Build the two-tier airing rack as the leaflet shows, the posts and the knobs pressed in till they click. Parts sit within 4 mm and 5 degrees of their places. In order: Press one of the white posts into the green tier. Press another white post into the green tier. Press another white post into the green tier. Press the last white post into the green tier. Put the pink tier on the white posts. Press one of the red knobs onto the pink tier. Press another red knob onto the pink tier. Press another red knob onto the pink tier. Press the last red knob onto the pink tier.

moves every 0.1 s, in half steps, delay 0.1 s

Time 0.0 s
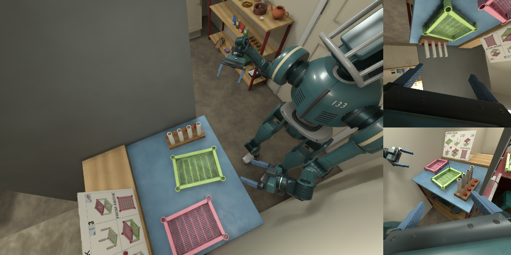C561 R538681425464547420408494538110e610709469 L548695303420539544442464427110e639721312

hold
B501499498
B502495494
B503490489
B505485483
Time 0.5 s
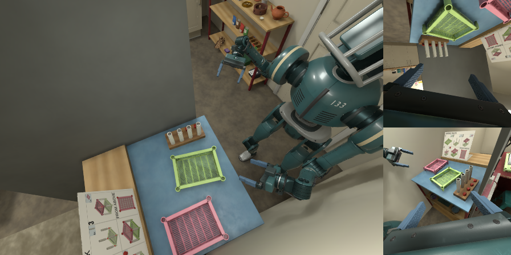C561 R537681427463547420408494539110e609709469 L546695304420539545441464427110e638721312

B507480477
B509476472
B510472468
B511469464
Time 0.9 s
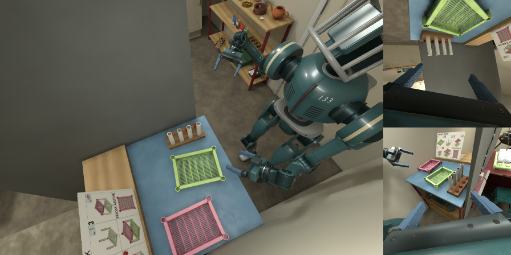C561 R533681440457547423411494546110e608709476 L533695317424539551436464432110e627721318

B512466461
B512465459
B512463457
B512462456
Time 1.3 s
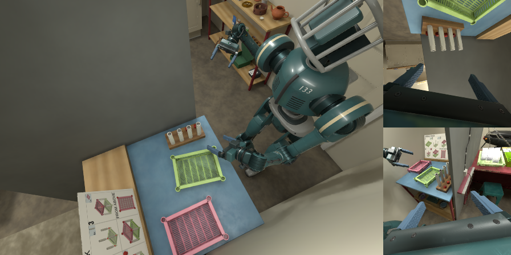C561 R528681463448547429418494556110e607709489 L513695341430539560428465440110e607721329

B513463457
B513464458
B512465459
B511467462
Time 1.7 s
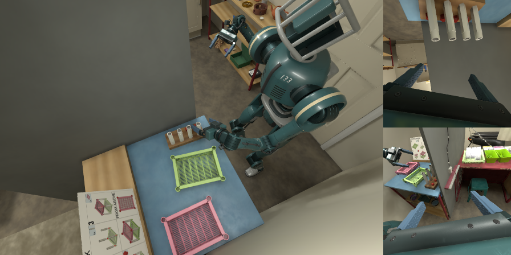C561 R526681487439547436426494566110e608709503 L495695368439539569421465450110e587721345

B510470465
B509473469
B508477473
B507481478
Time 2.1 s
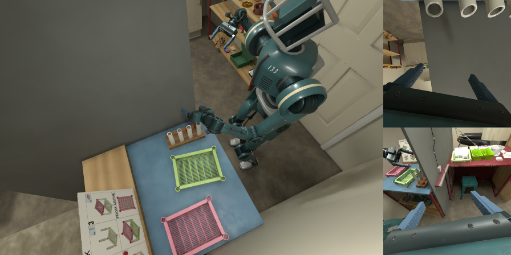C561 R527681507433547443433494574110e611709514 L484695392446539574416464458110e572721359

B505486484
B503491490
B502496495
hold
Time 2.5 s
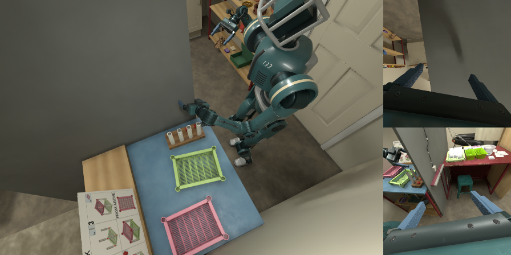C561 R528681515431547446436494577110e612709520 L480695402449540577415464462110e566721367

hold
hold
hold
hold
hold
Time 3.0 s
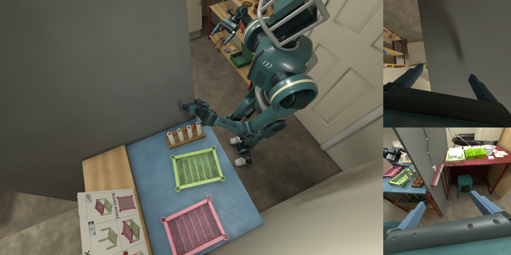C561 R528681515431547446436494577110e612709520 L480695402449539577415464462110e566721367

L492506487487512506460
L481514475472524513460
L471522464461534519460
L470526459452542525460
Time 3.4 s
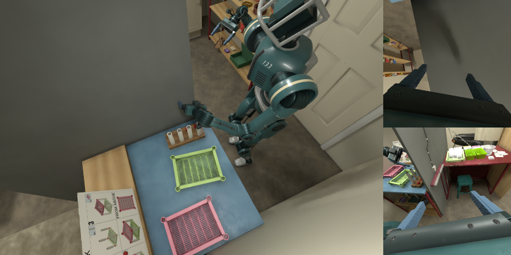C561 R528681515431547446436494577110e612709520 L478697398456547577414454478091e562719362

L470524457448546526460
L470524457448546526465
L470524457448546528500
L470522457446546528500
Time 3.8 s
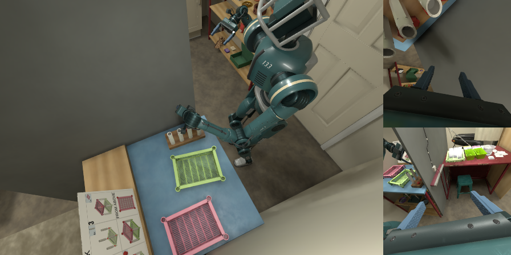C561 R528681515430547446436494577110e612709520 L471703389470568567426439528055e550709348

L470522457446546526500
L470522457446546526500
L468520457448546528500
L466518455448546528500
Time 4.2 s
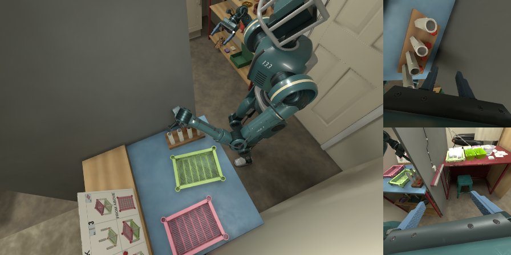C561 R528681515430547446436494577110e612709520 L464708380475585546456448573043e543699340

L465520453448546526500
L463520454448546526500
L461518454450544525500
L464516456456540524500
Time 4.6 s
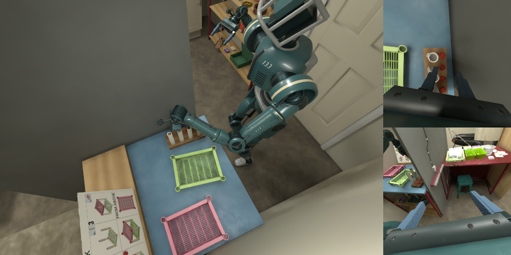C561 R528681515430547446436494577110e612709520 L456712369468593520495477597043e539691336

L471512464467530518500
L480506477478518512500
L490502490489508506500
hold
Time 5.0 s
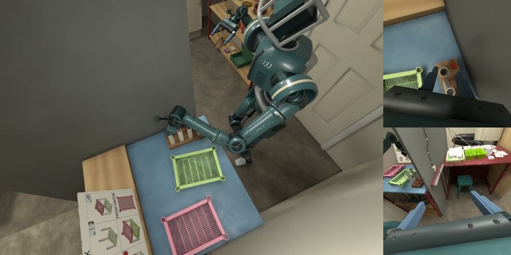C561 R528681515430547446436494577110e612709520 L451714363460591507516500599043e539688333

hold
L496520499
L492540499500500500500
L492550499
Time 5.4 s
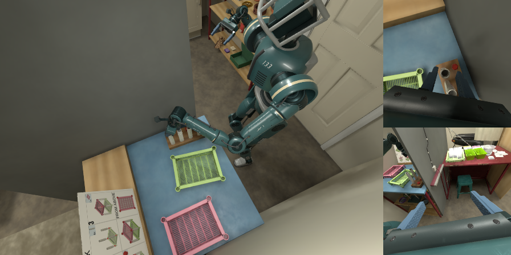C561 R528681515430547446436494577110e612709520 L450717362460591506516500599043e539689333

L492550499
L494548501
L496544501
L500534500
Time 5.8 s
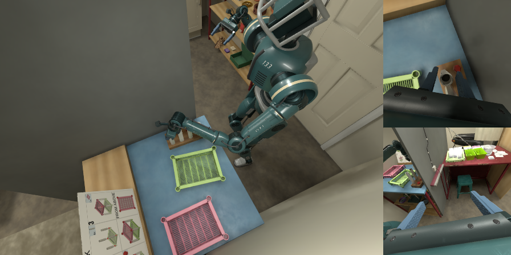C561 R528681515430547446436494577110e612709520 L448726362460591506516500599043e540692335

L502528500
L500514500
hold
hold
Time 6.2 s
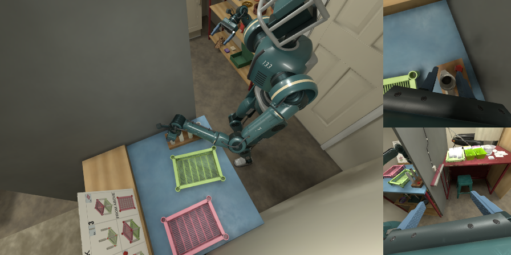C561 R528681515431547446436494577110e612709520 L448732362460591506516500599043e541694336

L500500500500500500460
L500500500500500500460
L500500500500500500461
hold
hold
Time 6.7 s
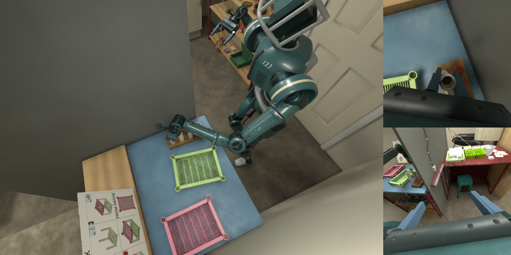C561 R528681515430547446436494577110e612709520 L448732362460591506516500599027e541694336

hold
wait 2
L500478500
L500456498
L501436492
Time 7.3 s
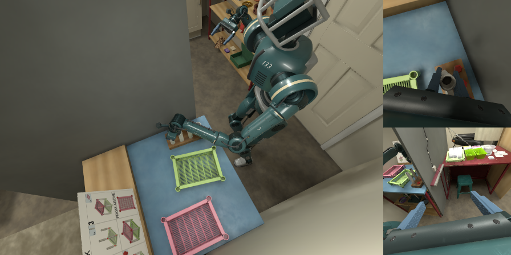C561 R528681515431547446436494577110e612709520 L448729362460591506516500599027e541693335

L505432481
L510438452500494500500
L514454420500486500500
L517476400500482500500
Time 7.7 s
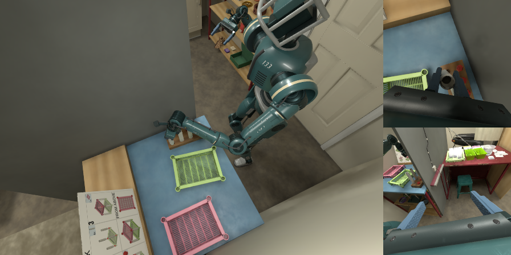C561 R528681515431547446436494577110e612709520 L450716355460591505513500599027e540689331

L517492389500480500500
L518500387500478500500
L519502389500478500500
L519504389500478500500
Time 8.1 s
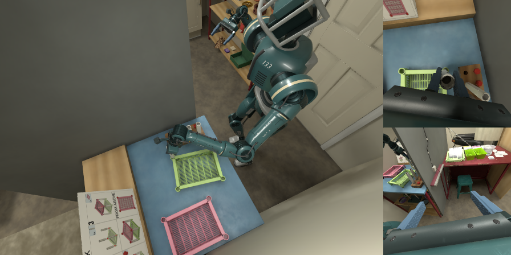C561 R528681515430547446436494577110e612709520 L453714331459591499497500600027e546687322

L519502389500480500500e526484463
L518502393500482500500
L517500401498484500500
L513500427498488500500
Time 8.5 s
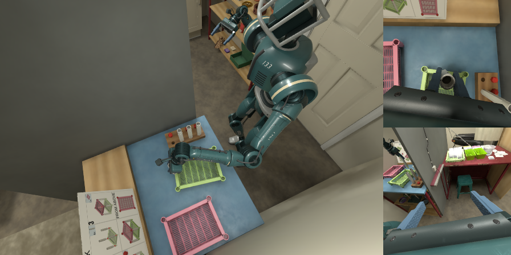C561 R528681515430547446436494577110e612709520 L457715307460591493483500599027e551684314

L508500454500492500500
L504500477
hold
hold
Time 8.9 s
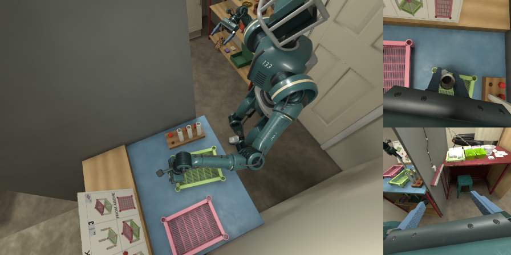C561 R528681515430547446436494577110e612709520 L459715298460591491478500598027e553683312

hold
L506504477
L510510455500498498500
L510512454
L508514466
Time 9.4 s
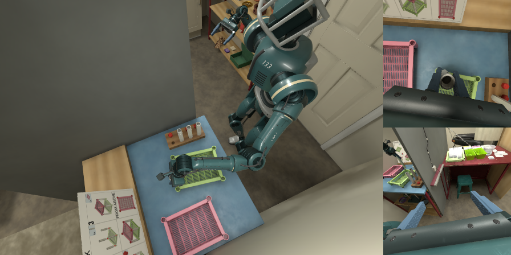C561 R528681515431547446436494577110e612709520 L460716293461592491478500597027e554682311

L505510483
hold
hold
hold
L500504500
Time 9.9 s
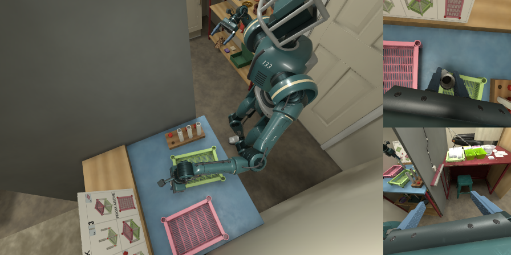C561 R528681515430547446436494577110e612709520 L461718289461592491477500597027e554682310

L500508500
L500510500
L500510500
L500510500
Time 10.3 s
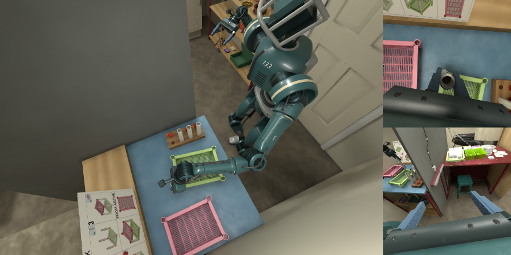C561 R528681515431547446436494577110e612709520 L461719289461592491477500597027e554682310

L500510502
L500512500
L500512500
L500512500
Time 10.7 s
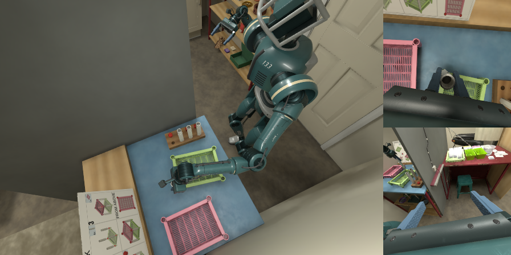C561 R528681515430547446436494577110e612709520 L461721289461592491477500597027e555683311

L500510500
L500510500
L500510500
L500510500
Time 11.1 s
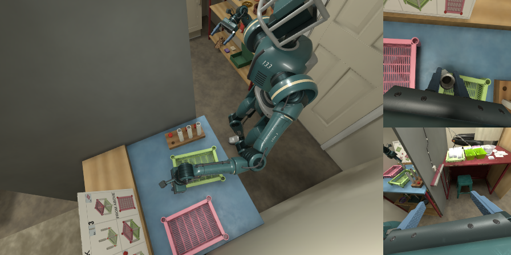C561 R528681515430547446436494577110e612709520 L461724289461592491477500597027e555684311

L500510500
L500510500
L500510500
L500510500
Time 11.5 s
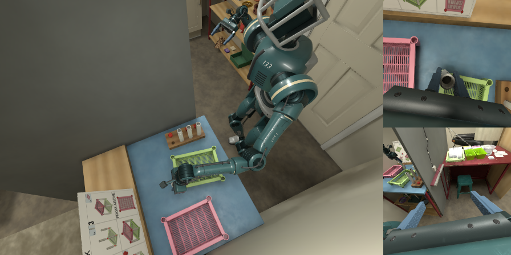C561 R528681515430547446436494577110e612709520 L461726289461592491477500597027e555685311

L500514500
L500500500
hold
hold
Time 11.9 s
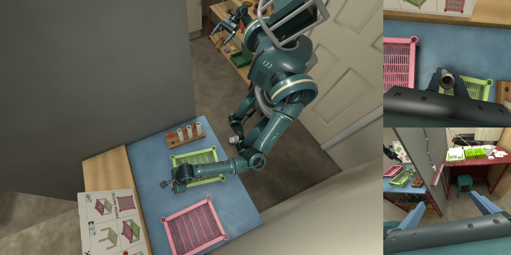C561 R528681515430547446436494577110e612709520 L461726289461592490477501597027e555685312

hold
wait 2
L500508498
L500516498
L500522500
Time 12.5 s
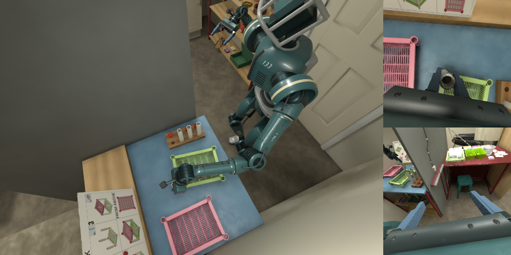C561 R528681515430547446436494577110e612709520 L461726289461592491477500597027e555685312

L500528500
L500530498
hold
hold
L502512500
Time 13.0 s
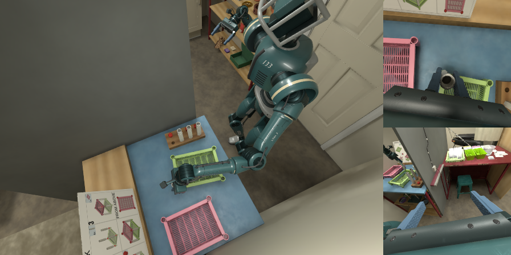C561 R528682516430547446436494577110e612709520 L461726289460591490477500597027e555685312

L502498500
L502496500
hold
hold
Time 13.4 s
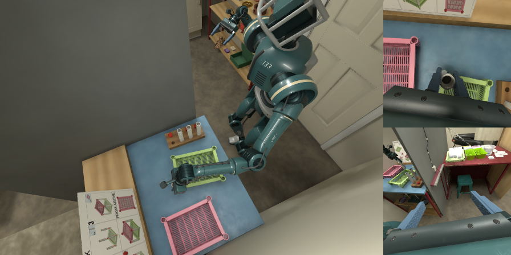C561 R528681515431547446436494577110e612709520 L461726289461592490477501597027e555685311

hold
L500502500
L500504500500500500516
L500504500
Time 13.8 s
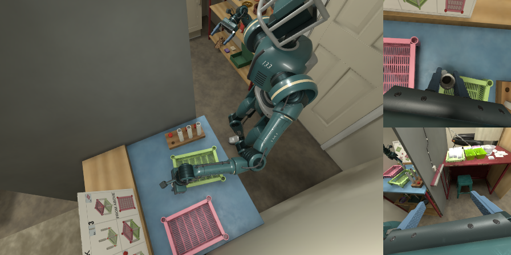C561 R528681515431547446436494577110e612709520 L461726289461591490477501597027e555685311

hold
hold
hold
hold
L500478500
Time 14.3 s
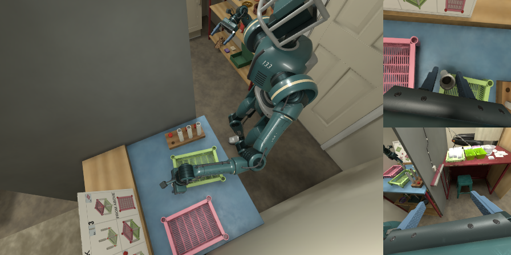C561 R528681515430547446436494577110e612709520 L461727289461592490477501597043e555685312

L500454500
L502438500
L501434506
L501442526500504498500
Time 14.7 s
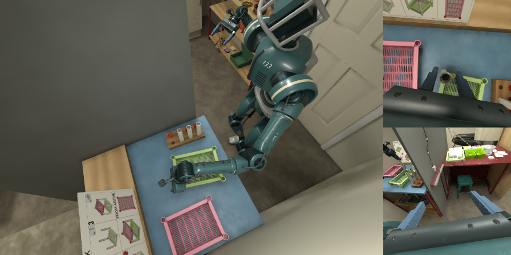C561 R528681515430547446436494577110e612709520 L461718289461591490477501597043e555682310

L501456553500508498500
L504476581502510498500
L505494599502512498500
L505506607500514498500
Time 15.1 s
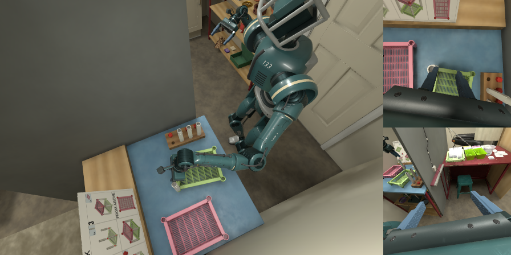C561 R528681515430547446436494577110e612709520 L462708302461592493483501599043e554682310

L502510605499516496500
L502512605501518496500
L504512605502518498500
L505512607502516498500
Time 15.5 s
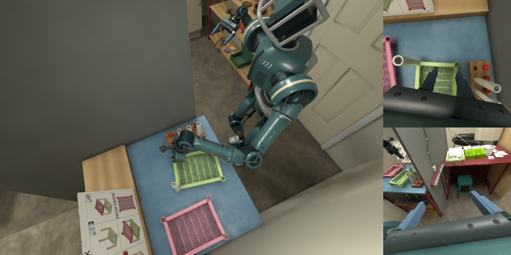C561 R528681515431547446436494577110e612709520 L463710325463593497495501600043e552686315

L505510607501516496500
L505510607499516496500e477510531
L504510605500516498500
L505510599502514498500
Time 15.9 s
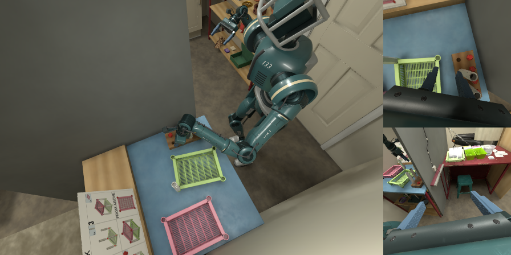C561 R528681515431547446436494577110e612709520 L464713349464593501507501600043e548690321

L504510589502512498500
L502506567500510498500
L501504542
L502502520
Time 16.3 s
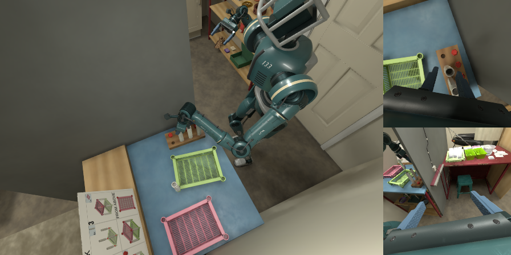C561 R528681515431547446436494577110e612709520 L465714366466594504515501599043e544692329

hold
hold
hold
L500500500e499480482
Le496460466
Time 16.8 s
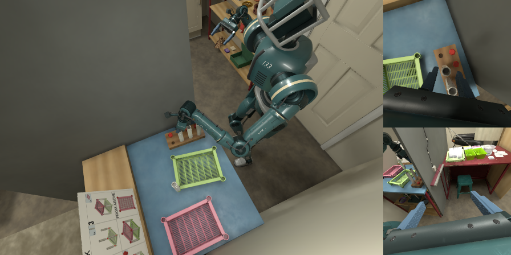C561 R528681515431547446436494577110e612709520 L465714367466594504516501599043e543692330

L500500500e495450460
L500502500502502500500e496448464
L500500500e496448468
Le495448472
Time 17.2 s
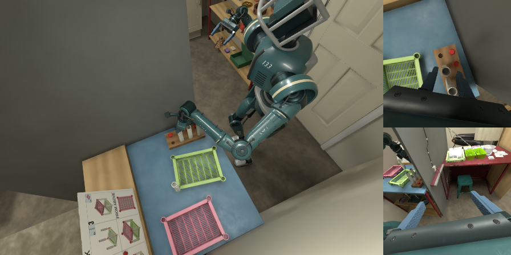C561 R528681515430547446436494577110e612709520 L465714367466594505516501599043e542683322

L502500500500500498500e496448476
L502500502e495446481
Le495448485
Le496448487
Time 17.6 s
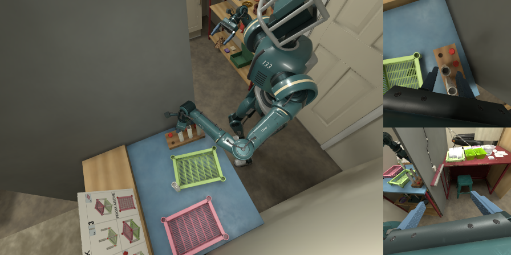C561 R528681515430547446436494577110e612709520 L465714367466594504516501599043e541671317

L500500498
hold
Le502494498
hold
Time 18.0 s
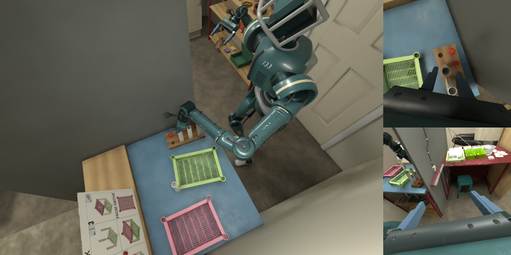C561 R528681515430547446436494577110e612709520 L465714367466594505516501599043e541665316

hold
L496520501
L490538502
L490548502500498502500
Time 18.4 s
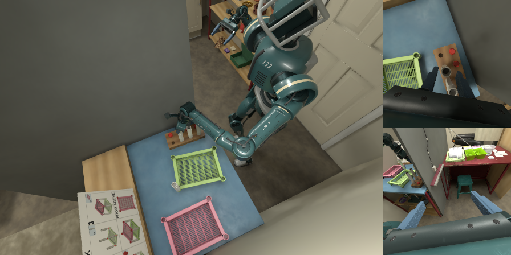C561 R528681515430547446436494577110e612709520 L464717367466594505516501599043e541664316

L492550501
L494548501
L496542501
L498534500
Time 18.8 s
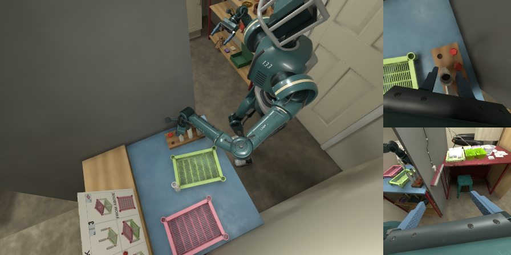C561 R528681515430547446436494577110e612709520 L462728367466594504515501599043e540669318

L500526500
L500514500
hold
hold
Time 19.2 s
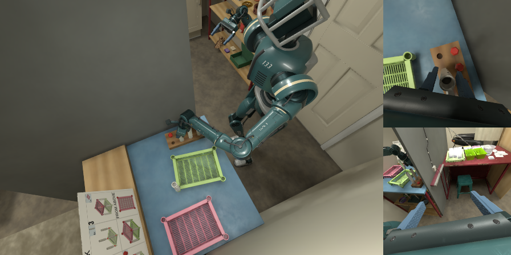C561 R528681515430547446436494577110e612709520 L462732367465594504515501599043e540672319

L502500500500500500460
L502500500500500500460
L500500500500500500460
L500500500500500500467
hold
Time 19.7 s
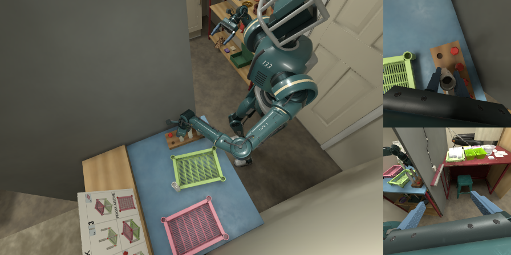C561 R528681515430547446436494577110e612709520 L463732367465594504515501599027e540672319

hold
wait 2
L500480500
L500458500
L502442498e498470490
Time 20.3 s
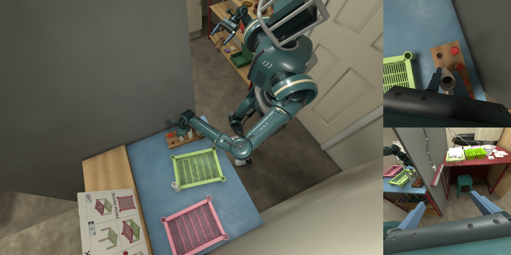C561 R528681515431547446436494577110e612709520 L463731367465594504515501599027e540672318

L508436490e505468483
L530438472500496500500e521470468
L549450455500492500500e540472452
L564470440502488500500
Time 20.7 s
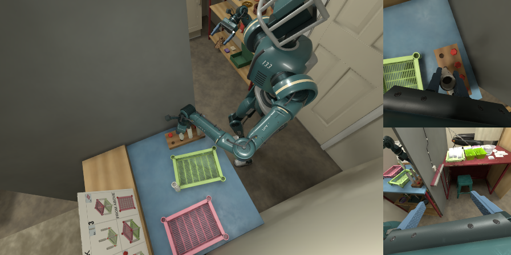C561 R528682515431547446436494577110e612709520 L465718365465594504514501599027e542665314

L573488432502486498500
L575498428500486498500
L576502427500486498500
L578502427500484500500
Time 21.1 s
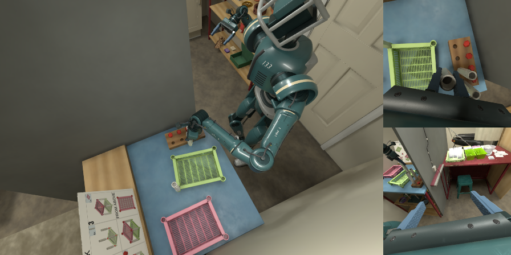C561 R528681515431547446436494577110e612709520 L480713350465594501504500600027e557662301

L577502429500484500500
L577502429500484500500
L576502427500484498500
L576504427500484498500
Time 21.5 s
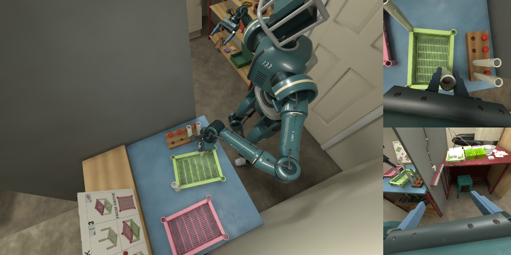C561 R528681515431547446436494577110e612709520 L497714334465593497493500600027e578659292

L575504430500486500500
L572502434500488500500
L565500442500488498500
L547500455500492498500
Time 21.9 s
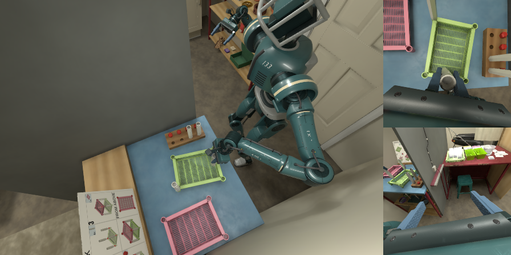C561 R528681515431547446436494577110e612709520 L513714319465594493482500598027e599653289

L529502470500496500500
L516502487
hold
L500500500
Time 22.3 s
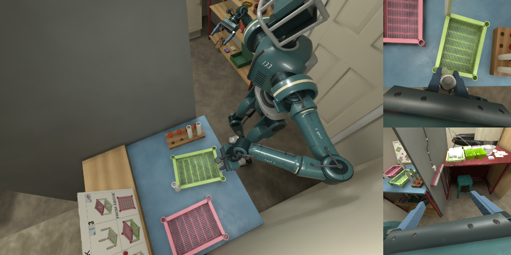C561 R528681515430547446436494577110e612709520 L521714312466594492478500598027e609649290

hold
L499500496
L506502487
L512506474500498500500
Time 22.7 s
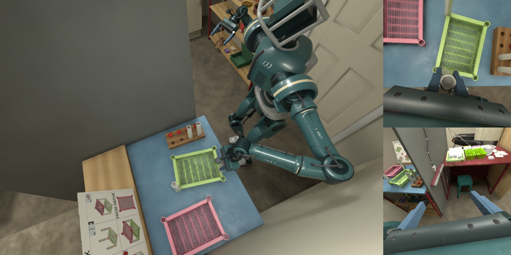C561 R528681515430547446436494577110e612709520 L521714311466594492478500598027e609649290

L516512465
L516516463
L513520471498500498500
L507524484
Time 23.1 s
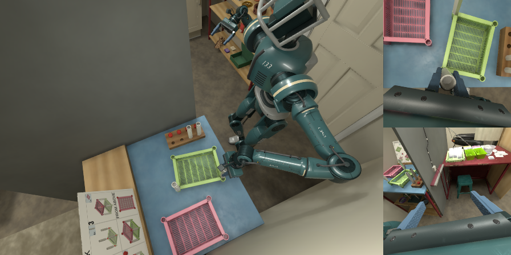C561 R528681515430547446436494577110e612709520 L524717304466594491477501597027e613647291

L503528493
L500532498
L500534500
L500536500
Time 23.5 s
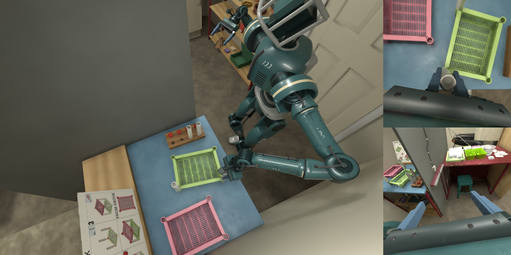C561 R528681515430547446436494577110e612709520 L525724302467594491477502597027e613648291

L500536500
L500532500
L502528502
hold
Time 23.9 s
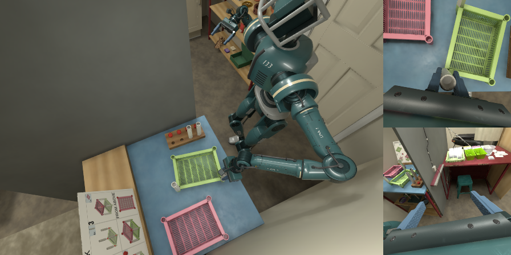C561 R528681516430547446436494577110e612709520 L525728302465593490477502597027e611648290

L502528502
hold
L502526502
L502512502
L502498502
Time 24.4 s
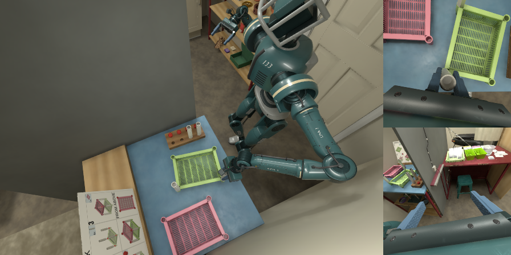C561 R528682516430547446436494577110e612709520 L525728302465593490477502597027e611648290

L502494502
hold
hold
hold
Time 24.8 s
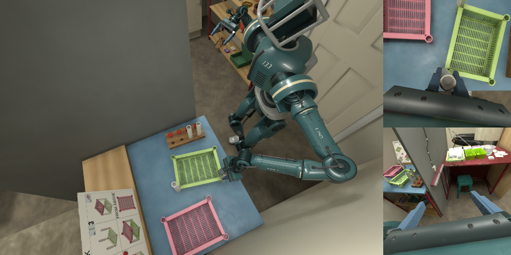C561 R528681515430547446436494577110e612709520 L525727303466594491477501597027e611648290

L500504500
L500506500500500500516
L500506500
hold
hold
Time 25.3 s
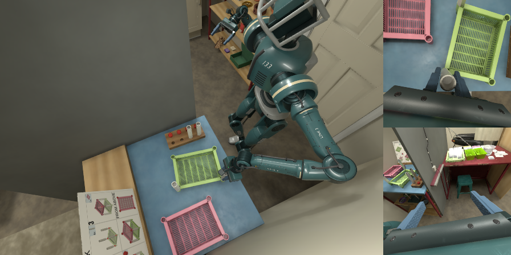C561 R528681515431547446436494577110e612709520 L525728302466594491477501597036e611648290

hold
hold
L500476500
L500452502
L500436502
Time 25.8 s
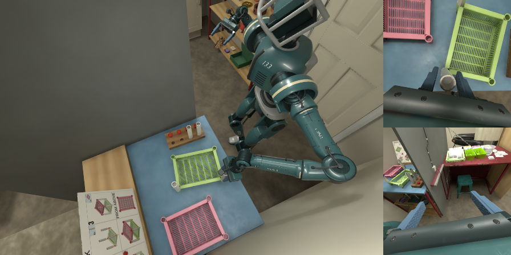C561 R528681515431547446436494577110e612709520 L525726302466594491477501597043e612648290

L495432505e513498502
L480440526500504500500e491508497
L464456551500508500500e462516493
L450478572500512500500
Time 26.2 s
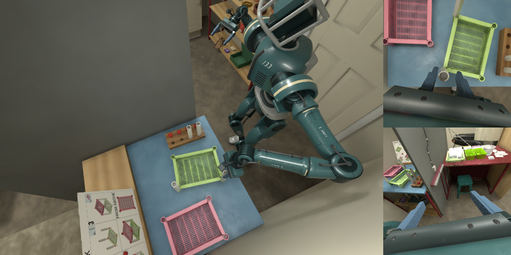C561 R528681515430547446436494577110e612709520 L523712305466594491478501598043e613647291

L440494584500512502500
L437504590500514502500
L437508590500516502500e397530504
L437510590500516502500
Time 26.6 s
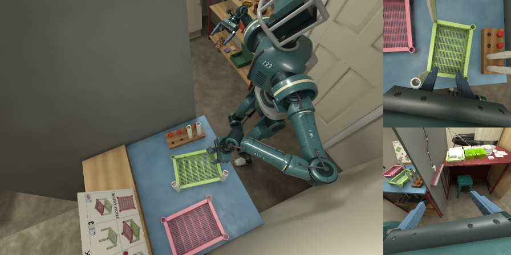C561 R528681515430547446436494577110e612709520 L512709320465593494486501599043e596654289

L437508590500516502500
L439508592500516500500
L437508592500516502500
L437508590500516502500
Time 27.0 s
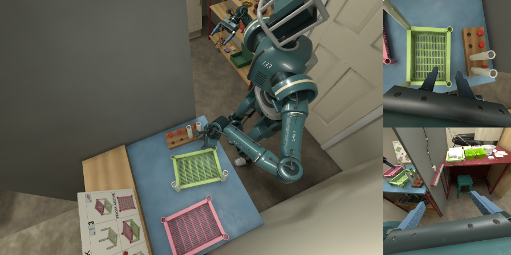C561 R528681515430547446436494577110e612709520 L499711340464593499498501600043e573660294

L439508590500516502500e409514549
L442508585500514502500
L447506577500512502500
L460506558500508502500
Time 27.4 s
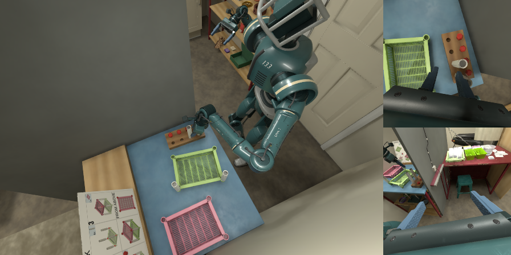C561 R528681515430547446436494577110e612709520 L484713363463593503511501599043e554664304

L474502539500506502500
L489500518
L497500505
hold
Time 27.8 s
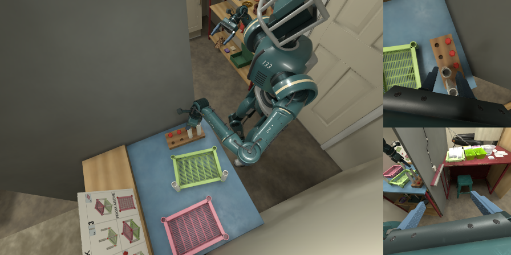C561 R528681515430547446436494577110e612709520 L478714372463593505516501599043e546666311

hold
L498518500
L494538501
L492550503502500500500
L492550503
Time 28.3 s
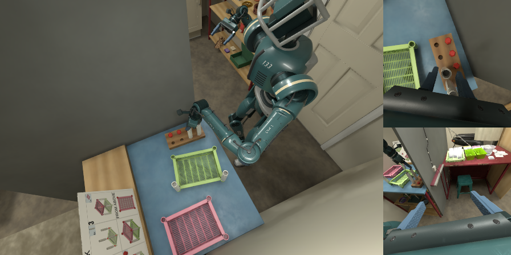C561 R528681515430547446436494577110e612709520 L477718372463593505516501599043e546668311

L496548501
L498542500
L500534500
L500526500e500504502
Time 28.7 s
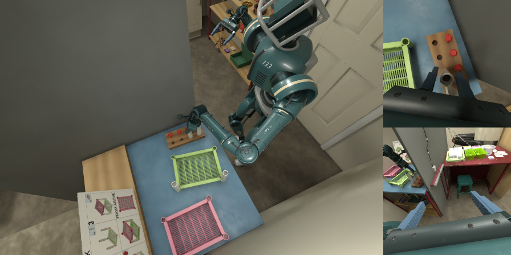C561 R528681515430547446436494577110e612709520 L476728373463593506516500599043e546672313

L500514500
hold
hold
L500500500500500500460
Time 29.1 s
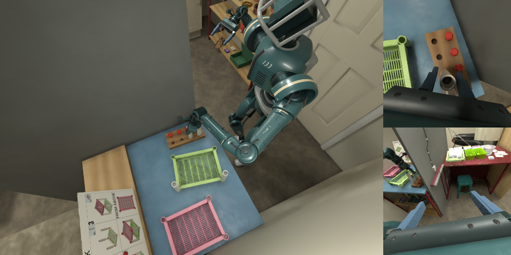C561 R528681515430547446436494577110e612709520 L476732373463593506516500599043e546673313

L500500500500500500460
L500500500500500500462
hold
hold
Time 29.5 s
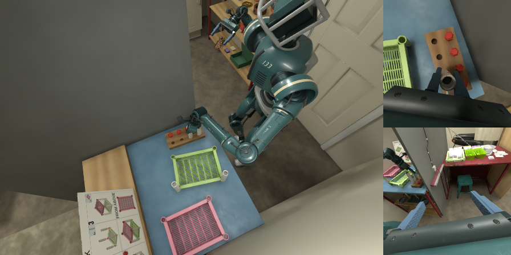C561 R528681515430547446436494577110e612709520 L476732373463593506516500599027e546673313

hold
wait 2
L500480500
L500456500
L495438495
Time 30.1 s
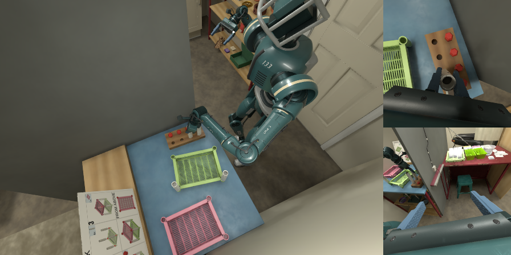C561 R528681515431547446436494577110e612709520 L476729373462592506516500599027e546673313

L490434488500498500500
L472440468500488500500
L452454446500478500500
L437474430500470500500
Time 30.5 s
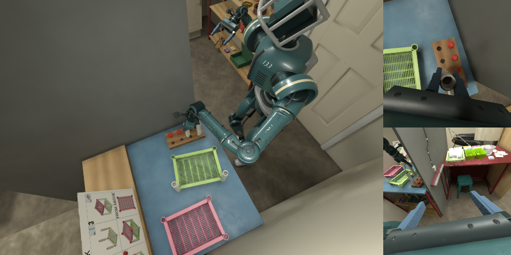C561 R528681515430547446436494577110e612709520 L472716368462592504510500600027e545667312

L431490423500468500500
L431498423500468500500e480488516
L437502430498472500500
L452502448498478500500
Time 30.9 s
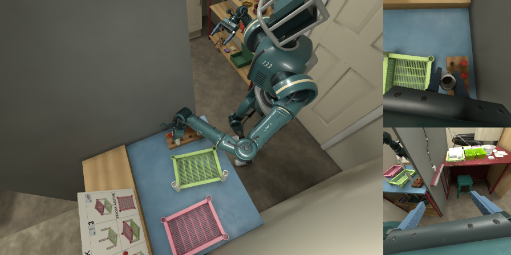C561 R528681515430547446436494577110e612709520 L459714353463593496489500599027e542664314

L469500465500486502500
L485500482
hold
L500500500498500500500
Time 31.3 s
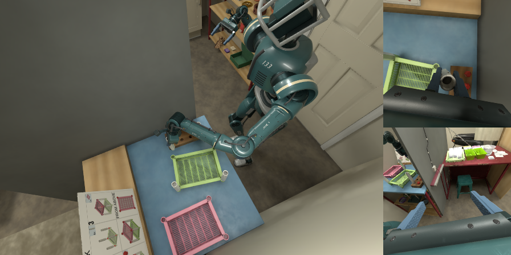C561 R528681515430547446436494577110e612709520 L452714345463593492478500598027e540664317

hold
L500500498
L500504486
L499508472
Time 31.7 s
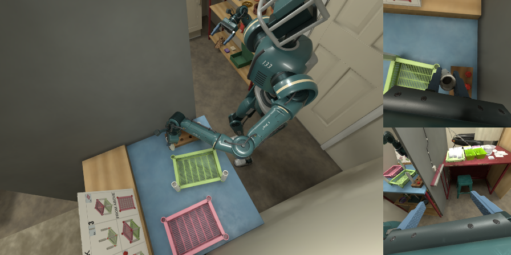C561 R528681515430547446436494577110e612709520 L451714345463593491478501598027e540664317

L499512460
L499516460
L499522470
L499526484
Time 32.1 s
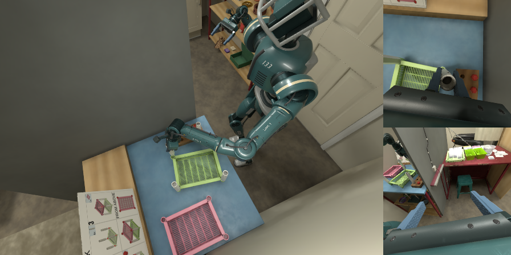C561 R528681515430547446436494577110e612709520 L451717337463593491478500598027e542665315

L499526494
L500526498
L500528500
L500528500
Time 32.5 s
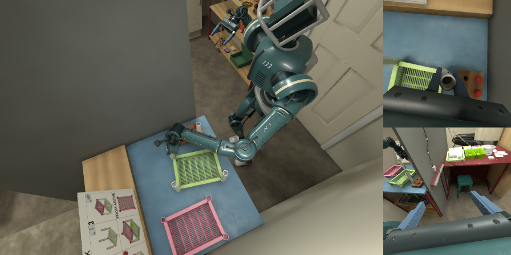C561 R528681515430547446436494577110e612709520 L451723335463593491478501598027e542667315

L500526500
L500526500
L500528500
L500532500e500504502
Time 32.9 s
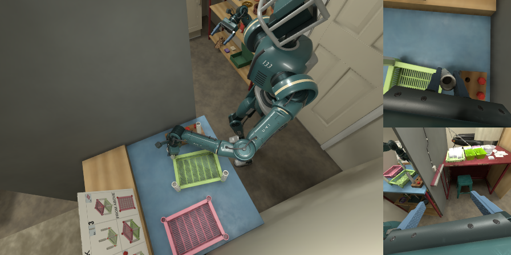C561 R528681515430547446436494577110e612709520 L451727335463592491478501598027e542670316

L500534500e498506502
L502532500
hold
hold
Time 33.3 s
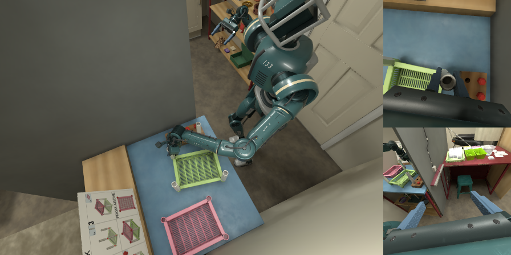C561 R529681515430547446436494577110e612709520 L451728335462592491478501598027e542669316

L502514500
L502500500
L502496500
hold
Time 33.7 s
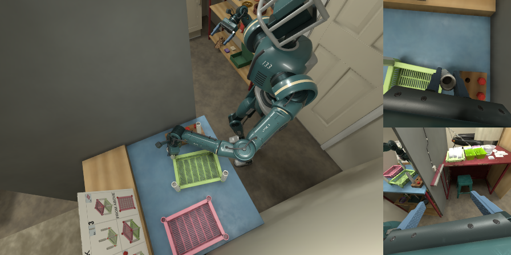C561 R528681515431547446436494577110e612709520 L451728335462592491478501598027e542669315

hold
hold
L500502500
L500506500500500498516
hold
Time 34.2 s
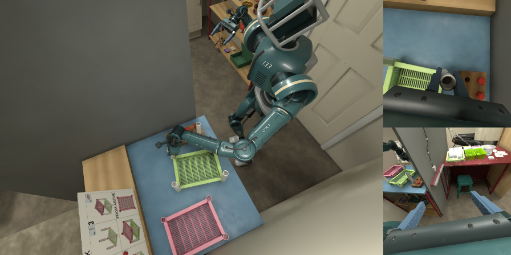C561 R528681515431547446436494577110e612709520 L451727335462592491478500598027e542669315

hold
hold
hold
hold
L500476500
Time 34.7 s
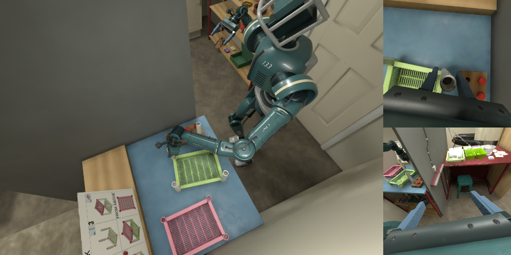C561 R528681515431547446436494577110e612709520 L451728335463593491478500598043e542669316

L500452500
L500434500
L505432505500502500500
L523442524500506498500
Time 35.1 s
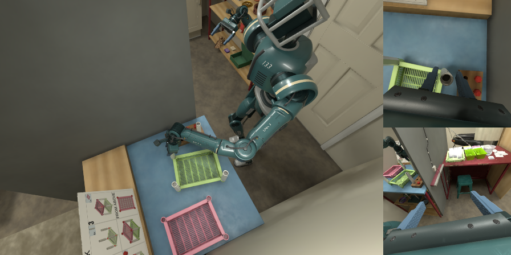C561 R528681515430547446436494577110e612709520 L451719335463593491478500598043e542666314

L543458545499512496500
L562478562499516496500e517488481
L572498575501518494500e517494483
L577508578501520494500
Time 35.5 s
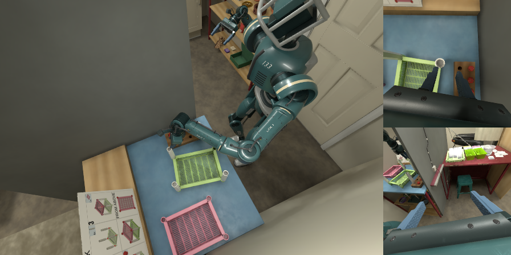C561 R528681515431547446436494577110e612709520 L457710342464593494484501599043e545662311

L579512579501522492500
L579514581501522492500
L578514582501522492500
L574512576501520494500
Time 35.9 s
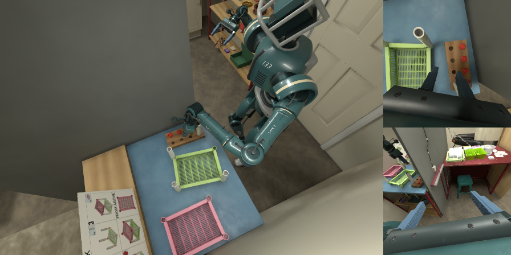C561 R528681515431547446436494577110e612709520 L476711361468595500501501600043e547664309

L567512569501518494500
L550510552501512496500e491500508
L533506535502508498500e493500507
L517502517e497502505
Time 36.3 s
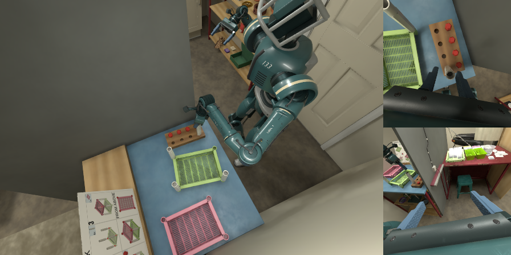C561 R528681515430547446436494577110e612709520 L490714376472596504514500599043e546665310

hold
hold
hold
L496518501
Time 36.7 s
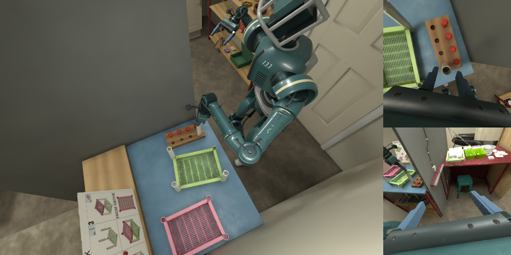C561 R528681515430547446436494577110e612709520 L492714378472596504516500599043e546665311

L494538501
L494550501
L494552501
L496550501
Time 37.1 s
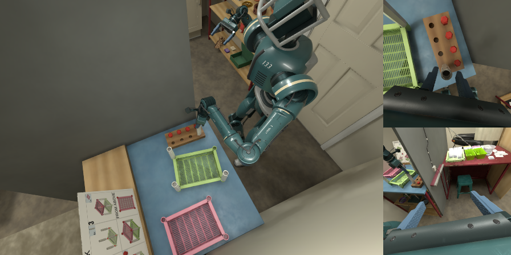C561 R528681515430547446436494577110e612709520 L491722378472596504516500599043e546669311

L498544500
L500536500
L500526500
L500514498
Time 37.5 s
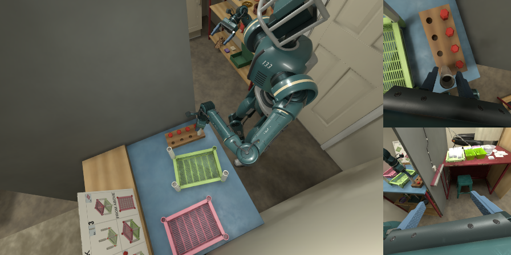C561 R528681515430547446436494577110e612709520 L491731378472596504516500599043e547673312

hold
L500500500
L500500502500500500460
L500500500500500500460
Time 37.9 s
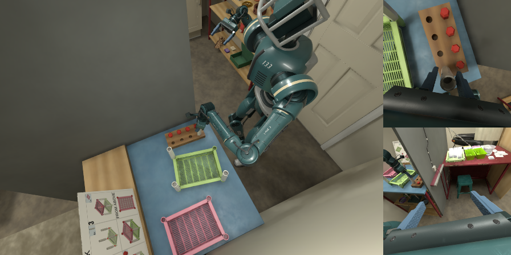C561 R528681515430547446436494577110e612709520 L491732378472596504516500599043e547674312

L500500500500500500461
hold
hold
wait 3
L500482500
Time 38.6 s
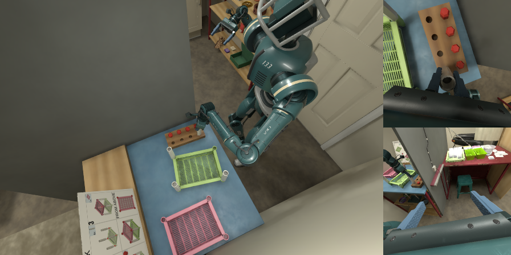C561 R528681515430547446436494577110e612709520 L491732378472596504516500599027e547674313

L500462500
L502446498e493470495
L503442495
L510450490500498498500
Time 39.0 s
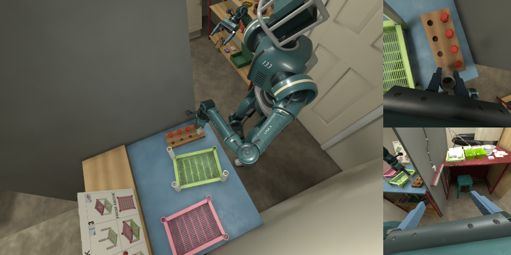C561 R528681515430547446436494577110e612709520 L491725378472596505516500599027e546670312

L517460483500494498500
L530468472500484500500
L538476463500476500500
L545486455500472500500
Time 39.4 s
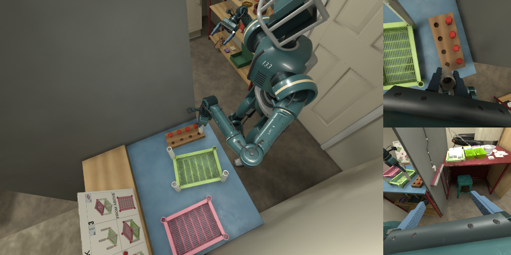C561 R528681515431547446436494577110e612709520 L495716374472596503510500600027e549666308

L550494450500470500500
L550500452500472500500
L547500455500476500500
L538502465500482500500
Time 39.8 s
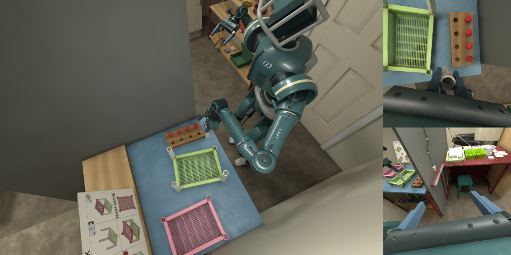C561 R528681515431547446436494577110e612709520 L505714364472596497489499599027e559665301

L526502475500488500500
L512500488
L504500497498498498500
hold
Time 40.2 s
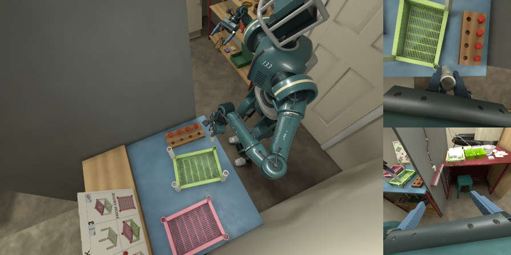C561 R528681515430547446436494577110e612709520 L511714358472596495479499598027e566664297

L500500500500500500500
L500500500
hold
L500502498
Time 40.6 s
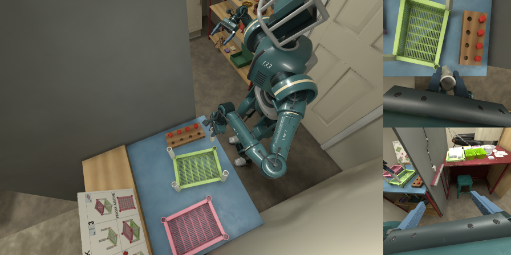C561 R528681515430547446436494577110e612709520 L511714358472596494479500598027e566664297

L506504487
L512506474
L516512465
L516518463
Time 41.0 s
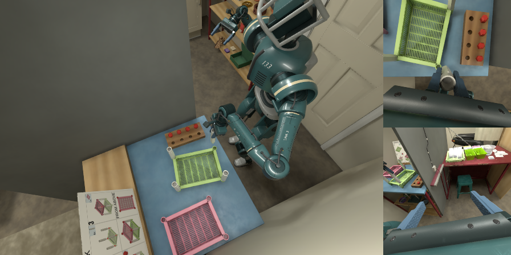C561 R528681515431547446436494577110e612709520 L512715355472596494479500598027e569663296

L512522474
L508524486
L503528493
L500534498e498504502
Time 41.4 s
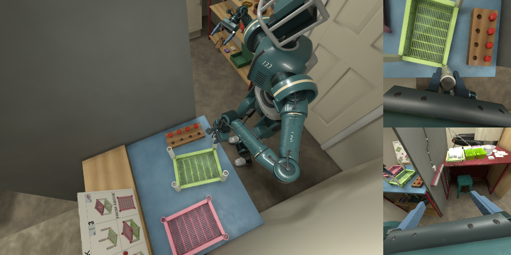C561 R528681515430547446436494577110e612709520 L515719350472596494479500598027e576663293

L500536500
L500534500
L500534500
L500532500
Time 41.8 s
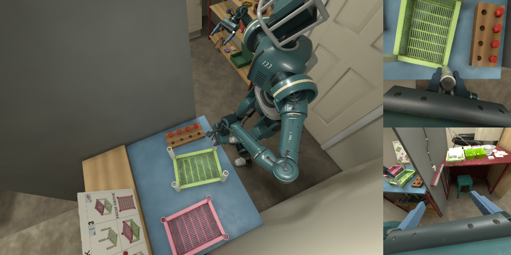C561 R528681515431547446436494577110e612709520 L515727349472596494479500598027e576665293

L500528500
L502528500
hold
hold
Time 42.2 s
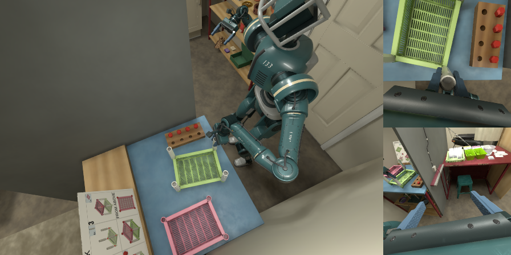C561 R528681516430547446436494577110e612709520 L515728349471595493479500598027e576665294

L502512500
L502498500
L502494500
hold
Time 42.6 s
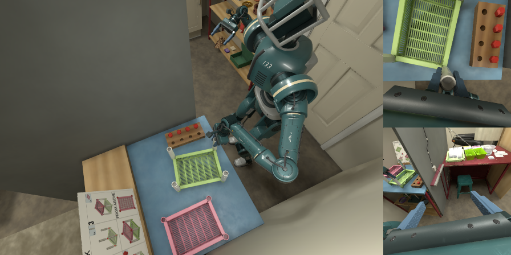C561 R528682515431547446436494577110e612709520 L515728349471596494479500598027e576665293

hold
hold
L500504500
L500506500500500500516
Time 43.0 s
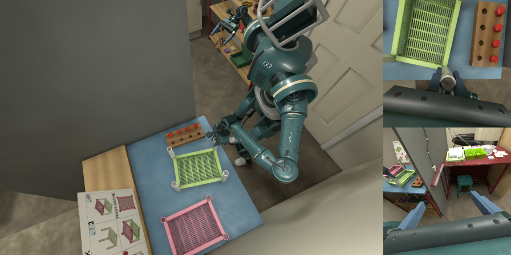C561 R528681515431547446436494577110e612709520 L515727349472596494479500598027e576665294

L500506500
hold
hold
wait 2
L500476500
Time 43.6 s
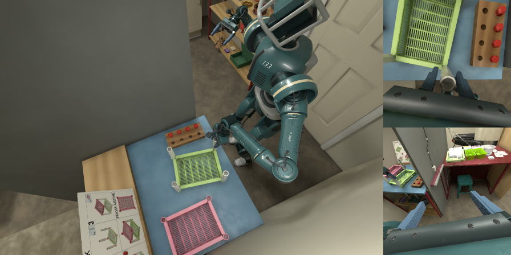C561 R528681515431547446436494577110e612709520 L515728349472596494479500598043e576665294

L500450500
L500434498
L497432492
L486448468500498500500
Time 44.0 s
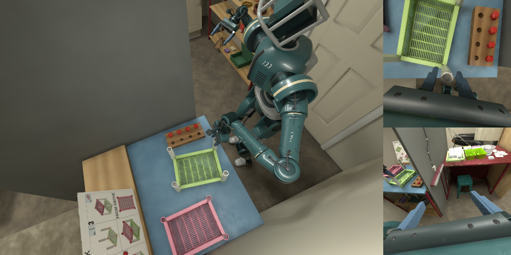C561 R528681515430547446436494577110e612709520 L515719349472596494479500598043e577663293

L473472442498496502500
L463498419498494502500
L459518406498494502500
L456528400499494504500
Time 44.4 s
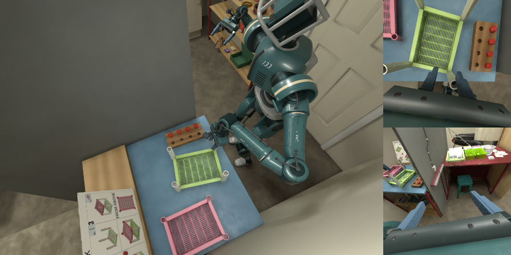C561 R528681515430547446436494577110e612709520 L510712338471596493476500597043e581659291

L455530398499494504500
L456530400499492504500e506496499
L456530400497492505500
L456530400497492505500
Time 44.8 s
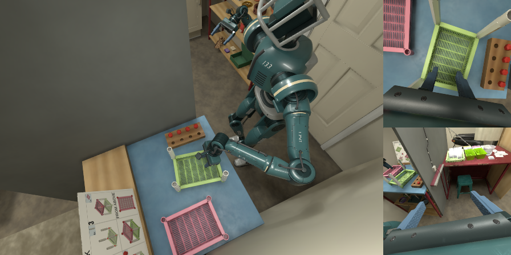C561 R528681515430547446436494577110e612709520 L501717319470595491472500596043e585658290

L456532400499492504500
L454532401499492506500
L454532403497492507500
L456532400497492505500
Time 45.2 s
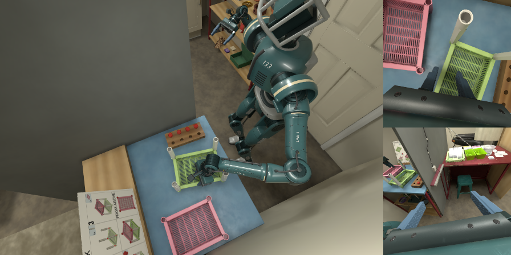C561 R528681515430547446436494577110e612709520 L491725294467594488466500594043e582660291

L456530402497494505500
L457530408499494504500
L461528416499494504500
L470522436498496502500e449512521
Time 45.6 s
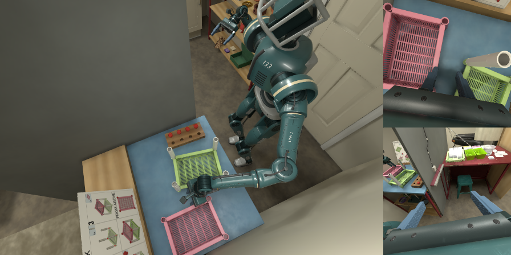C561 R528681515430547446436494577110e612709520 L482732273465593485461501592043e573665295

L480514459
L488506480498498502500
hold
hold
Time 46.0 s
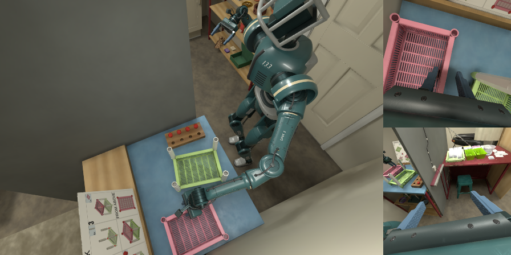C561 R528681515431547446436494577110e612709520 L477735263465592484459501591043e565667298

hold
L496520499
L491542495
L489554496
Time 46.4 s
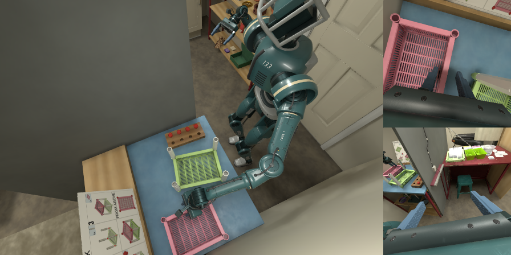C561 R528681515430547446436494577110e612709520 L477736262464592483459501591043e564668299

L493554497
L496550499498500500500
L498546500
L498538500
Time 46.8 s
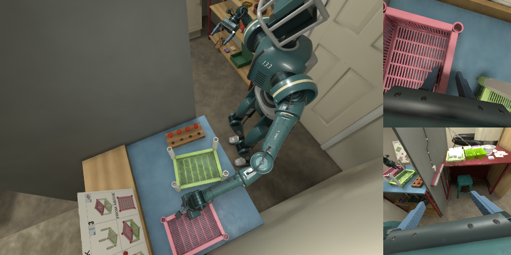C561 R528681515430547446436494577110e612709520 L475748262465592483459501591043e558674304

L500530498
L500516500
hold
hold
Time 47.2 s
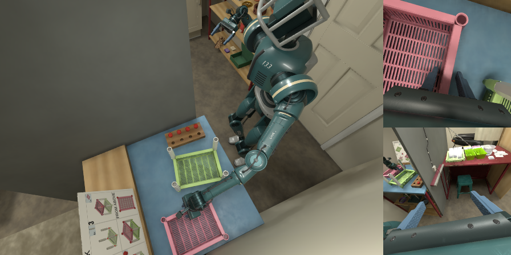C561 R528681515431547446436494577110e612709520 L475754262465592483459501591043e555677307

L502500498500500500460
L500500498500500500460
L500500500500500500461
hold
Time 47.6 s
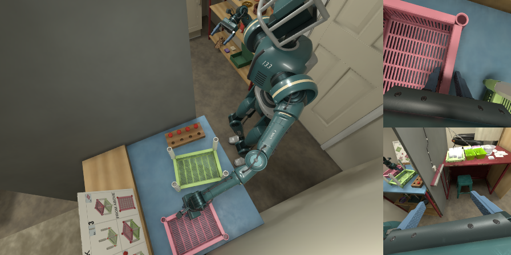C561 R528681515430547446436494577110e612709520 L475754262465592483459502591030e555678307

hold
hold
hold
hold
L500476500
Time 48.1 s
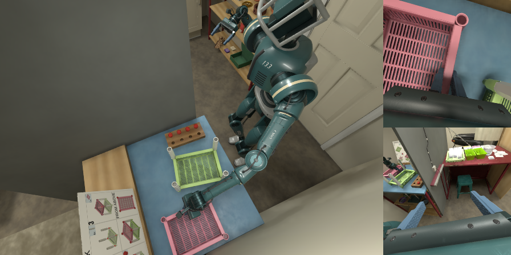C561 R528681515430547446436494577110e612709520 L475754262464592483459501591019e555677307

L500446500
L500414500
L500396502e528448465
L499388504e527446471
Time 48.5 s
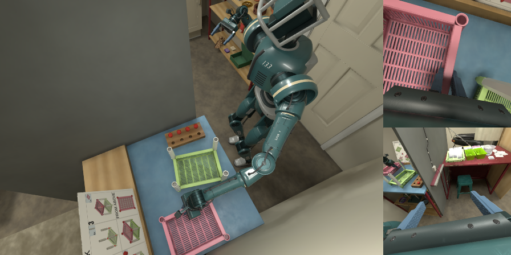C561 R528681515430547446436494577110e612709520 L475741262464592482459501591019e560672302

L500388510e522448476
L502392524e525458479
L505398540e525462481
L505414562500504500500
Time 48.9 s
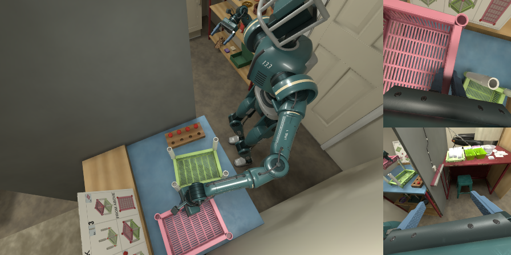C561 R528681515430547446436494577110e612709520 L475717265464592483459501591019e566661297

L506430582500508498500
L507450598500510500500
L509470608500510500500
L512488612502510500500
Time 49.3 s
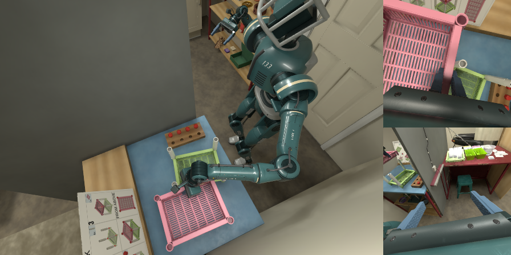C561 R528681515431547446436494577110e612709520 L477703284463592484463501593019e572656294

L510498614502510500500
L510504614500512500500
L510504616500512498500e485498505
L512504614500510498500
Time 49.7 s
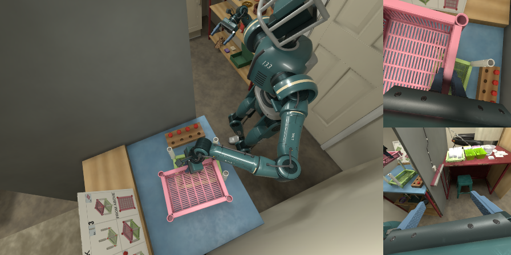C561 R528681515431547446436494577110e612709520 L479703308462592487471501596019e573657293

L510504612500510500500
L511506608500508500500
L509504598500508500500
L507502572
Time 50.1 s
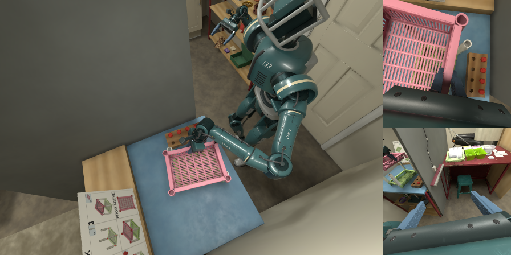C561 R528681515431547446436494577110e612709520 L482704332461592490476501597019e567657296

L504500548
L502500524500502500500
hold
hold
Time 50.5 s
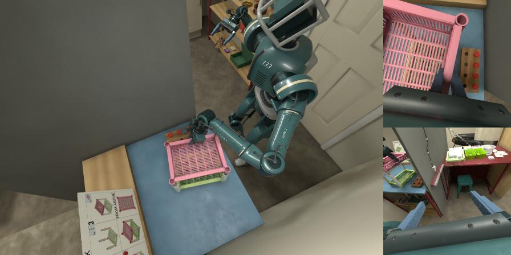C561 R528681515431547446436494577110e612709520 L483704341461592491479501598019e562659298

hold
L502502500
L502506500
L500510500
L500512500
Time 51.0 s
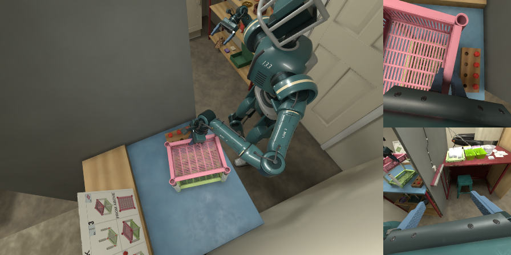C561 R528681515431547446436494577110e612709520 L483705341461592491479501598019e562659298

L500512500
L500510500
L500510500
L500510500
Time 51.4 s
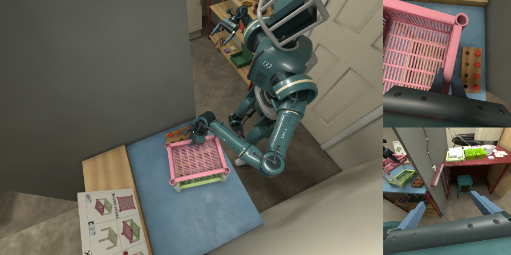C561 R528681515430547446436494577110e612709520 L483708341461592491479501598019e562660298

L500510500
L500510500
L500510500
L500510500e498494500
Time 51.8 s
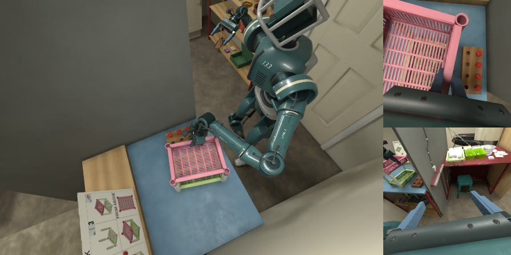C561 R528681515431547446436494577110e612709520 L483710341461592491479501598019e562661298

L502510500e500498500
L502508500e502504500
L500510500e500502500
L500508500
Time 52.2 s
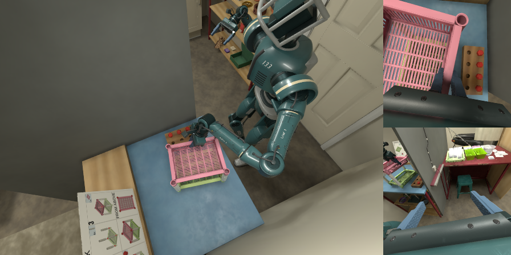C561 R528681515430547446436494577110e612709520 L483712341461592491479501598019e563661298

L500508500
L502510500500500498500
L500510500
hold
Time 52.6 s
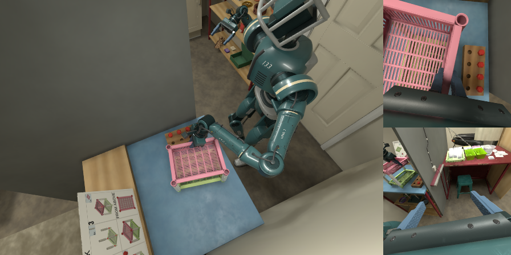C561 R528681515430547446436494577110e612709520 L483714341461592491479501598019e563661298

hold
L500500500
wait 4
L500500500500500500524
hold
hold
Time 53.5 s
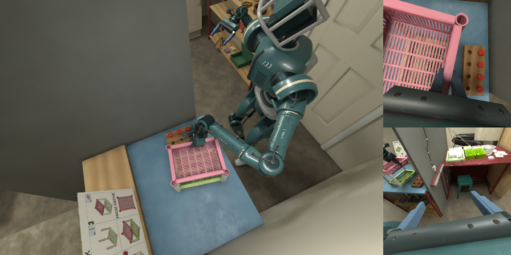C561 R528681515430547446436494577110e612709520 L483714341461592491479501598019e563661298

hold
hold
hold
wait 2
L500478500
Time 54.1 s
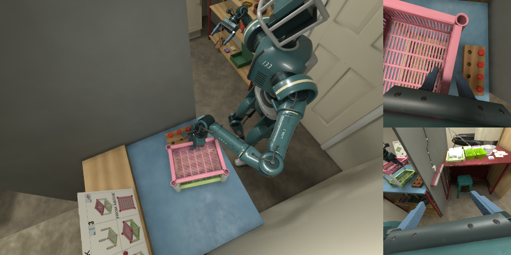C561 R528681515430547446436494577110e612709520 L483714341461592491479501598043e562661298

L498456502
L492442510
L479440520500504500500
L456462538500510500500
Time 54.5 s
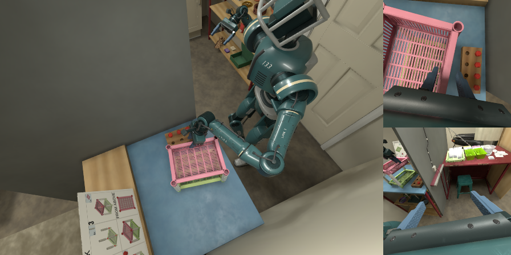C561 R528681515430547446436494577110e612709520 L482706342461592491479500598043e561659299

L435490558500516500500
L427522568500520500500
L428544566500524502500e438516552
L436564560500524502500e448520550
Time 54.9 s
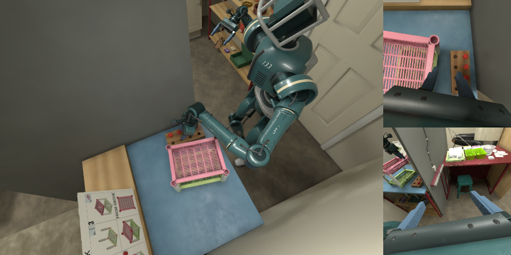C561 R528681515430547446436494577110e612709520 L472702351461592495488500599043e549659307

L441574555500520502500
L446584550500518502500
L451588545500516502500
L456588540500514502500
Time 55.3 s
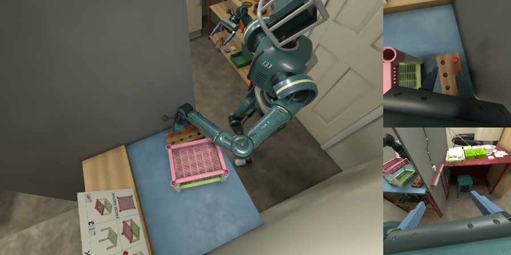C561 R528681515430547446436494577110e612709520 L457719366460592502505500600043e538665319

L464580535500512502500
L472562525500510502500
L482540515
L491520508
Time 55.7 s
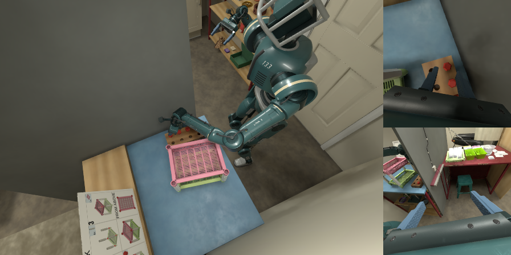C561 R528681515431547446436494577110e612709520 L449735373460592505515501599043e533673329

L498506502500502500500
hold
L500500498
L498504498
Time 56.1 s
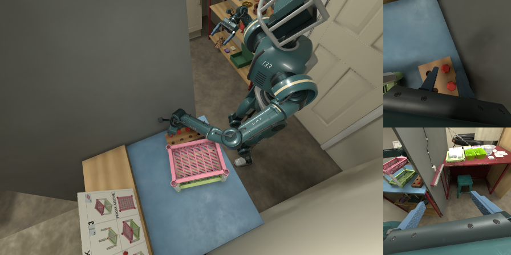C561 R528681515431547446436494577110e612709520 L448737374460591506516501599043e533675331

L494524499
L490544502
L490550502498498502500
L492546501e496514521
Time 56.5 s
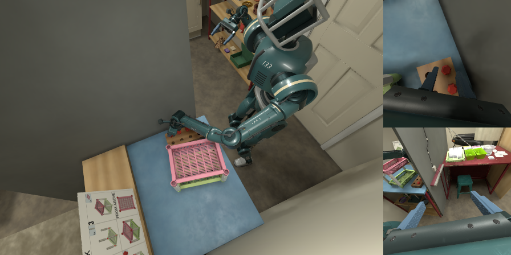C561 R528681515430547446436494577110e612709520 L447742374460592506516501599043e532677334

L496540499500500500500
L498532500
L500518500
hold
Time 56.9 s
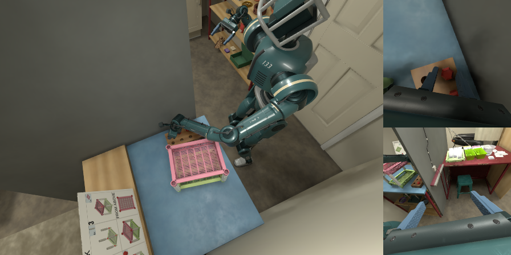C561 R528681515430547446436494577110e612709520 L446751374460591505516501599043e532680338

L500500500
L500500500500500500460
L500500500500500500460
L500500500500500500463
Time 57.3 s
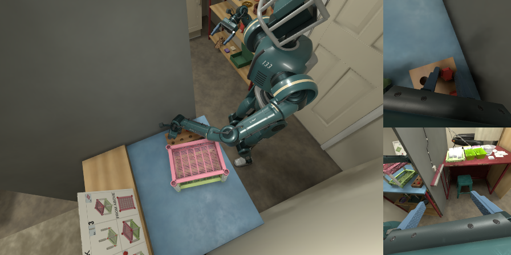C561 R528681515430547446436494577110e612709520 L446752374460591505516501599033e532680338

hold
hold
hold
L500480500
L500456498
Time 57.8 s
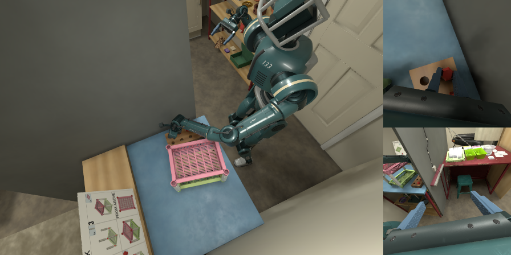C561 R528681515430547446436494577110e612709520 L446752374460591505516501599027e532680338

L501430492500498500500
L505416481500496500500
L507408468500494500500
L509406458500492500500e508452456
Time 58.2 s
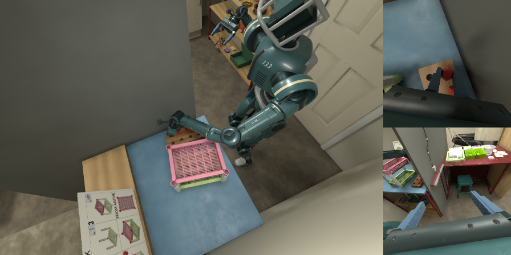C561 R528681515431547446436494577110e612709520 L446738372459591505514501599027e532675332

L510408452500490500500e512448455
L511412449500490498500
L514416443500488498500
L515422434500488500500
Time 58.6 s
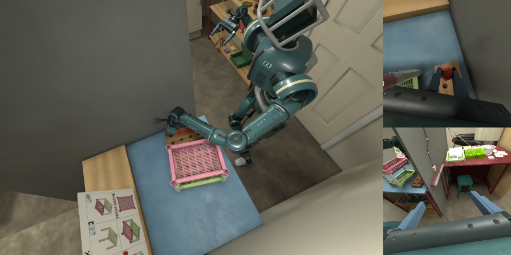C561 R528681515431547446436494577110e612709520 L448718362459591502507501600027e535665323

L515430424500486500500
L517440416500486500500
L521452411500486500500
L522462405500486500500
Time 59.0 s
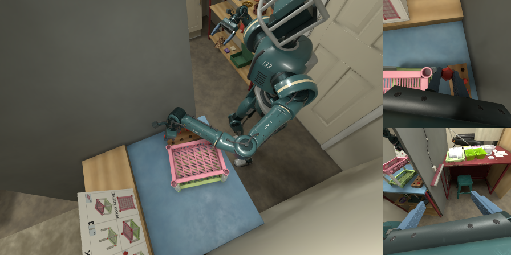C561 R528681515431547446436494577110e612709520 L451703346459591498497501600027e541658314

L521474401500488500500e536484465
L521484399500488498500e537486469
L522494397500488498500e537492471
L523500398500490500500e536500473
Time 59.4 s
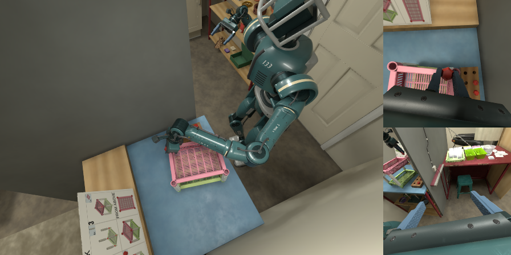C561 R528681515430547446436494577110e612709520 L456696325459591494488501599026e550655306

L521502403500490500500e535502478
L519502415500492500500e525500483
L515502436498494500500e520500488
L509500458498496500500e513496492
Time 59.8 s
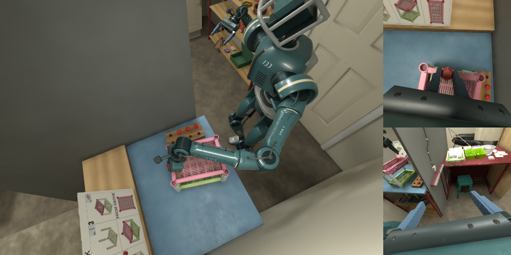C561 R528681515430547446436494577110e612709520 L461696304460591492480500598026e557655301

Re499502504 L503500481
L501500494
hold
hold
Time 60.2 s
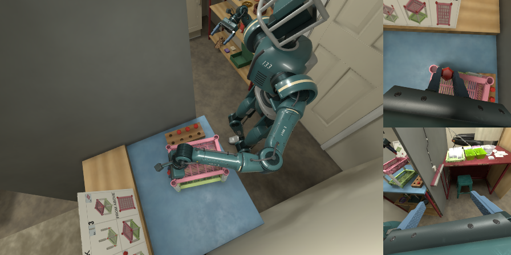C561 R528681515431547446436494577110e612709520 L462696298460591490479501598026e558654300

L504504487
L507508472
L509514462
L509518460
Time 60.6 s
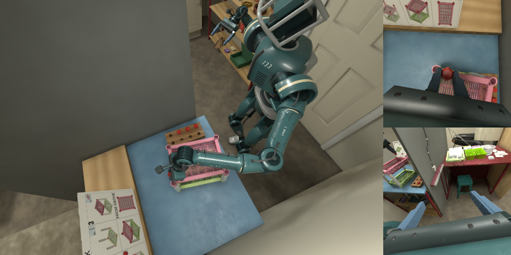C561 R528681515431547446436494577110e612709520 L462697295460591490479501598026e559654299

L505522471
L503524485
L501526496
L500526498
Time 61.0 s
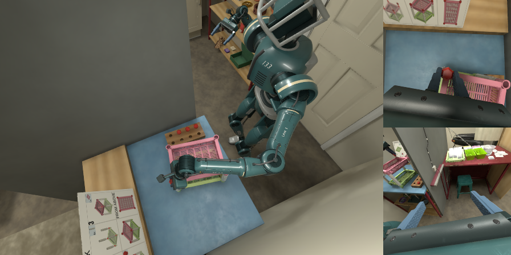C561 R528681515430547446436494577110e612709520 L464701289460591490479501598026e561656299

L500526500
L500526500
L500526500
L502528500
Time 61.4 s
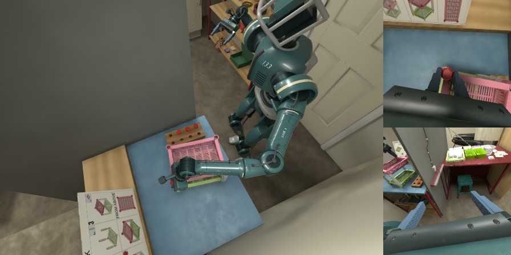C561 R528681515430547446436494577110e612709520 L464707289460591490479501598026e561658299

L502530500502500498500
hold
hold
L500512500
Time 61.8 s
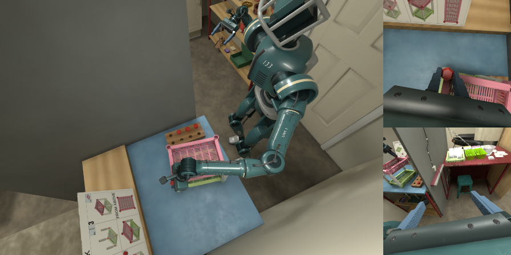C561 R528681516430547446436494577110e612709520 L464707289459590490479501598027e561658299

L500500500
L500496500
hold
hold
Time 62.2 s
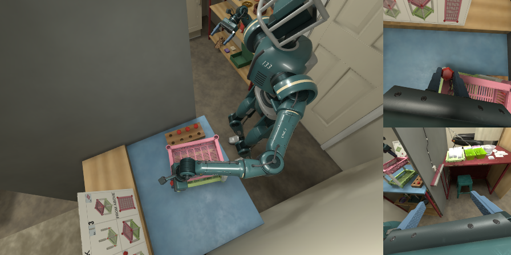C561 R528681515431547446436494577110e612709520 L464707289460591490479501598026e561658299

hold
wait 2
L500502502
L500506502500500500516
hold
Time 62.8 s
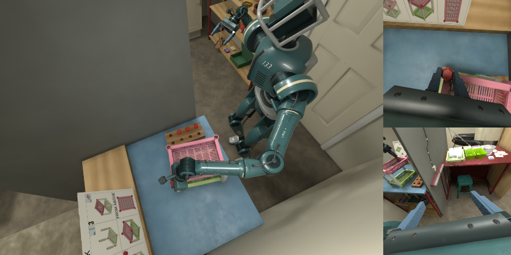C561 R528681515431547446436494577110e612709520 L464707289460591490479501598028e561658299

hold
hold
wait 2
L500478500
L501456506
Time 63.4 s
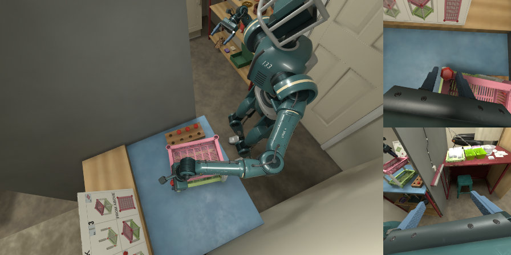C561 R528681515430547446436494577110e612709520 L464708289460591490479501598042e561658299

L499448531500502500500
L499458561500506500500
L497474588500508500500
L496488604500508500500
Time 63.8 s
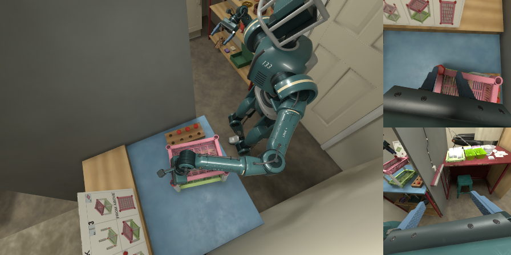C561 R528681515430547446436494577110e612709520 L464698296460591491481501598042e561656299

L496496613502510500500
L496500614502510498500e474494515
L496502613500510498500
L496504613500512500500
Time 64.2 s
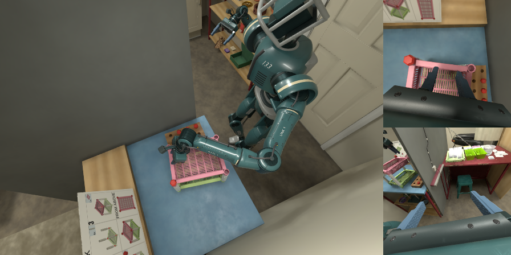C561 R528681515430547446436494577110e612709520 L463697316459591494487500599042e557655301

L498516612500514500500
L497526608502514500500
L496538604502514500500
L497550600500514500500
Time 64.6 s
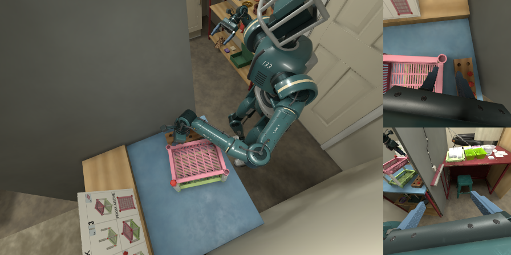C561 R528681515430547446436494577110e612709520 L462700344459591498497501600042e549657306

L498564592500512500500e467526534
L498572582500512500500e471528534
L498584571500512500500e476538535
L497590565500512500500e482542534
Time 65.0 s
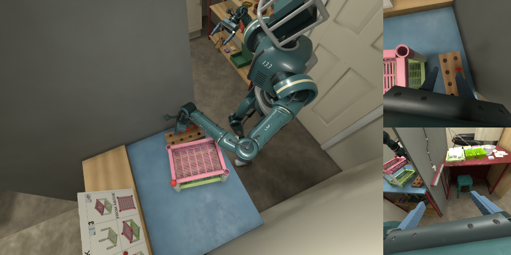C561 R528681515430547446436494577110e612709520 L462713364459591502506501600042e542663314

L498588555500510502500e484540533
L499582549500508502500
L500562535502506500500
L500542522
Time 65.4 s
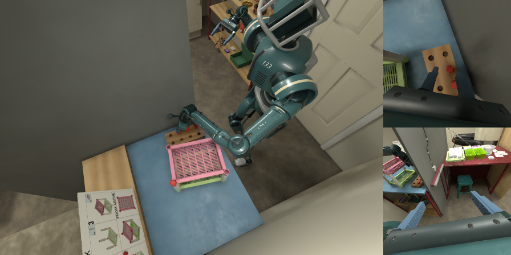C561 R528681515431547446436494577110e612709520 L462732377459591505514501599042e538672322

L500520510500502500500
hold
hold
L494522501
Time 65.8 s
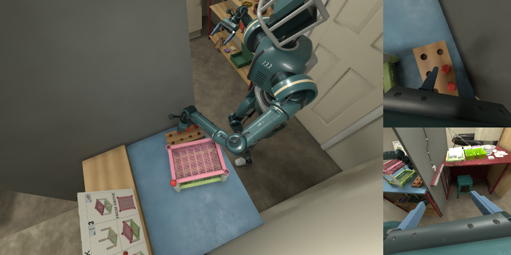C561 R528681515431547446436494577110e612709520 L462738380459591506516501599042e537675325

L490546502
L490554502
L492546499
L496538501
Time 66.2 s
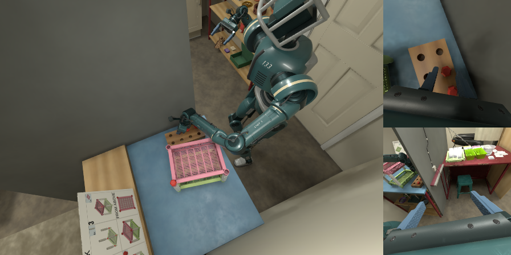C561 R528681515431547446436494577110e612709520 L460745380460591506516501599042e537679327

L498532500
L500518500
hold
hold
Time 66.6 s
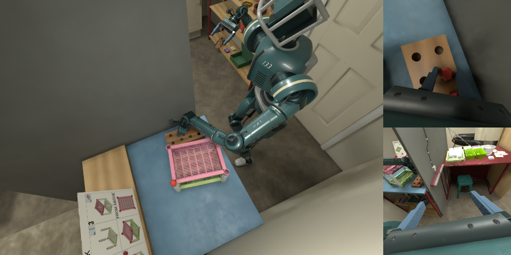C561 R528681515431547446436494577110e612709520 L460752380460591506516501599042e537682330

L500500500500500502460
L500500500500500500460
L500500500500500500463
hold
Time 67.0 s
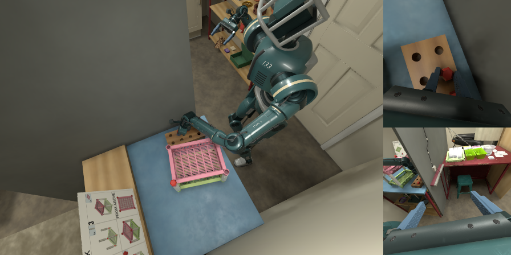C561 R528681515431547446436494577110e612709520 L460752380459591506516501599028e537682329

hold
hold
L500480500e495484495
L500454498
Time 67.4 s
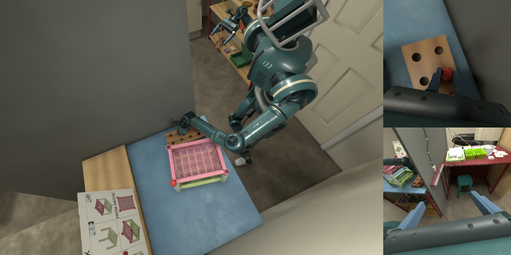C561 R528681515431547446436494577110e612709520 L460752380459591506516501599026e537682329

L497428482500494500500
L494416467500488498500
L491410451500486498500
L489410441500484500500
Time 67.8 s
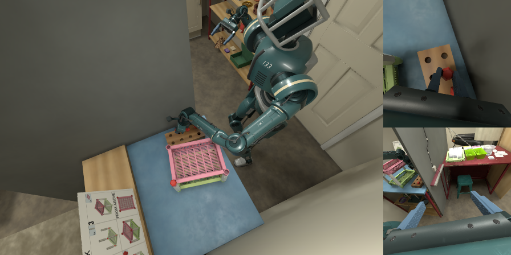C561 R528681515430547446436494577110e612709520 L459738376459591504512501599026e537675325

L488412435500480500500e509456470
L486414433500478500500e508454474
L486416433500478500500e510456476
L488416431500478500500
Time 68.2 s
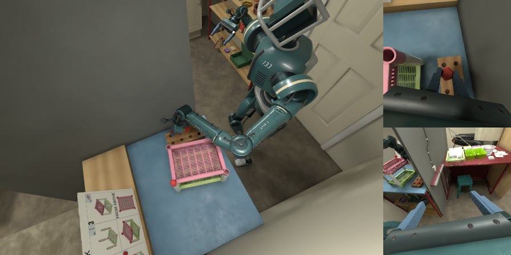C561 R528681515430547446436494577110e612709520 L456716361459591498495500600026e539666318

L488420435500480500500
L488428443500482500500
L490446457498488500500
L495464470498492500500
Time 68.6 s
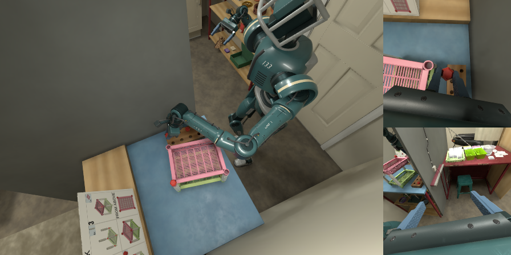C561 R528681515430547446436494577110e612709520 L453700348459591492481500598026e540658315

L498484486
hold
hold
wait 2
L501504486
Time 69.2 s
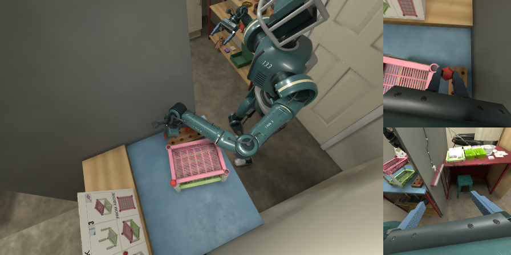C561 R528681515430547446436494577110e612709520 L452696345459591491479501598026e540656314

L503508471
L503512461
L503516459
L503522471
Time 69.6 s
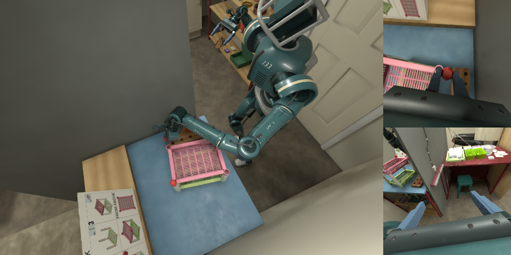C561 R528681515431547446436494577110e612709520 L453698340459591491479501598026e543657312

L501526484
L501526494
L500526498
L500524500e500502500
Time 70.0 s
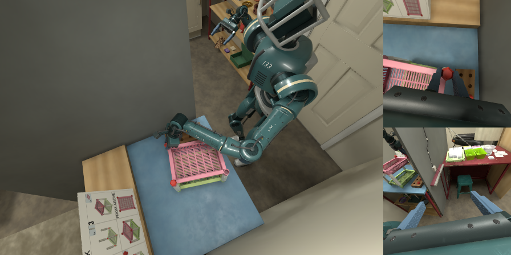C561 R528681515430547446436494577110e612709520 L453702336459591491479501598026e544659311

L500524500
L500524500
L500524500
L502526500
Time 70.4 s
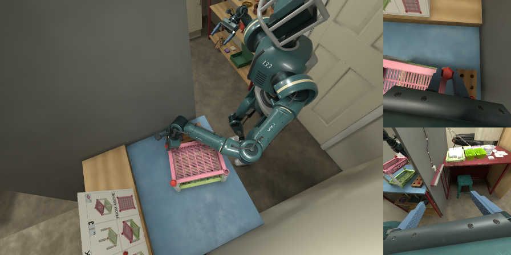C561 R528681515430547446436494577110e612709520 L453707335459591490479501598026e545660310

hold
hold
L500510500
L500498500
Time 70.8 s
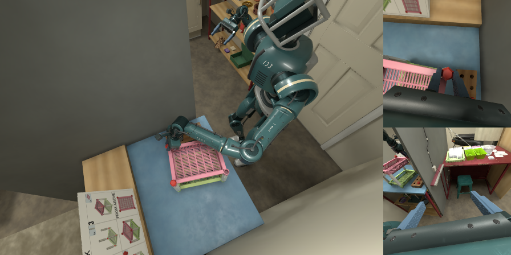C561 R528681515430547446436494577110e612709520 L453707336458590490479500598027e545660310

L500496500
hold
hold
L500496500
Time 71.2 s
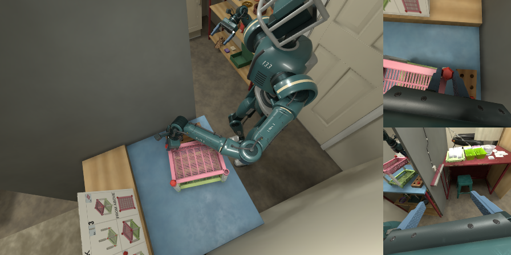C561 R528681515431547446436494577110e612709520 L453707336459591491479500598026e545660310

hold
L500496500
L500496500
hold
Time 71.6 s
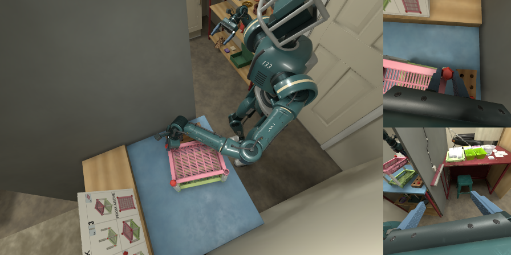C561 R528681515431547446436494577110e612709520 L453707335459591491479500598026e545660310

hold
hold
L502502500
L500506500500500498516
hold
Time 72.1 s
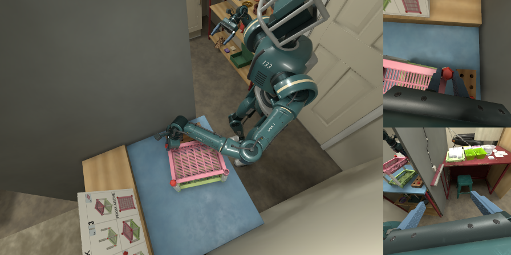C561 R528681515431547446436494577110e612709520 L453707336459591491479500598026e545660310

L500502500
hold
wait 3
L500502500
L502504500
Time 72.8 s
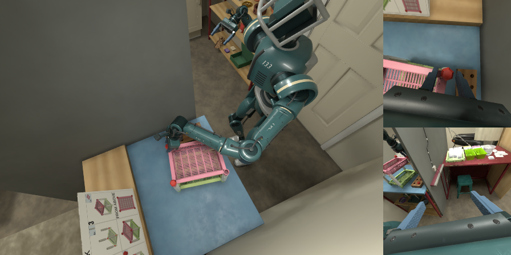C561 R528681515430547446436494577110e612709520 L453707335460591491479501598042e544660311

hold
L500502500
hold
hold
L500474502
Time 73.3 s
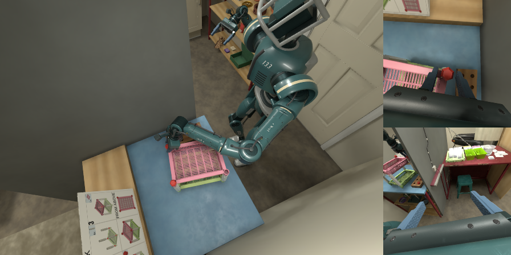C561 R528681515430547446436494577110e612709520 L453708335460591491479501598042e545660311

L503450506
L513444526500504500500
L523460551500508498500
L532484578500514498500e493492505
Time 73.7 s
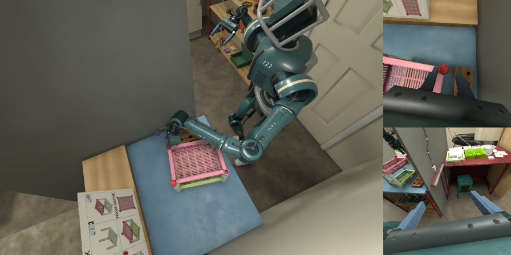C561 R528681515430547446436494577110e612709520 L454700338460591491480501598042e544657310

L539510595499518496500e493502507
L541538594501520494500e490516512
L538558589501520496500e488522514
L535572581501520496500
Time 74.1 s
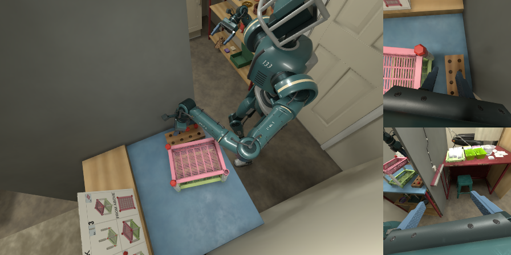C561 R528681515430547446436494577110e612709520 L462701356461592496492501600042e543658312

L534580575501518496500
L530586566499516496500
L527590562500514498500
L524588557502514498500
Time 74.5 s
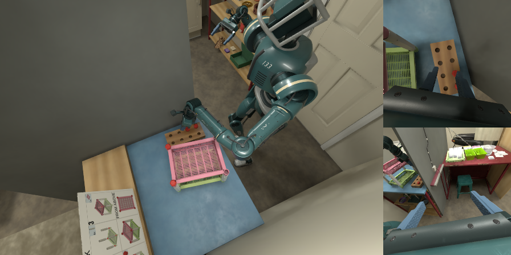C561 R528681515431547446436494577110e612709520 L470720375464593501507501600042e540666316

L523580551502512498500
L517560538500508498500
L510540525500506498500e495516515
L504520511e497502505
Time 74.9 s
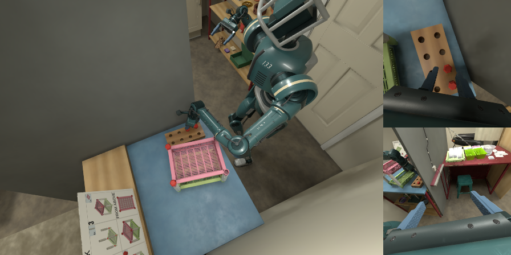C561 R528681515431547446436494577110e612709520 L475736384465594504515501599042e539674322

hold
hold
hold
hold
L496522499
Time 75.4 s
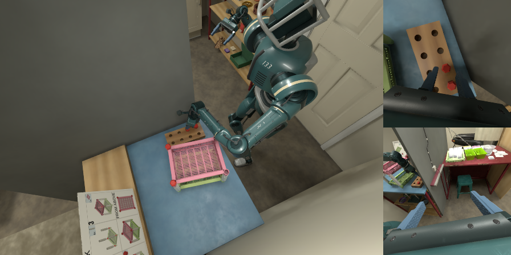C561 R528681515430547446436494577110e612709520 L475737385466594505516501599042e538675323

L492546499
L492554501
L492548501
L496540501
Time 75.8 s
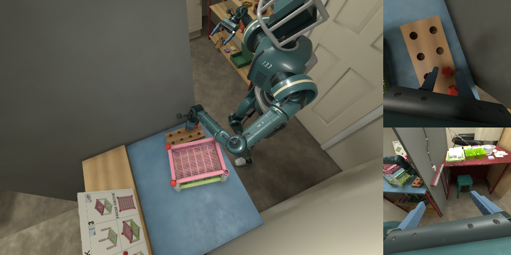C561 R528681515431547446436494577110e612709520 L474746385466594505516501599042e538678325

L498532500
L500518500
hold
hold
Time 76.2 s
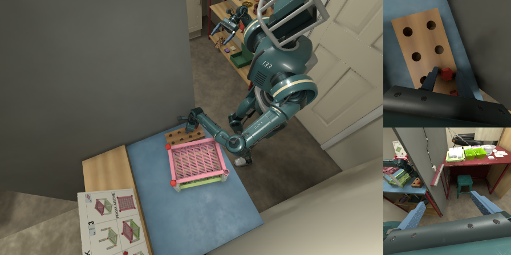C561 R528681515431547446436494577110e612709520 L473752385466594505516501599042e539682327

L502500500500500502460
L500500500500500502460
L500500500500500500460
L500500500
hold
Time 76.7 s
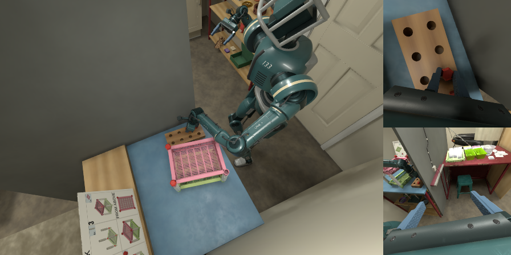C561 R528681515431547446436494577110e612709520 L473752385465594505516501599027e539682326

hold
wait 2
L500480500
L502456498
L504428489500494500500e498464480
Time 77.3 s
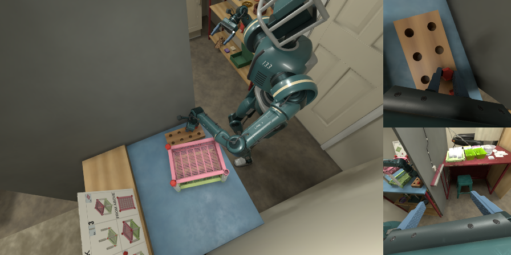C561 R528681515431547446436494577110e612709520 L474749385465594505516501599026e539681326

L511412480500486500500e503456471
L519406468500478500500e508456466
L525408457500470498500e512458465
L526412453500466498500
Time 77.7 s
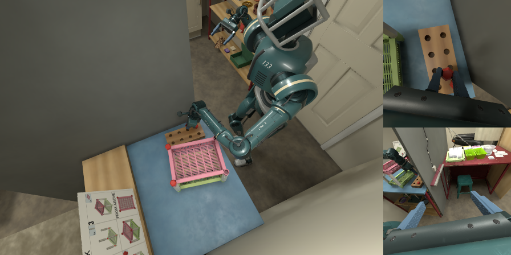C561 R528681515430547446436494577110e612709520 L476730380464593501504501600026e540673320

L528418452500464500500
L528426450500464500500
L529434448500464498500
L531442446500464498500
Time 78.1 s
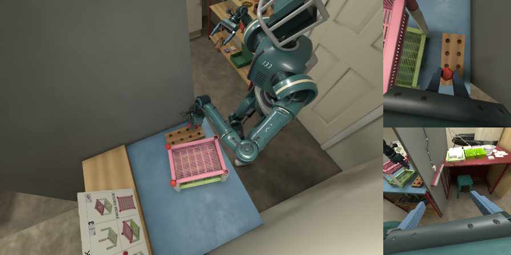C561 R528681515430547446436494577110e612709520 L482713369466594492477500597026e544665313

L531450444500462500500
L532456441500462500500
L536462441500464500500
L538468438500464500500e534478474
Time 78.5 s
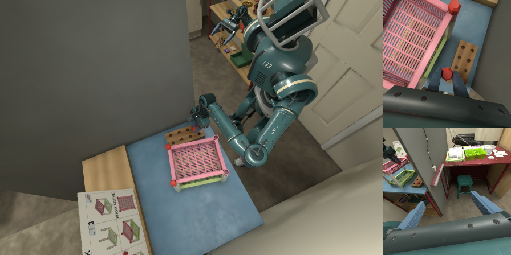C561 R528681515431547446436494577110e612709520 L489702357469594483451499587026e549661307

L539474434500464498500e538480473
L540482430500464498500e546488472
L544486427500464500500e554488470
L548492425500464500500
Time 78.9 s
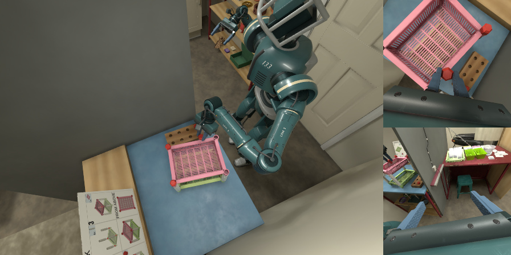C561 R528681515431547446436494577110e612709520 L498697342475594476429499571026e559657300

L549498420500464500500
L552500416500464498500
L556502413500466498500
L554502413498468500500
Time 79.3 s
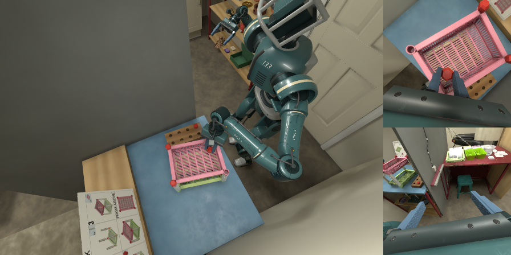C561 R528681515431547446436494577110e612709520 L509696324483594470413500549026e573655293

L547502423498472500500
L535502443500478500500
L524502461500486500500
L511500480
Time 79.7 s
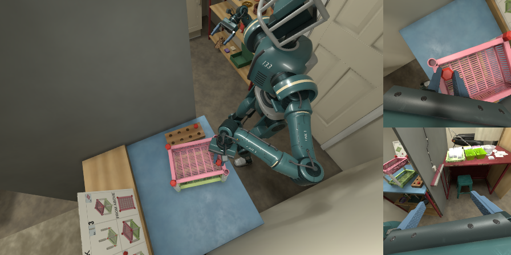C561 R528681515430547446436494577110e612709520 L518697309488594467405499532026e588654290

hold
hold
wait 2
L513502494
L526508485
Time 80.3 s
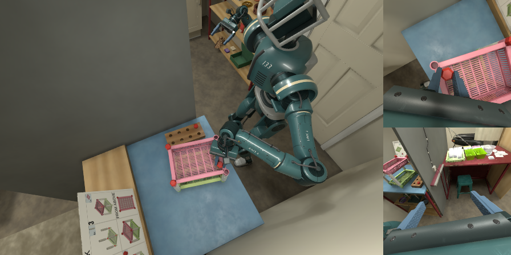C561 R528681515431547446436494577110e612709520 L519697308489594467405499531026e591653289

L535514480
L535518480
L526520485
L515524491
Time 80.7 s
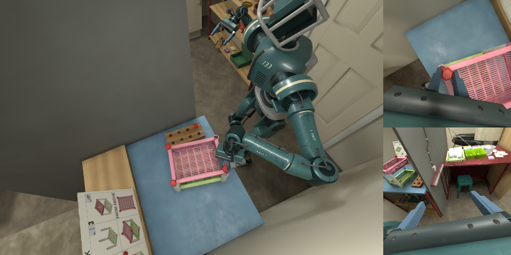C561 R528681515431547446436494577110e612709520 L525699304489594467405499531026e599652289

L505526495500498498500
L502526498
L500524500500500500500
L500524502
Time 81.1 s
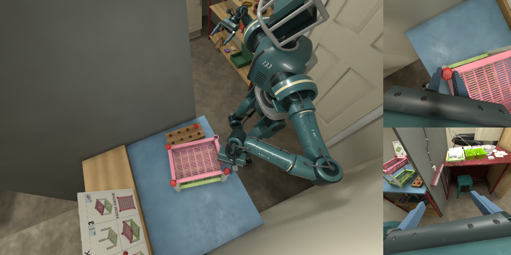C561 R528681515430547446436494577110e612709520 L527704302489594466405500530026e601652289

L500526500
L500526500
L500528500
hold
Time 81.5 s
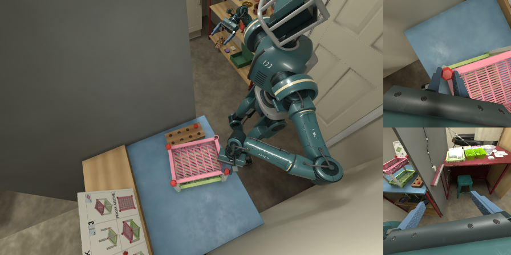C561 R528681516430547446436494577110e612709520 L527707302488593465405499530027e602652289

hold
L500512500
L500500500
L500496500
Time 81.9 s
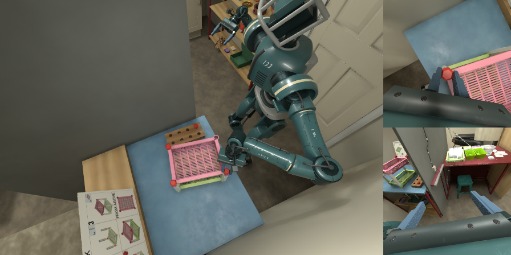C561 R528682516430547446436494577110e612709520 L527707302489593465405500530027e601652289

hold
hold
hold
L500504502
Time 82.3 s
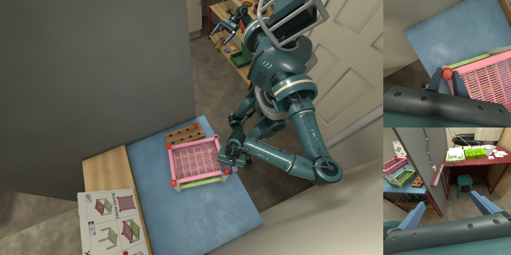C561 R528681515430547446436494577110e612709520 L527707302489593466405500530026e602652289

L500506502502500500516
L500506500
hold
hold
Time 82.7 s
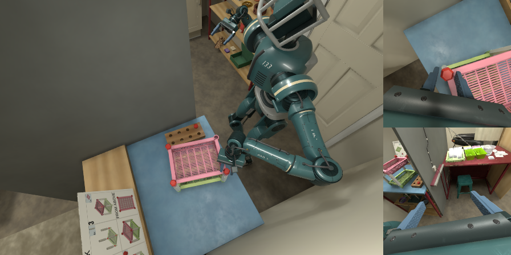C561 R528681515431547446436494577110e612709520 L527708302489594467405500530042e602652289

hold
hold
L500476500
L499456504
L493456516500506500500
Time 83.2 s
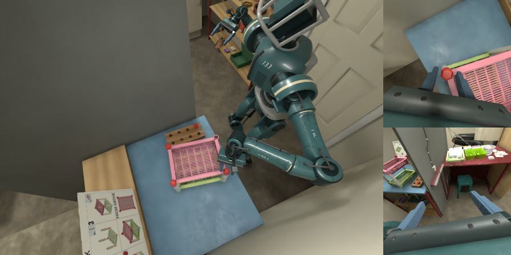C561 R528681515431547446436494577110e612709520 L527704302489594467405500530042e602652289

L485464531500512500500
L472474558500520500500
L460482584500528500500e427508501
L454490598500532498500
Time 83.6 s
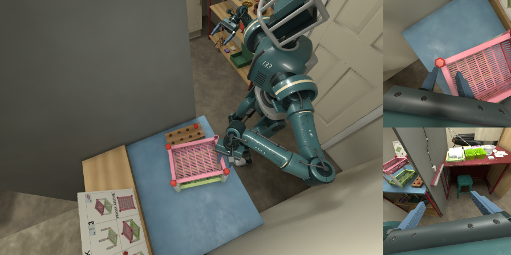C561 R528681515430547446436494577110e612709520 L523697312485594468409500541042e596652289

L455498599500534498500
L456502597502536500500
L458502593502536500500
L459502591502536500500
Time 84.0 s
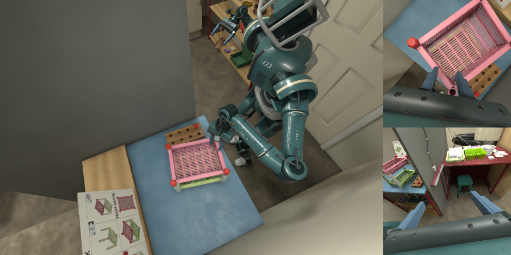C561 R528681515430547446436494577110e612709520 L514697331480594473420500560042e577655292

L461506588500536500500e426506529
L462512582500538500500
L463516580502538498500
L469526575502536498500
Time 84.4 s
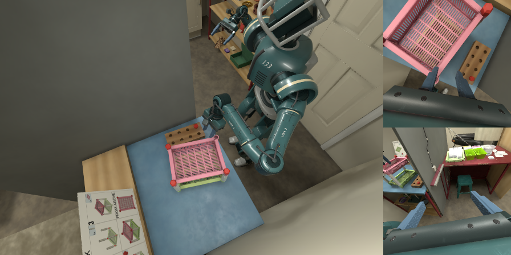C561 R528681515430547446436494577110e612709520 L505698353473594480443501582042e560657299

L468532573502536500500
L470538568502538500500
L473546564502538500500
L474556561500536500500
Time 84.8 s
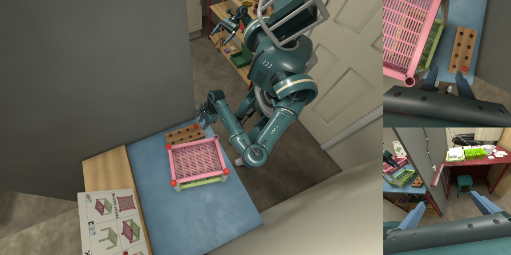C561 R528681515430547446436494577110e612709520 L498706368470595489468501595042e550662307

L474562559500536500500e471524532
L476574559502536500500e477528529
L477582555502536500500e481534530
L480586550502534500500
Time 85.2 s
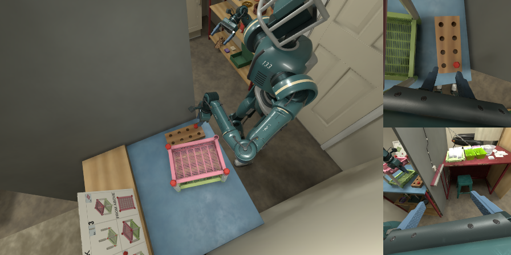C561 R528681515430547446436494577110e612709520 L493719380469595496491501600042e543668314

L481580544502530500500
L486562533500520500500
L492538522500512502500
L498518511
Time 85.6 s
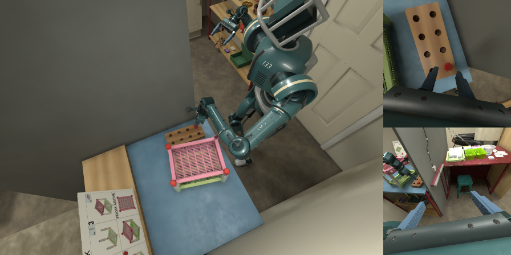C561 R528681515431547446436494577110e612709520 L489736390469595503514501599042e540675321

L498504500500502500500
L500500500
L500500500
L500504500
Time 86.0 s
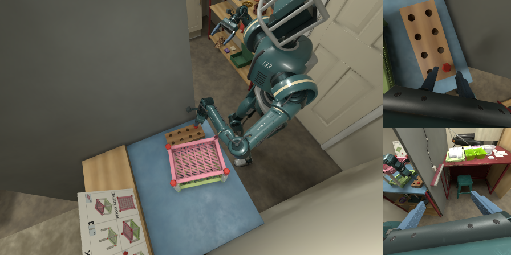C561 R528681515431547446436494577110e612709520 L489738391469595504516501599042e540677322

L496524499
L492544501
L492552501502500500500
L494548501
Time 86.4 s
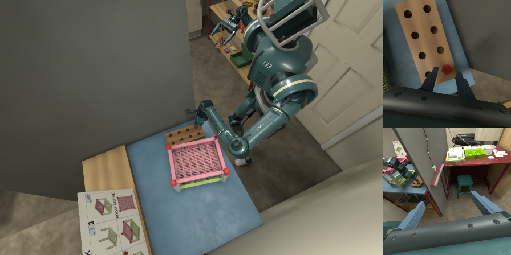C561 R528681515430547446436494577110e612709520 L488744391469595504516501599042e540679323

L498540500e501512508
L498530500
L498518500
hold
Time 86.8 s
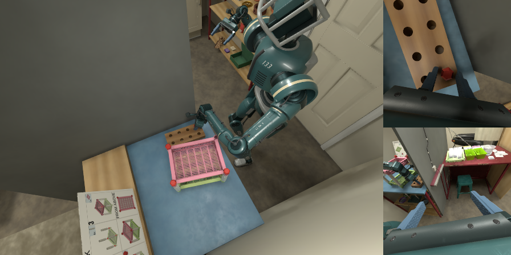C561 R528681515430547446436494577110e612709520 L488752391469595505516500599042e541682324

hold
L500498500500500500460
L500500500500500500460
L500500500500500500460
L500500500500500500467
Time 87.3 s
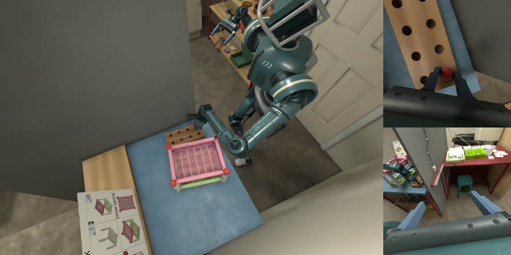C561 R528681515430547446436494577110e612709520 L488752391469595505516500599037e541683325

hold
hold
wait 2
L500482500
L502460498
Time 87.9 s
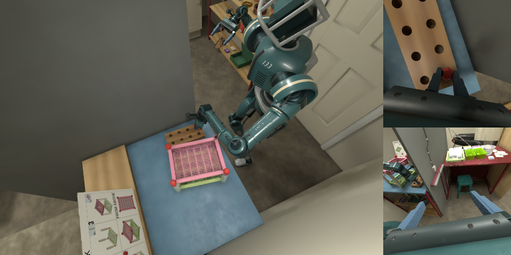C561 R528681515430547446436494577110e612709520 L488752391469595505516500599027e541683325

L510438488500496500500
L518426476500492500500
L528420465500488500500e515460459
L537422455500486500500e523458455
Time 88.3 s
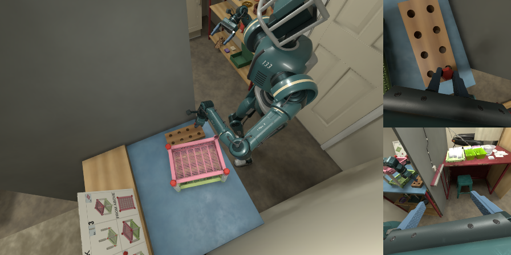C561 R528681515431547446436494577110e612709520 L489740388469595504513500599027e542678320

L542424450500484498500e530460454
L543428448500482498500
L543428446500480498500
L543428446500480498500
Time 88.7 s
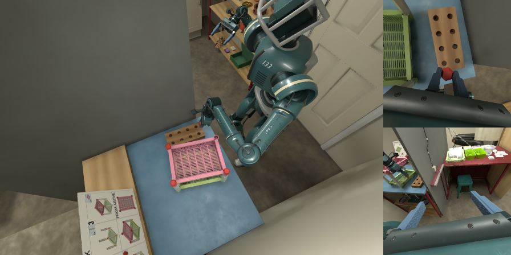C561 R528681515431547446436494577110e612709520 L498723378468595501501500600027e548669310

L543428448500480500500
L542430448500482500500
L540436450500484498500
L535442457500486498500
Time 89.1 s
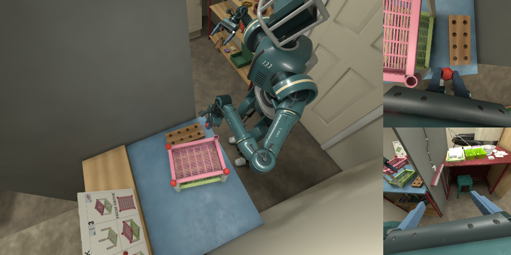C561 R528681515430547446436494577110e612709520 L507707366468595497487499599027e558662301

L527456469500490498500
L517472479500494498500
L506486489
hold
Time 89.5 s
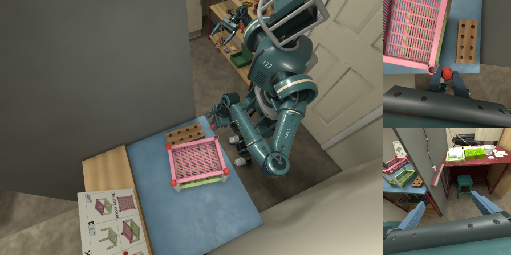C561 R528681515430547446436494577110e612709520 L513697359470595494479499598027e565657297

L500500500
hold
L502502498
L506504487
L512508474
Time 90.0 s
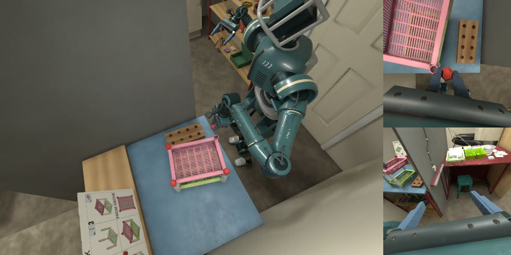C561 R528681515430547446436494577110e612709520 L513697358470595494479499598027e565656296

L514512465
L514516463
L511522472
L507526484
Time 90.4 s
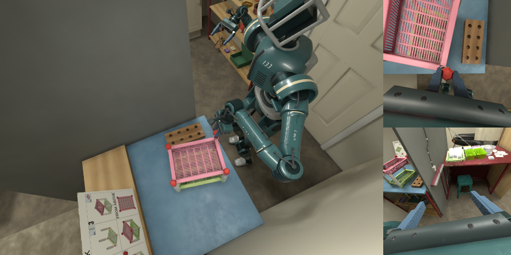C561 R528681515431547446436494577110e612709520 L516699351470595494479499598027e574656293

L503524495
L502524500
L500526500
L500526500
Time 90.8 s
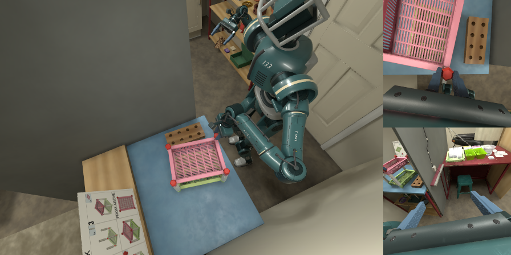C561 R528681515430547446436494577110e612709520 L517706349470595494479500598027e578658292

L500524500
L500526500500500500500e500498500
L500528500
hold
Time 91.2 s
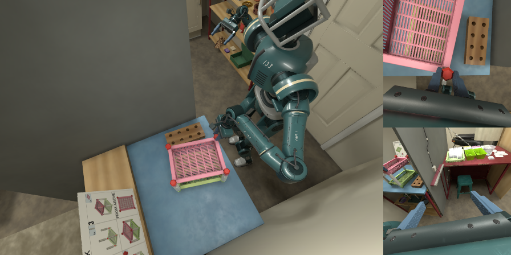C561 R529681516430547446436494577110e612709520 L517708350468594493479500598027e578658292

hold
L502512498
L500500498
L500496498
hold
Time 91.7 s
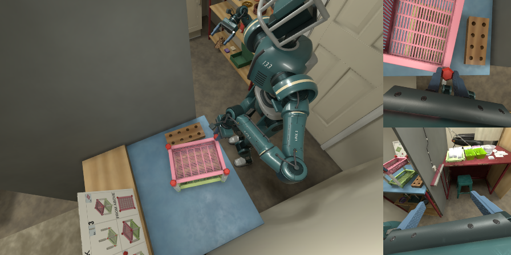C561 R528682515430547446436494577110e612709520 L517708349469595494479499598027e578657292

hold
hold
L500504502
L500508502500500500516
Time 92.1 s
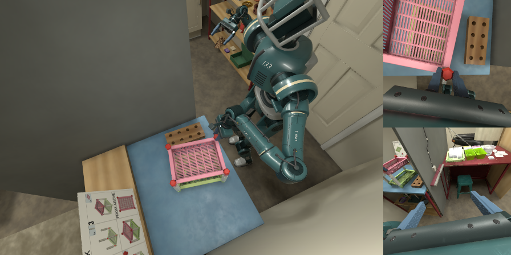C561 R528681515431547446436494577110e612709520 L517707349469595494479500598027e578657292

hold
hold
hold
L500496500
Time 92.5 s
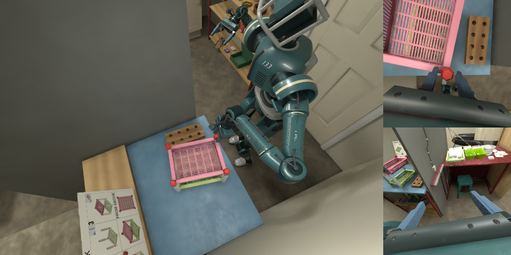C561 R528681515431547446436494577110e612709520 L517708349469595494479500598043e578658292

L500474498
L501450494
L506432477
L512424451
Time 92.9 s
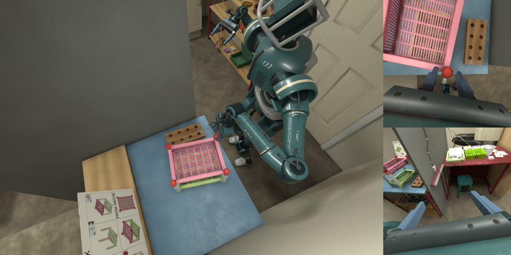C561 R528681515431547446436494577110e612709520 L517701348469595494479499598043e578656292

L516436430
L517456424
L513472437
L509484458
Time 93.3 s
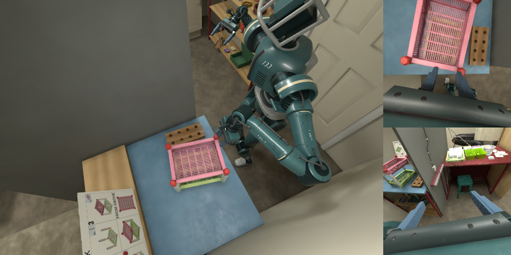C561 R528681515430547446436494577110e612709520 L520688334469595494479499598043e592651289

L504494479
hold
hold
hold
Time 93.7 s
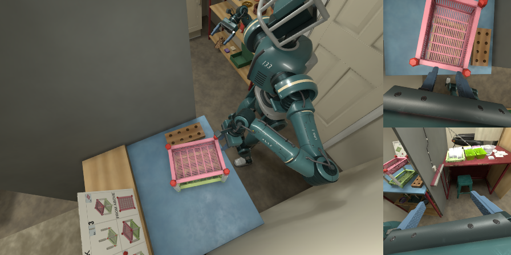C561 R528681515430547446436494577110e612709520 L521687330469595494479499598043e598650289

L500500500
hold
hold
hold
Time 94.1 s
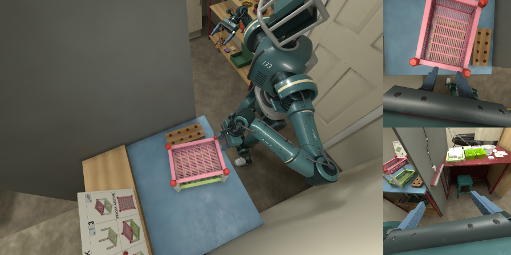C561 R528681515430547446436494577110e612709520 L521687330469595494479499598043e597650289

hold
hold
hold
hold
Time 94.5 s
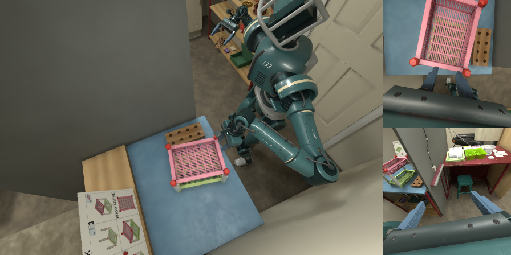C561 R528681515430547446436494577110e612709520 L521687330469595494479499598043e597650289

done
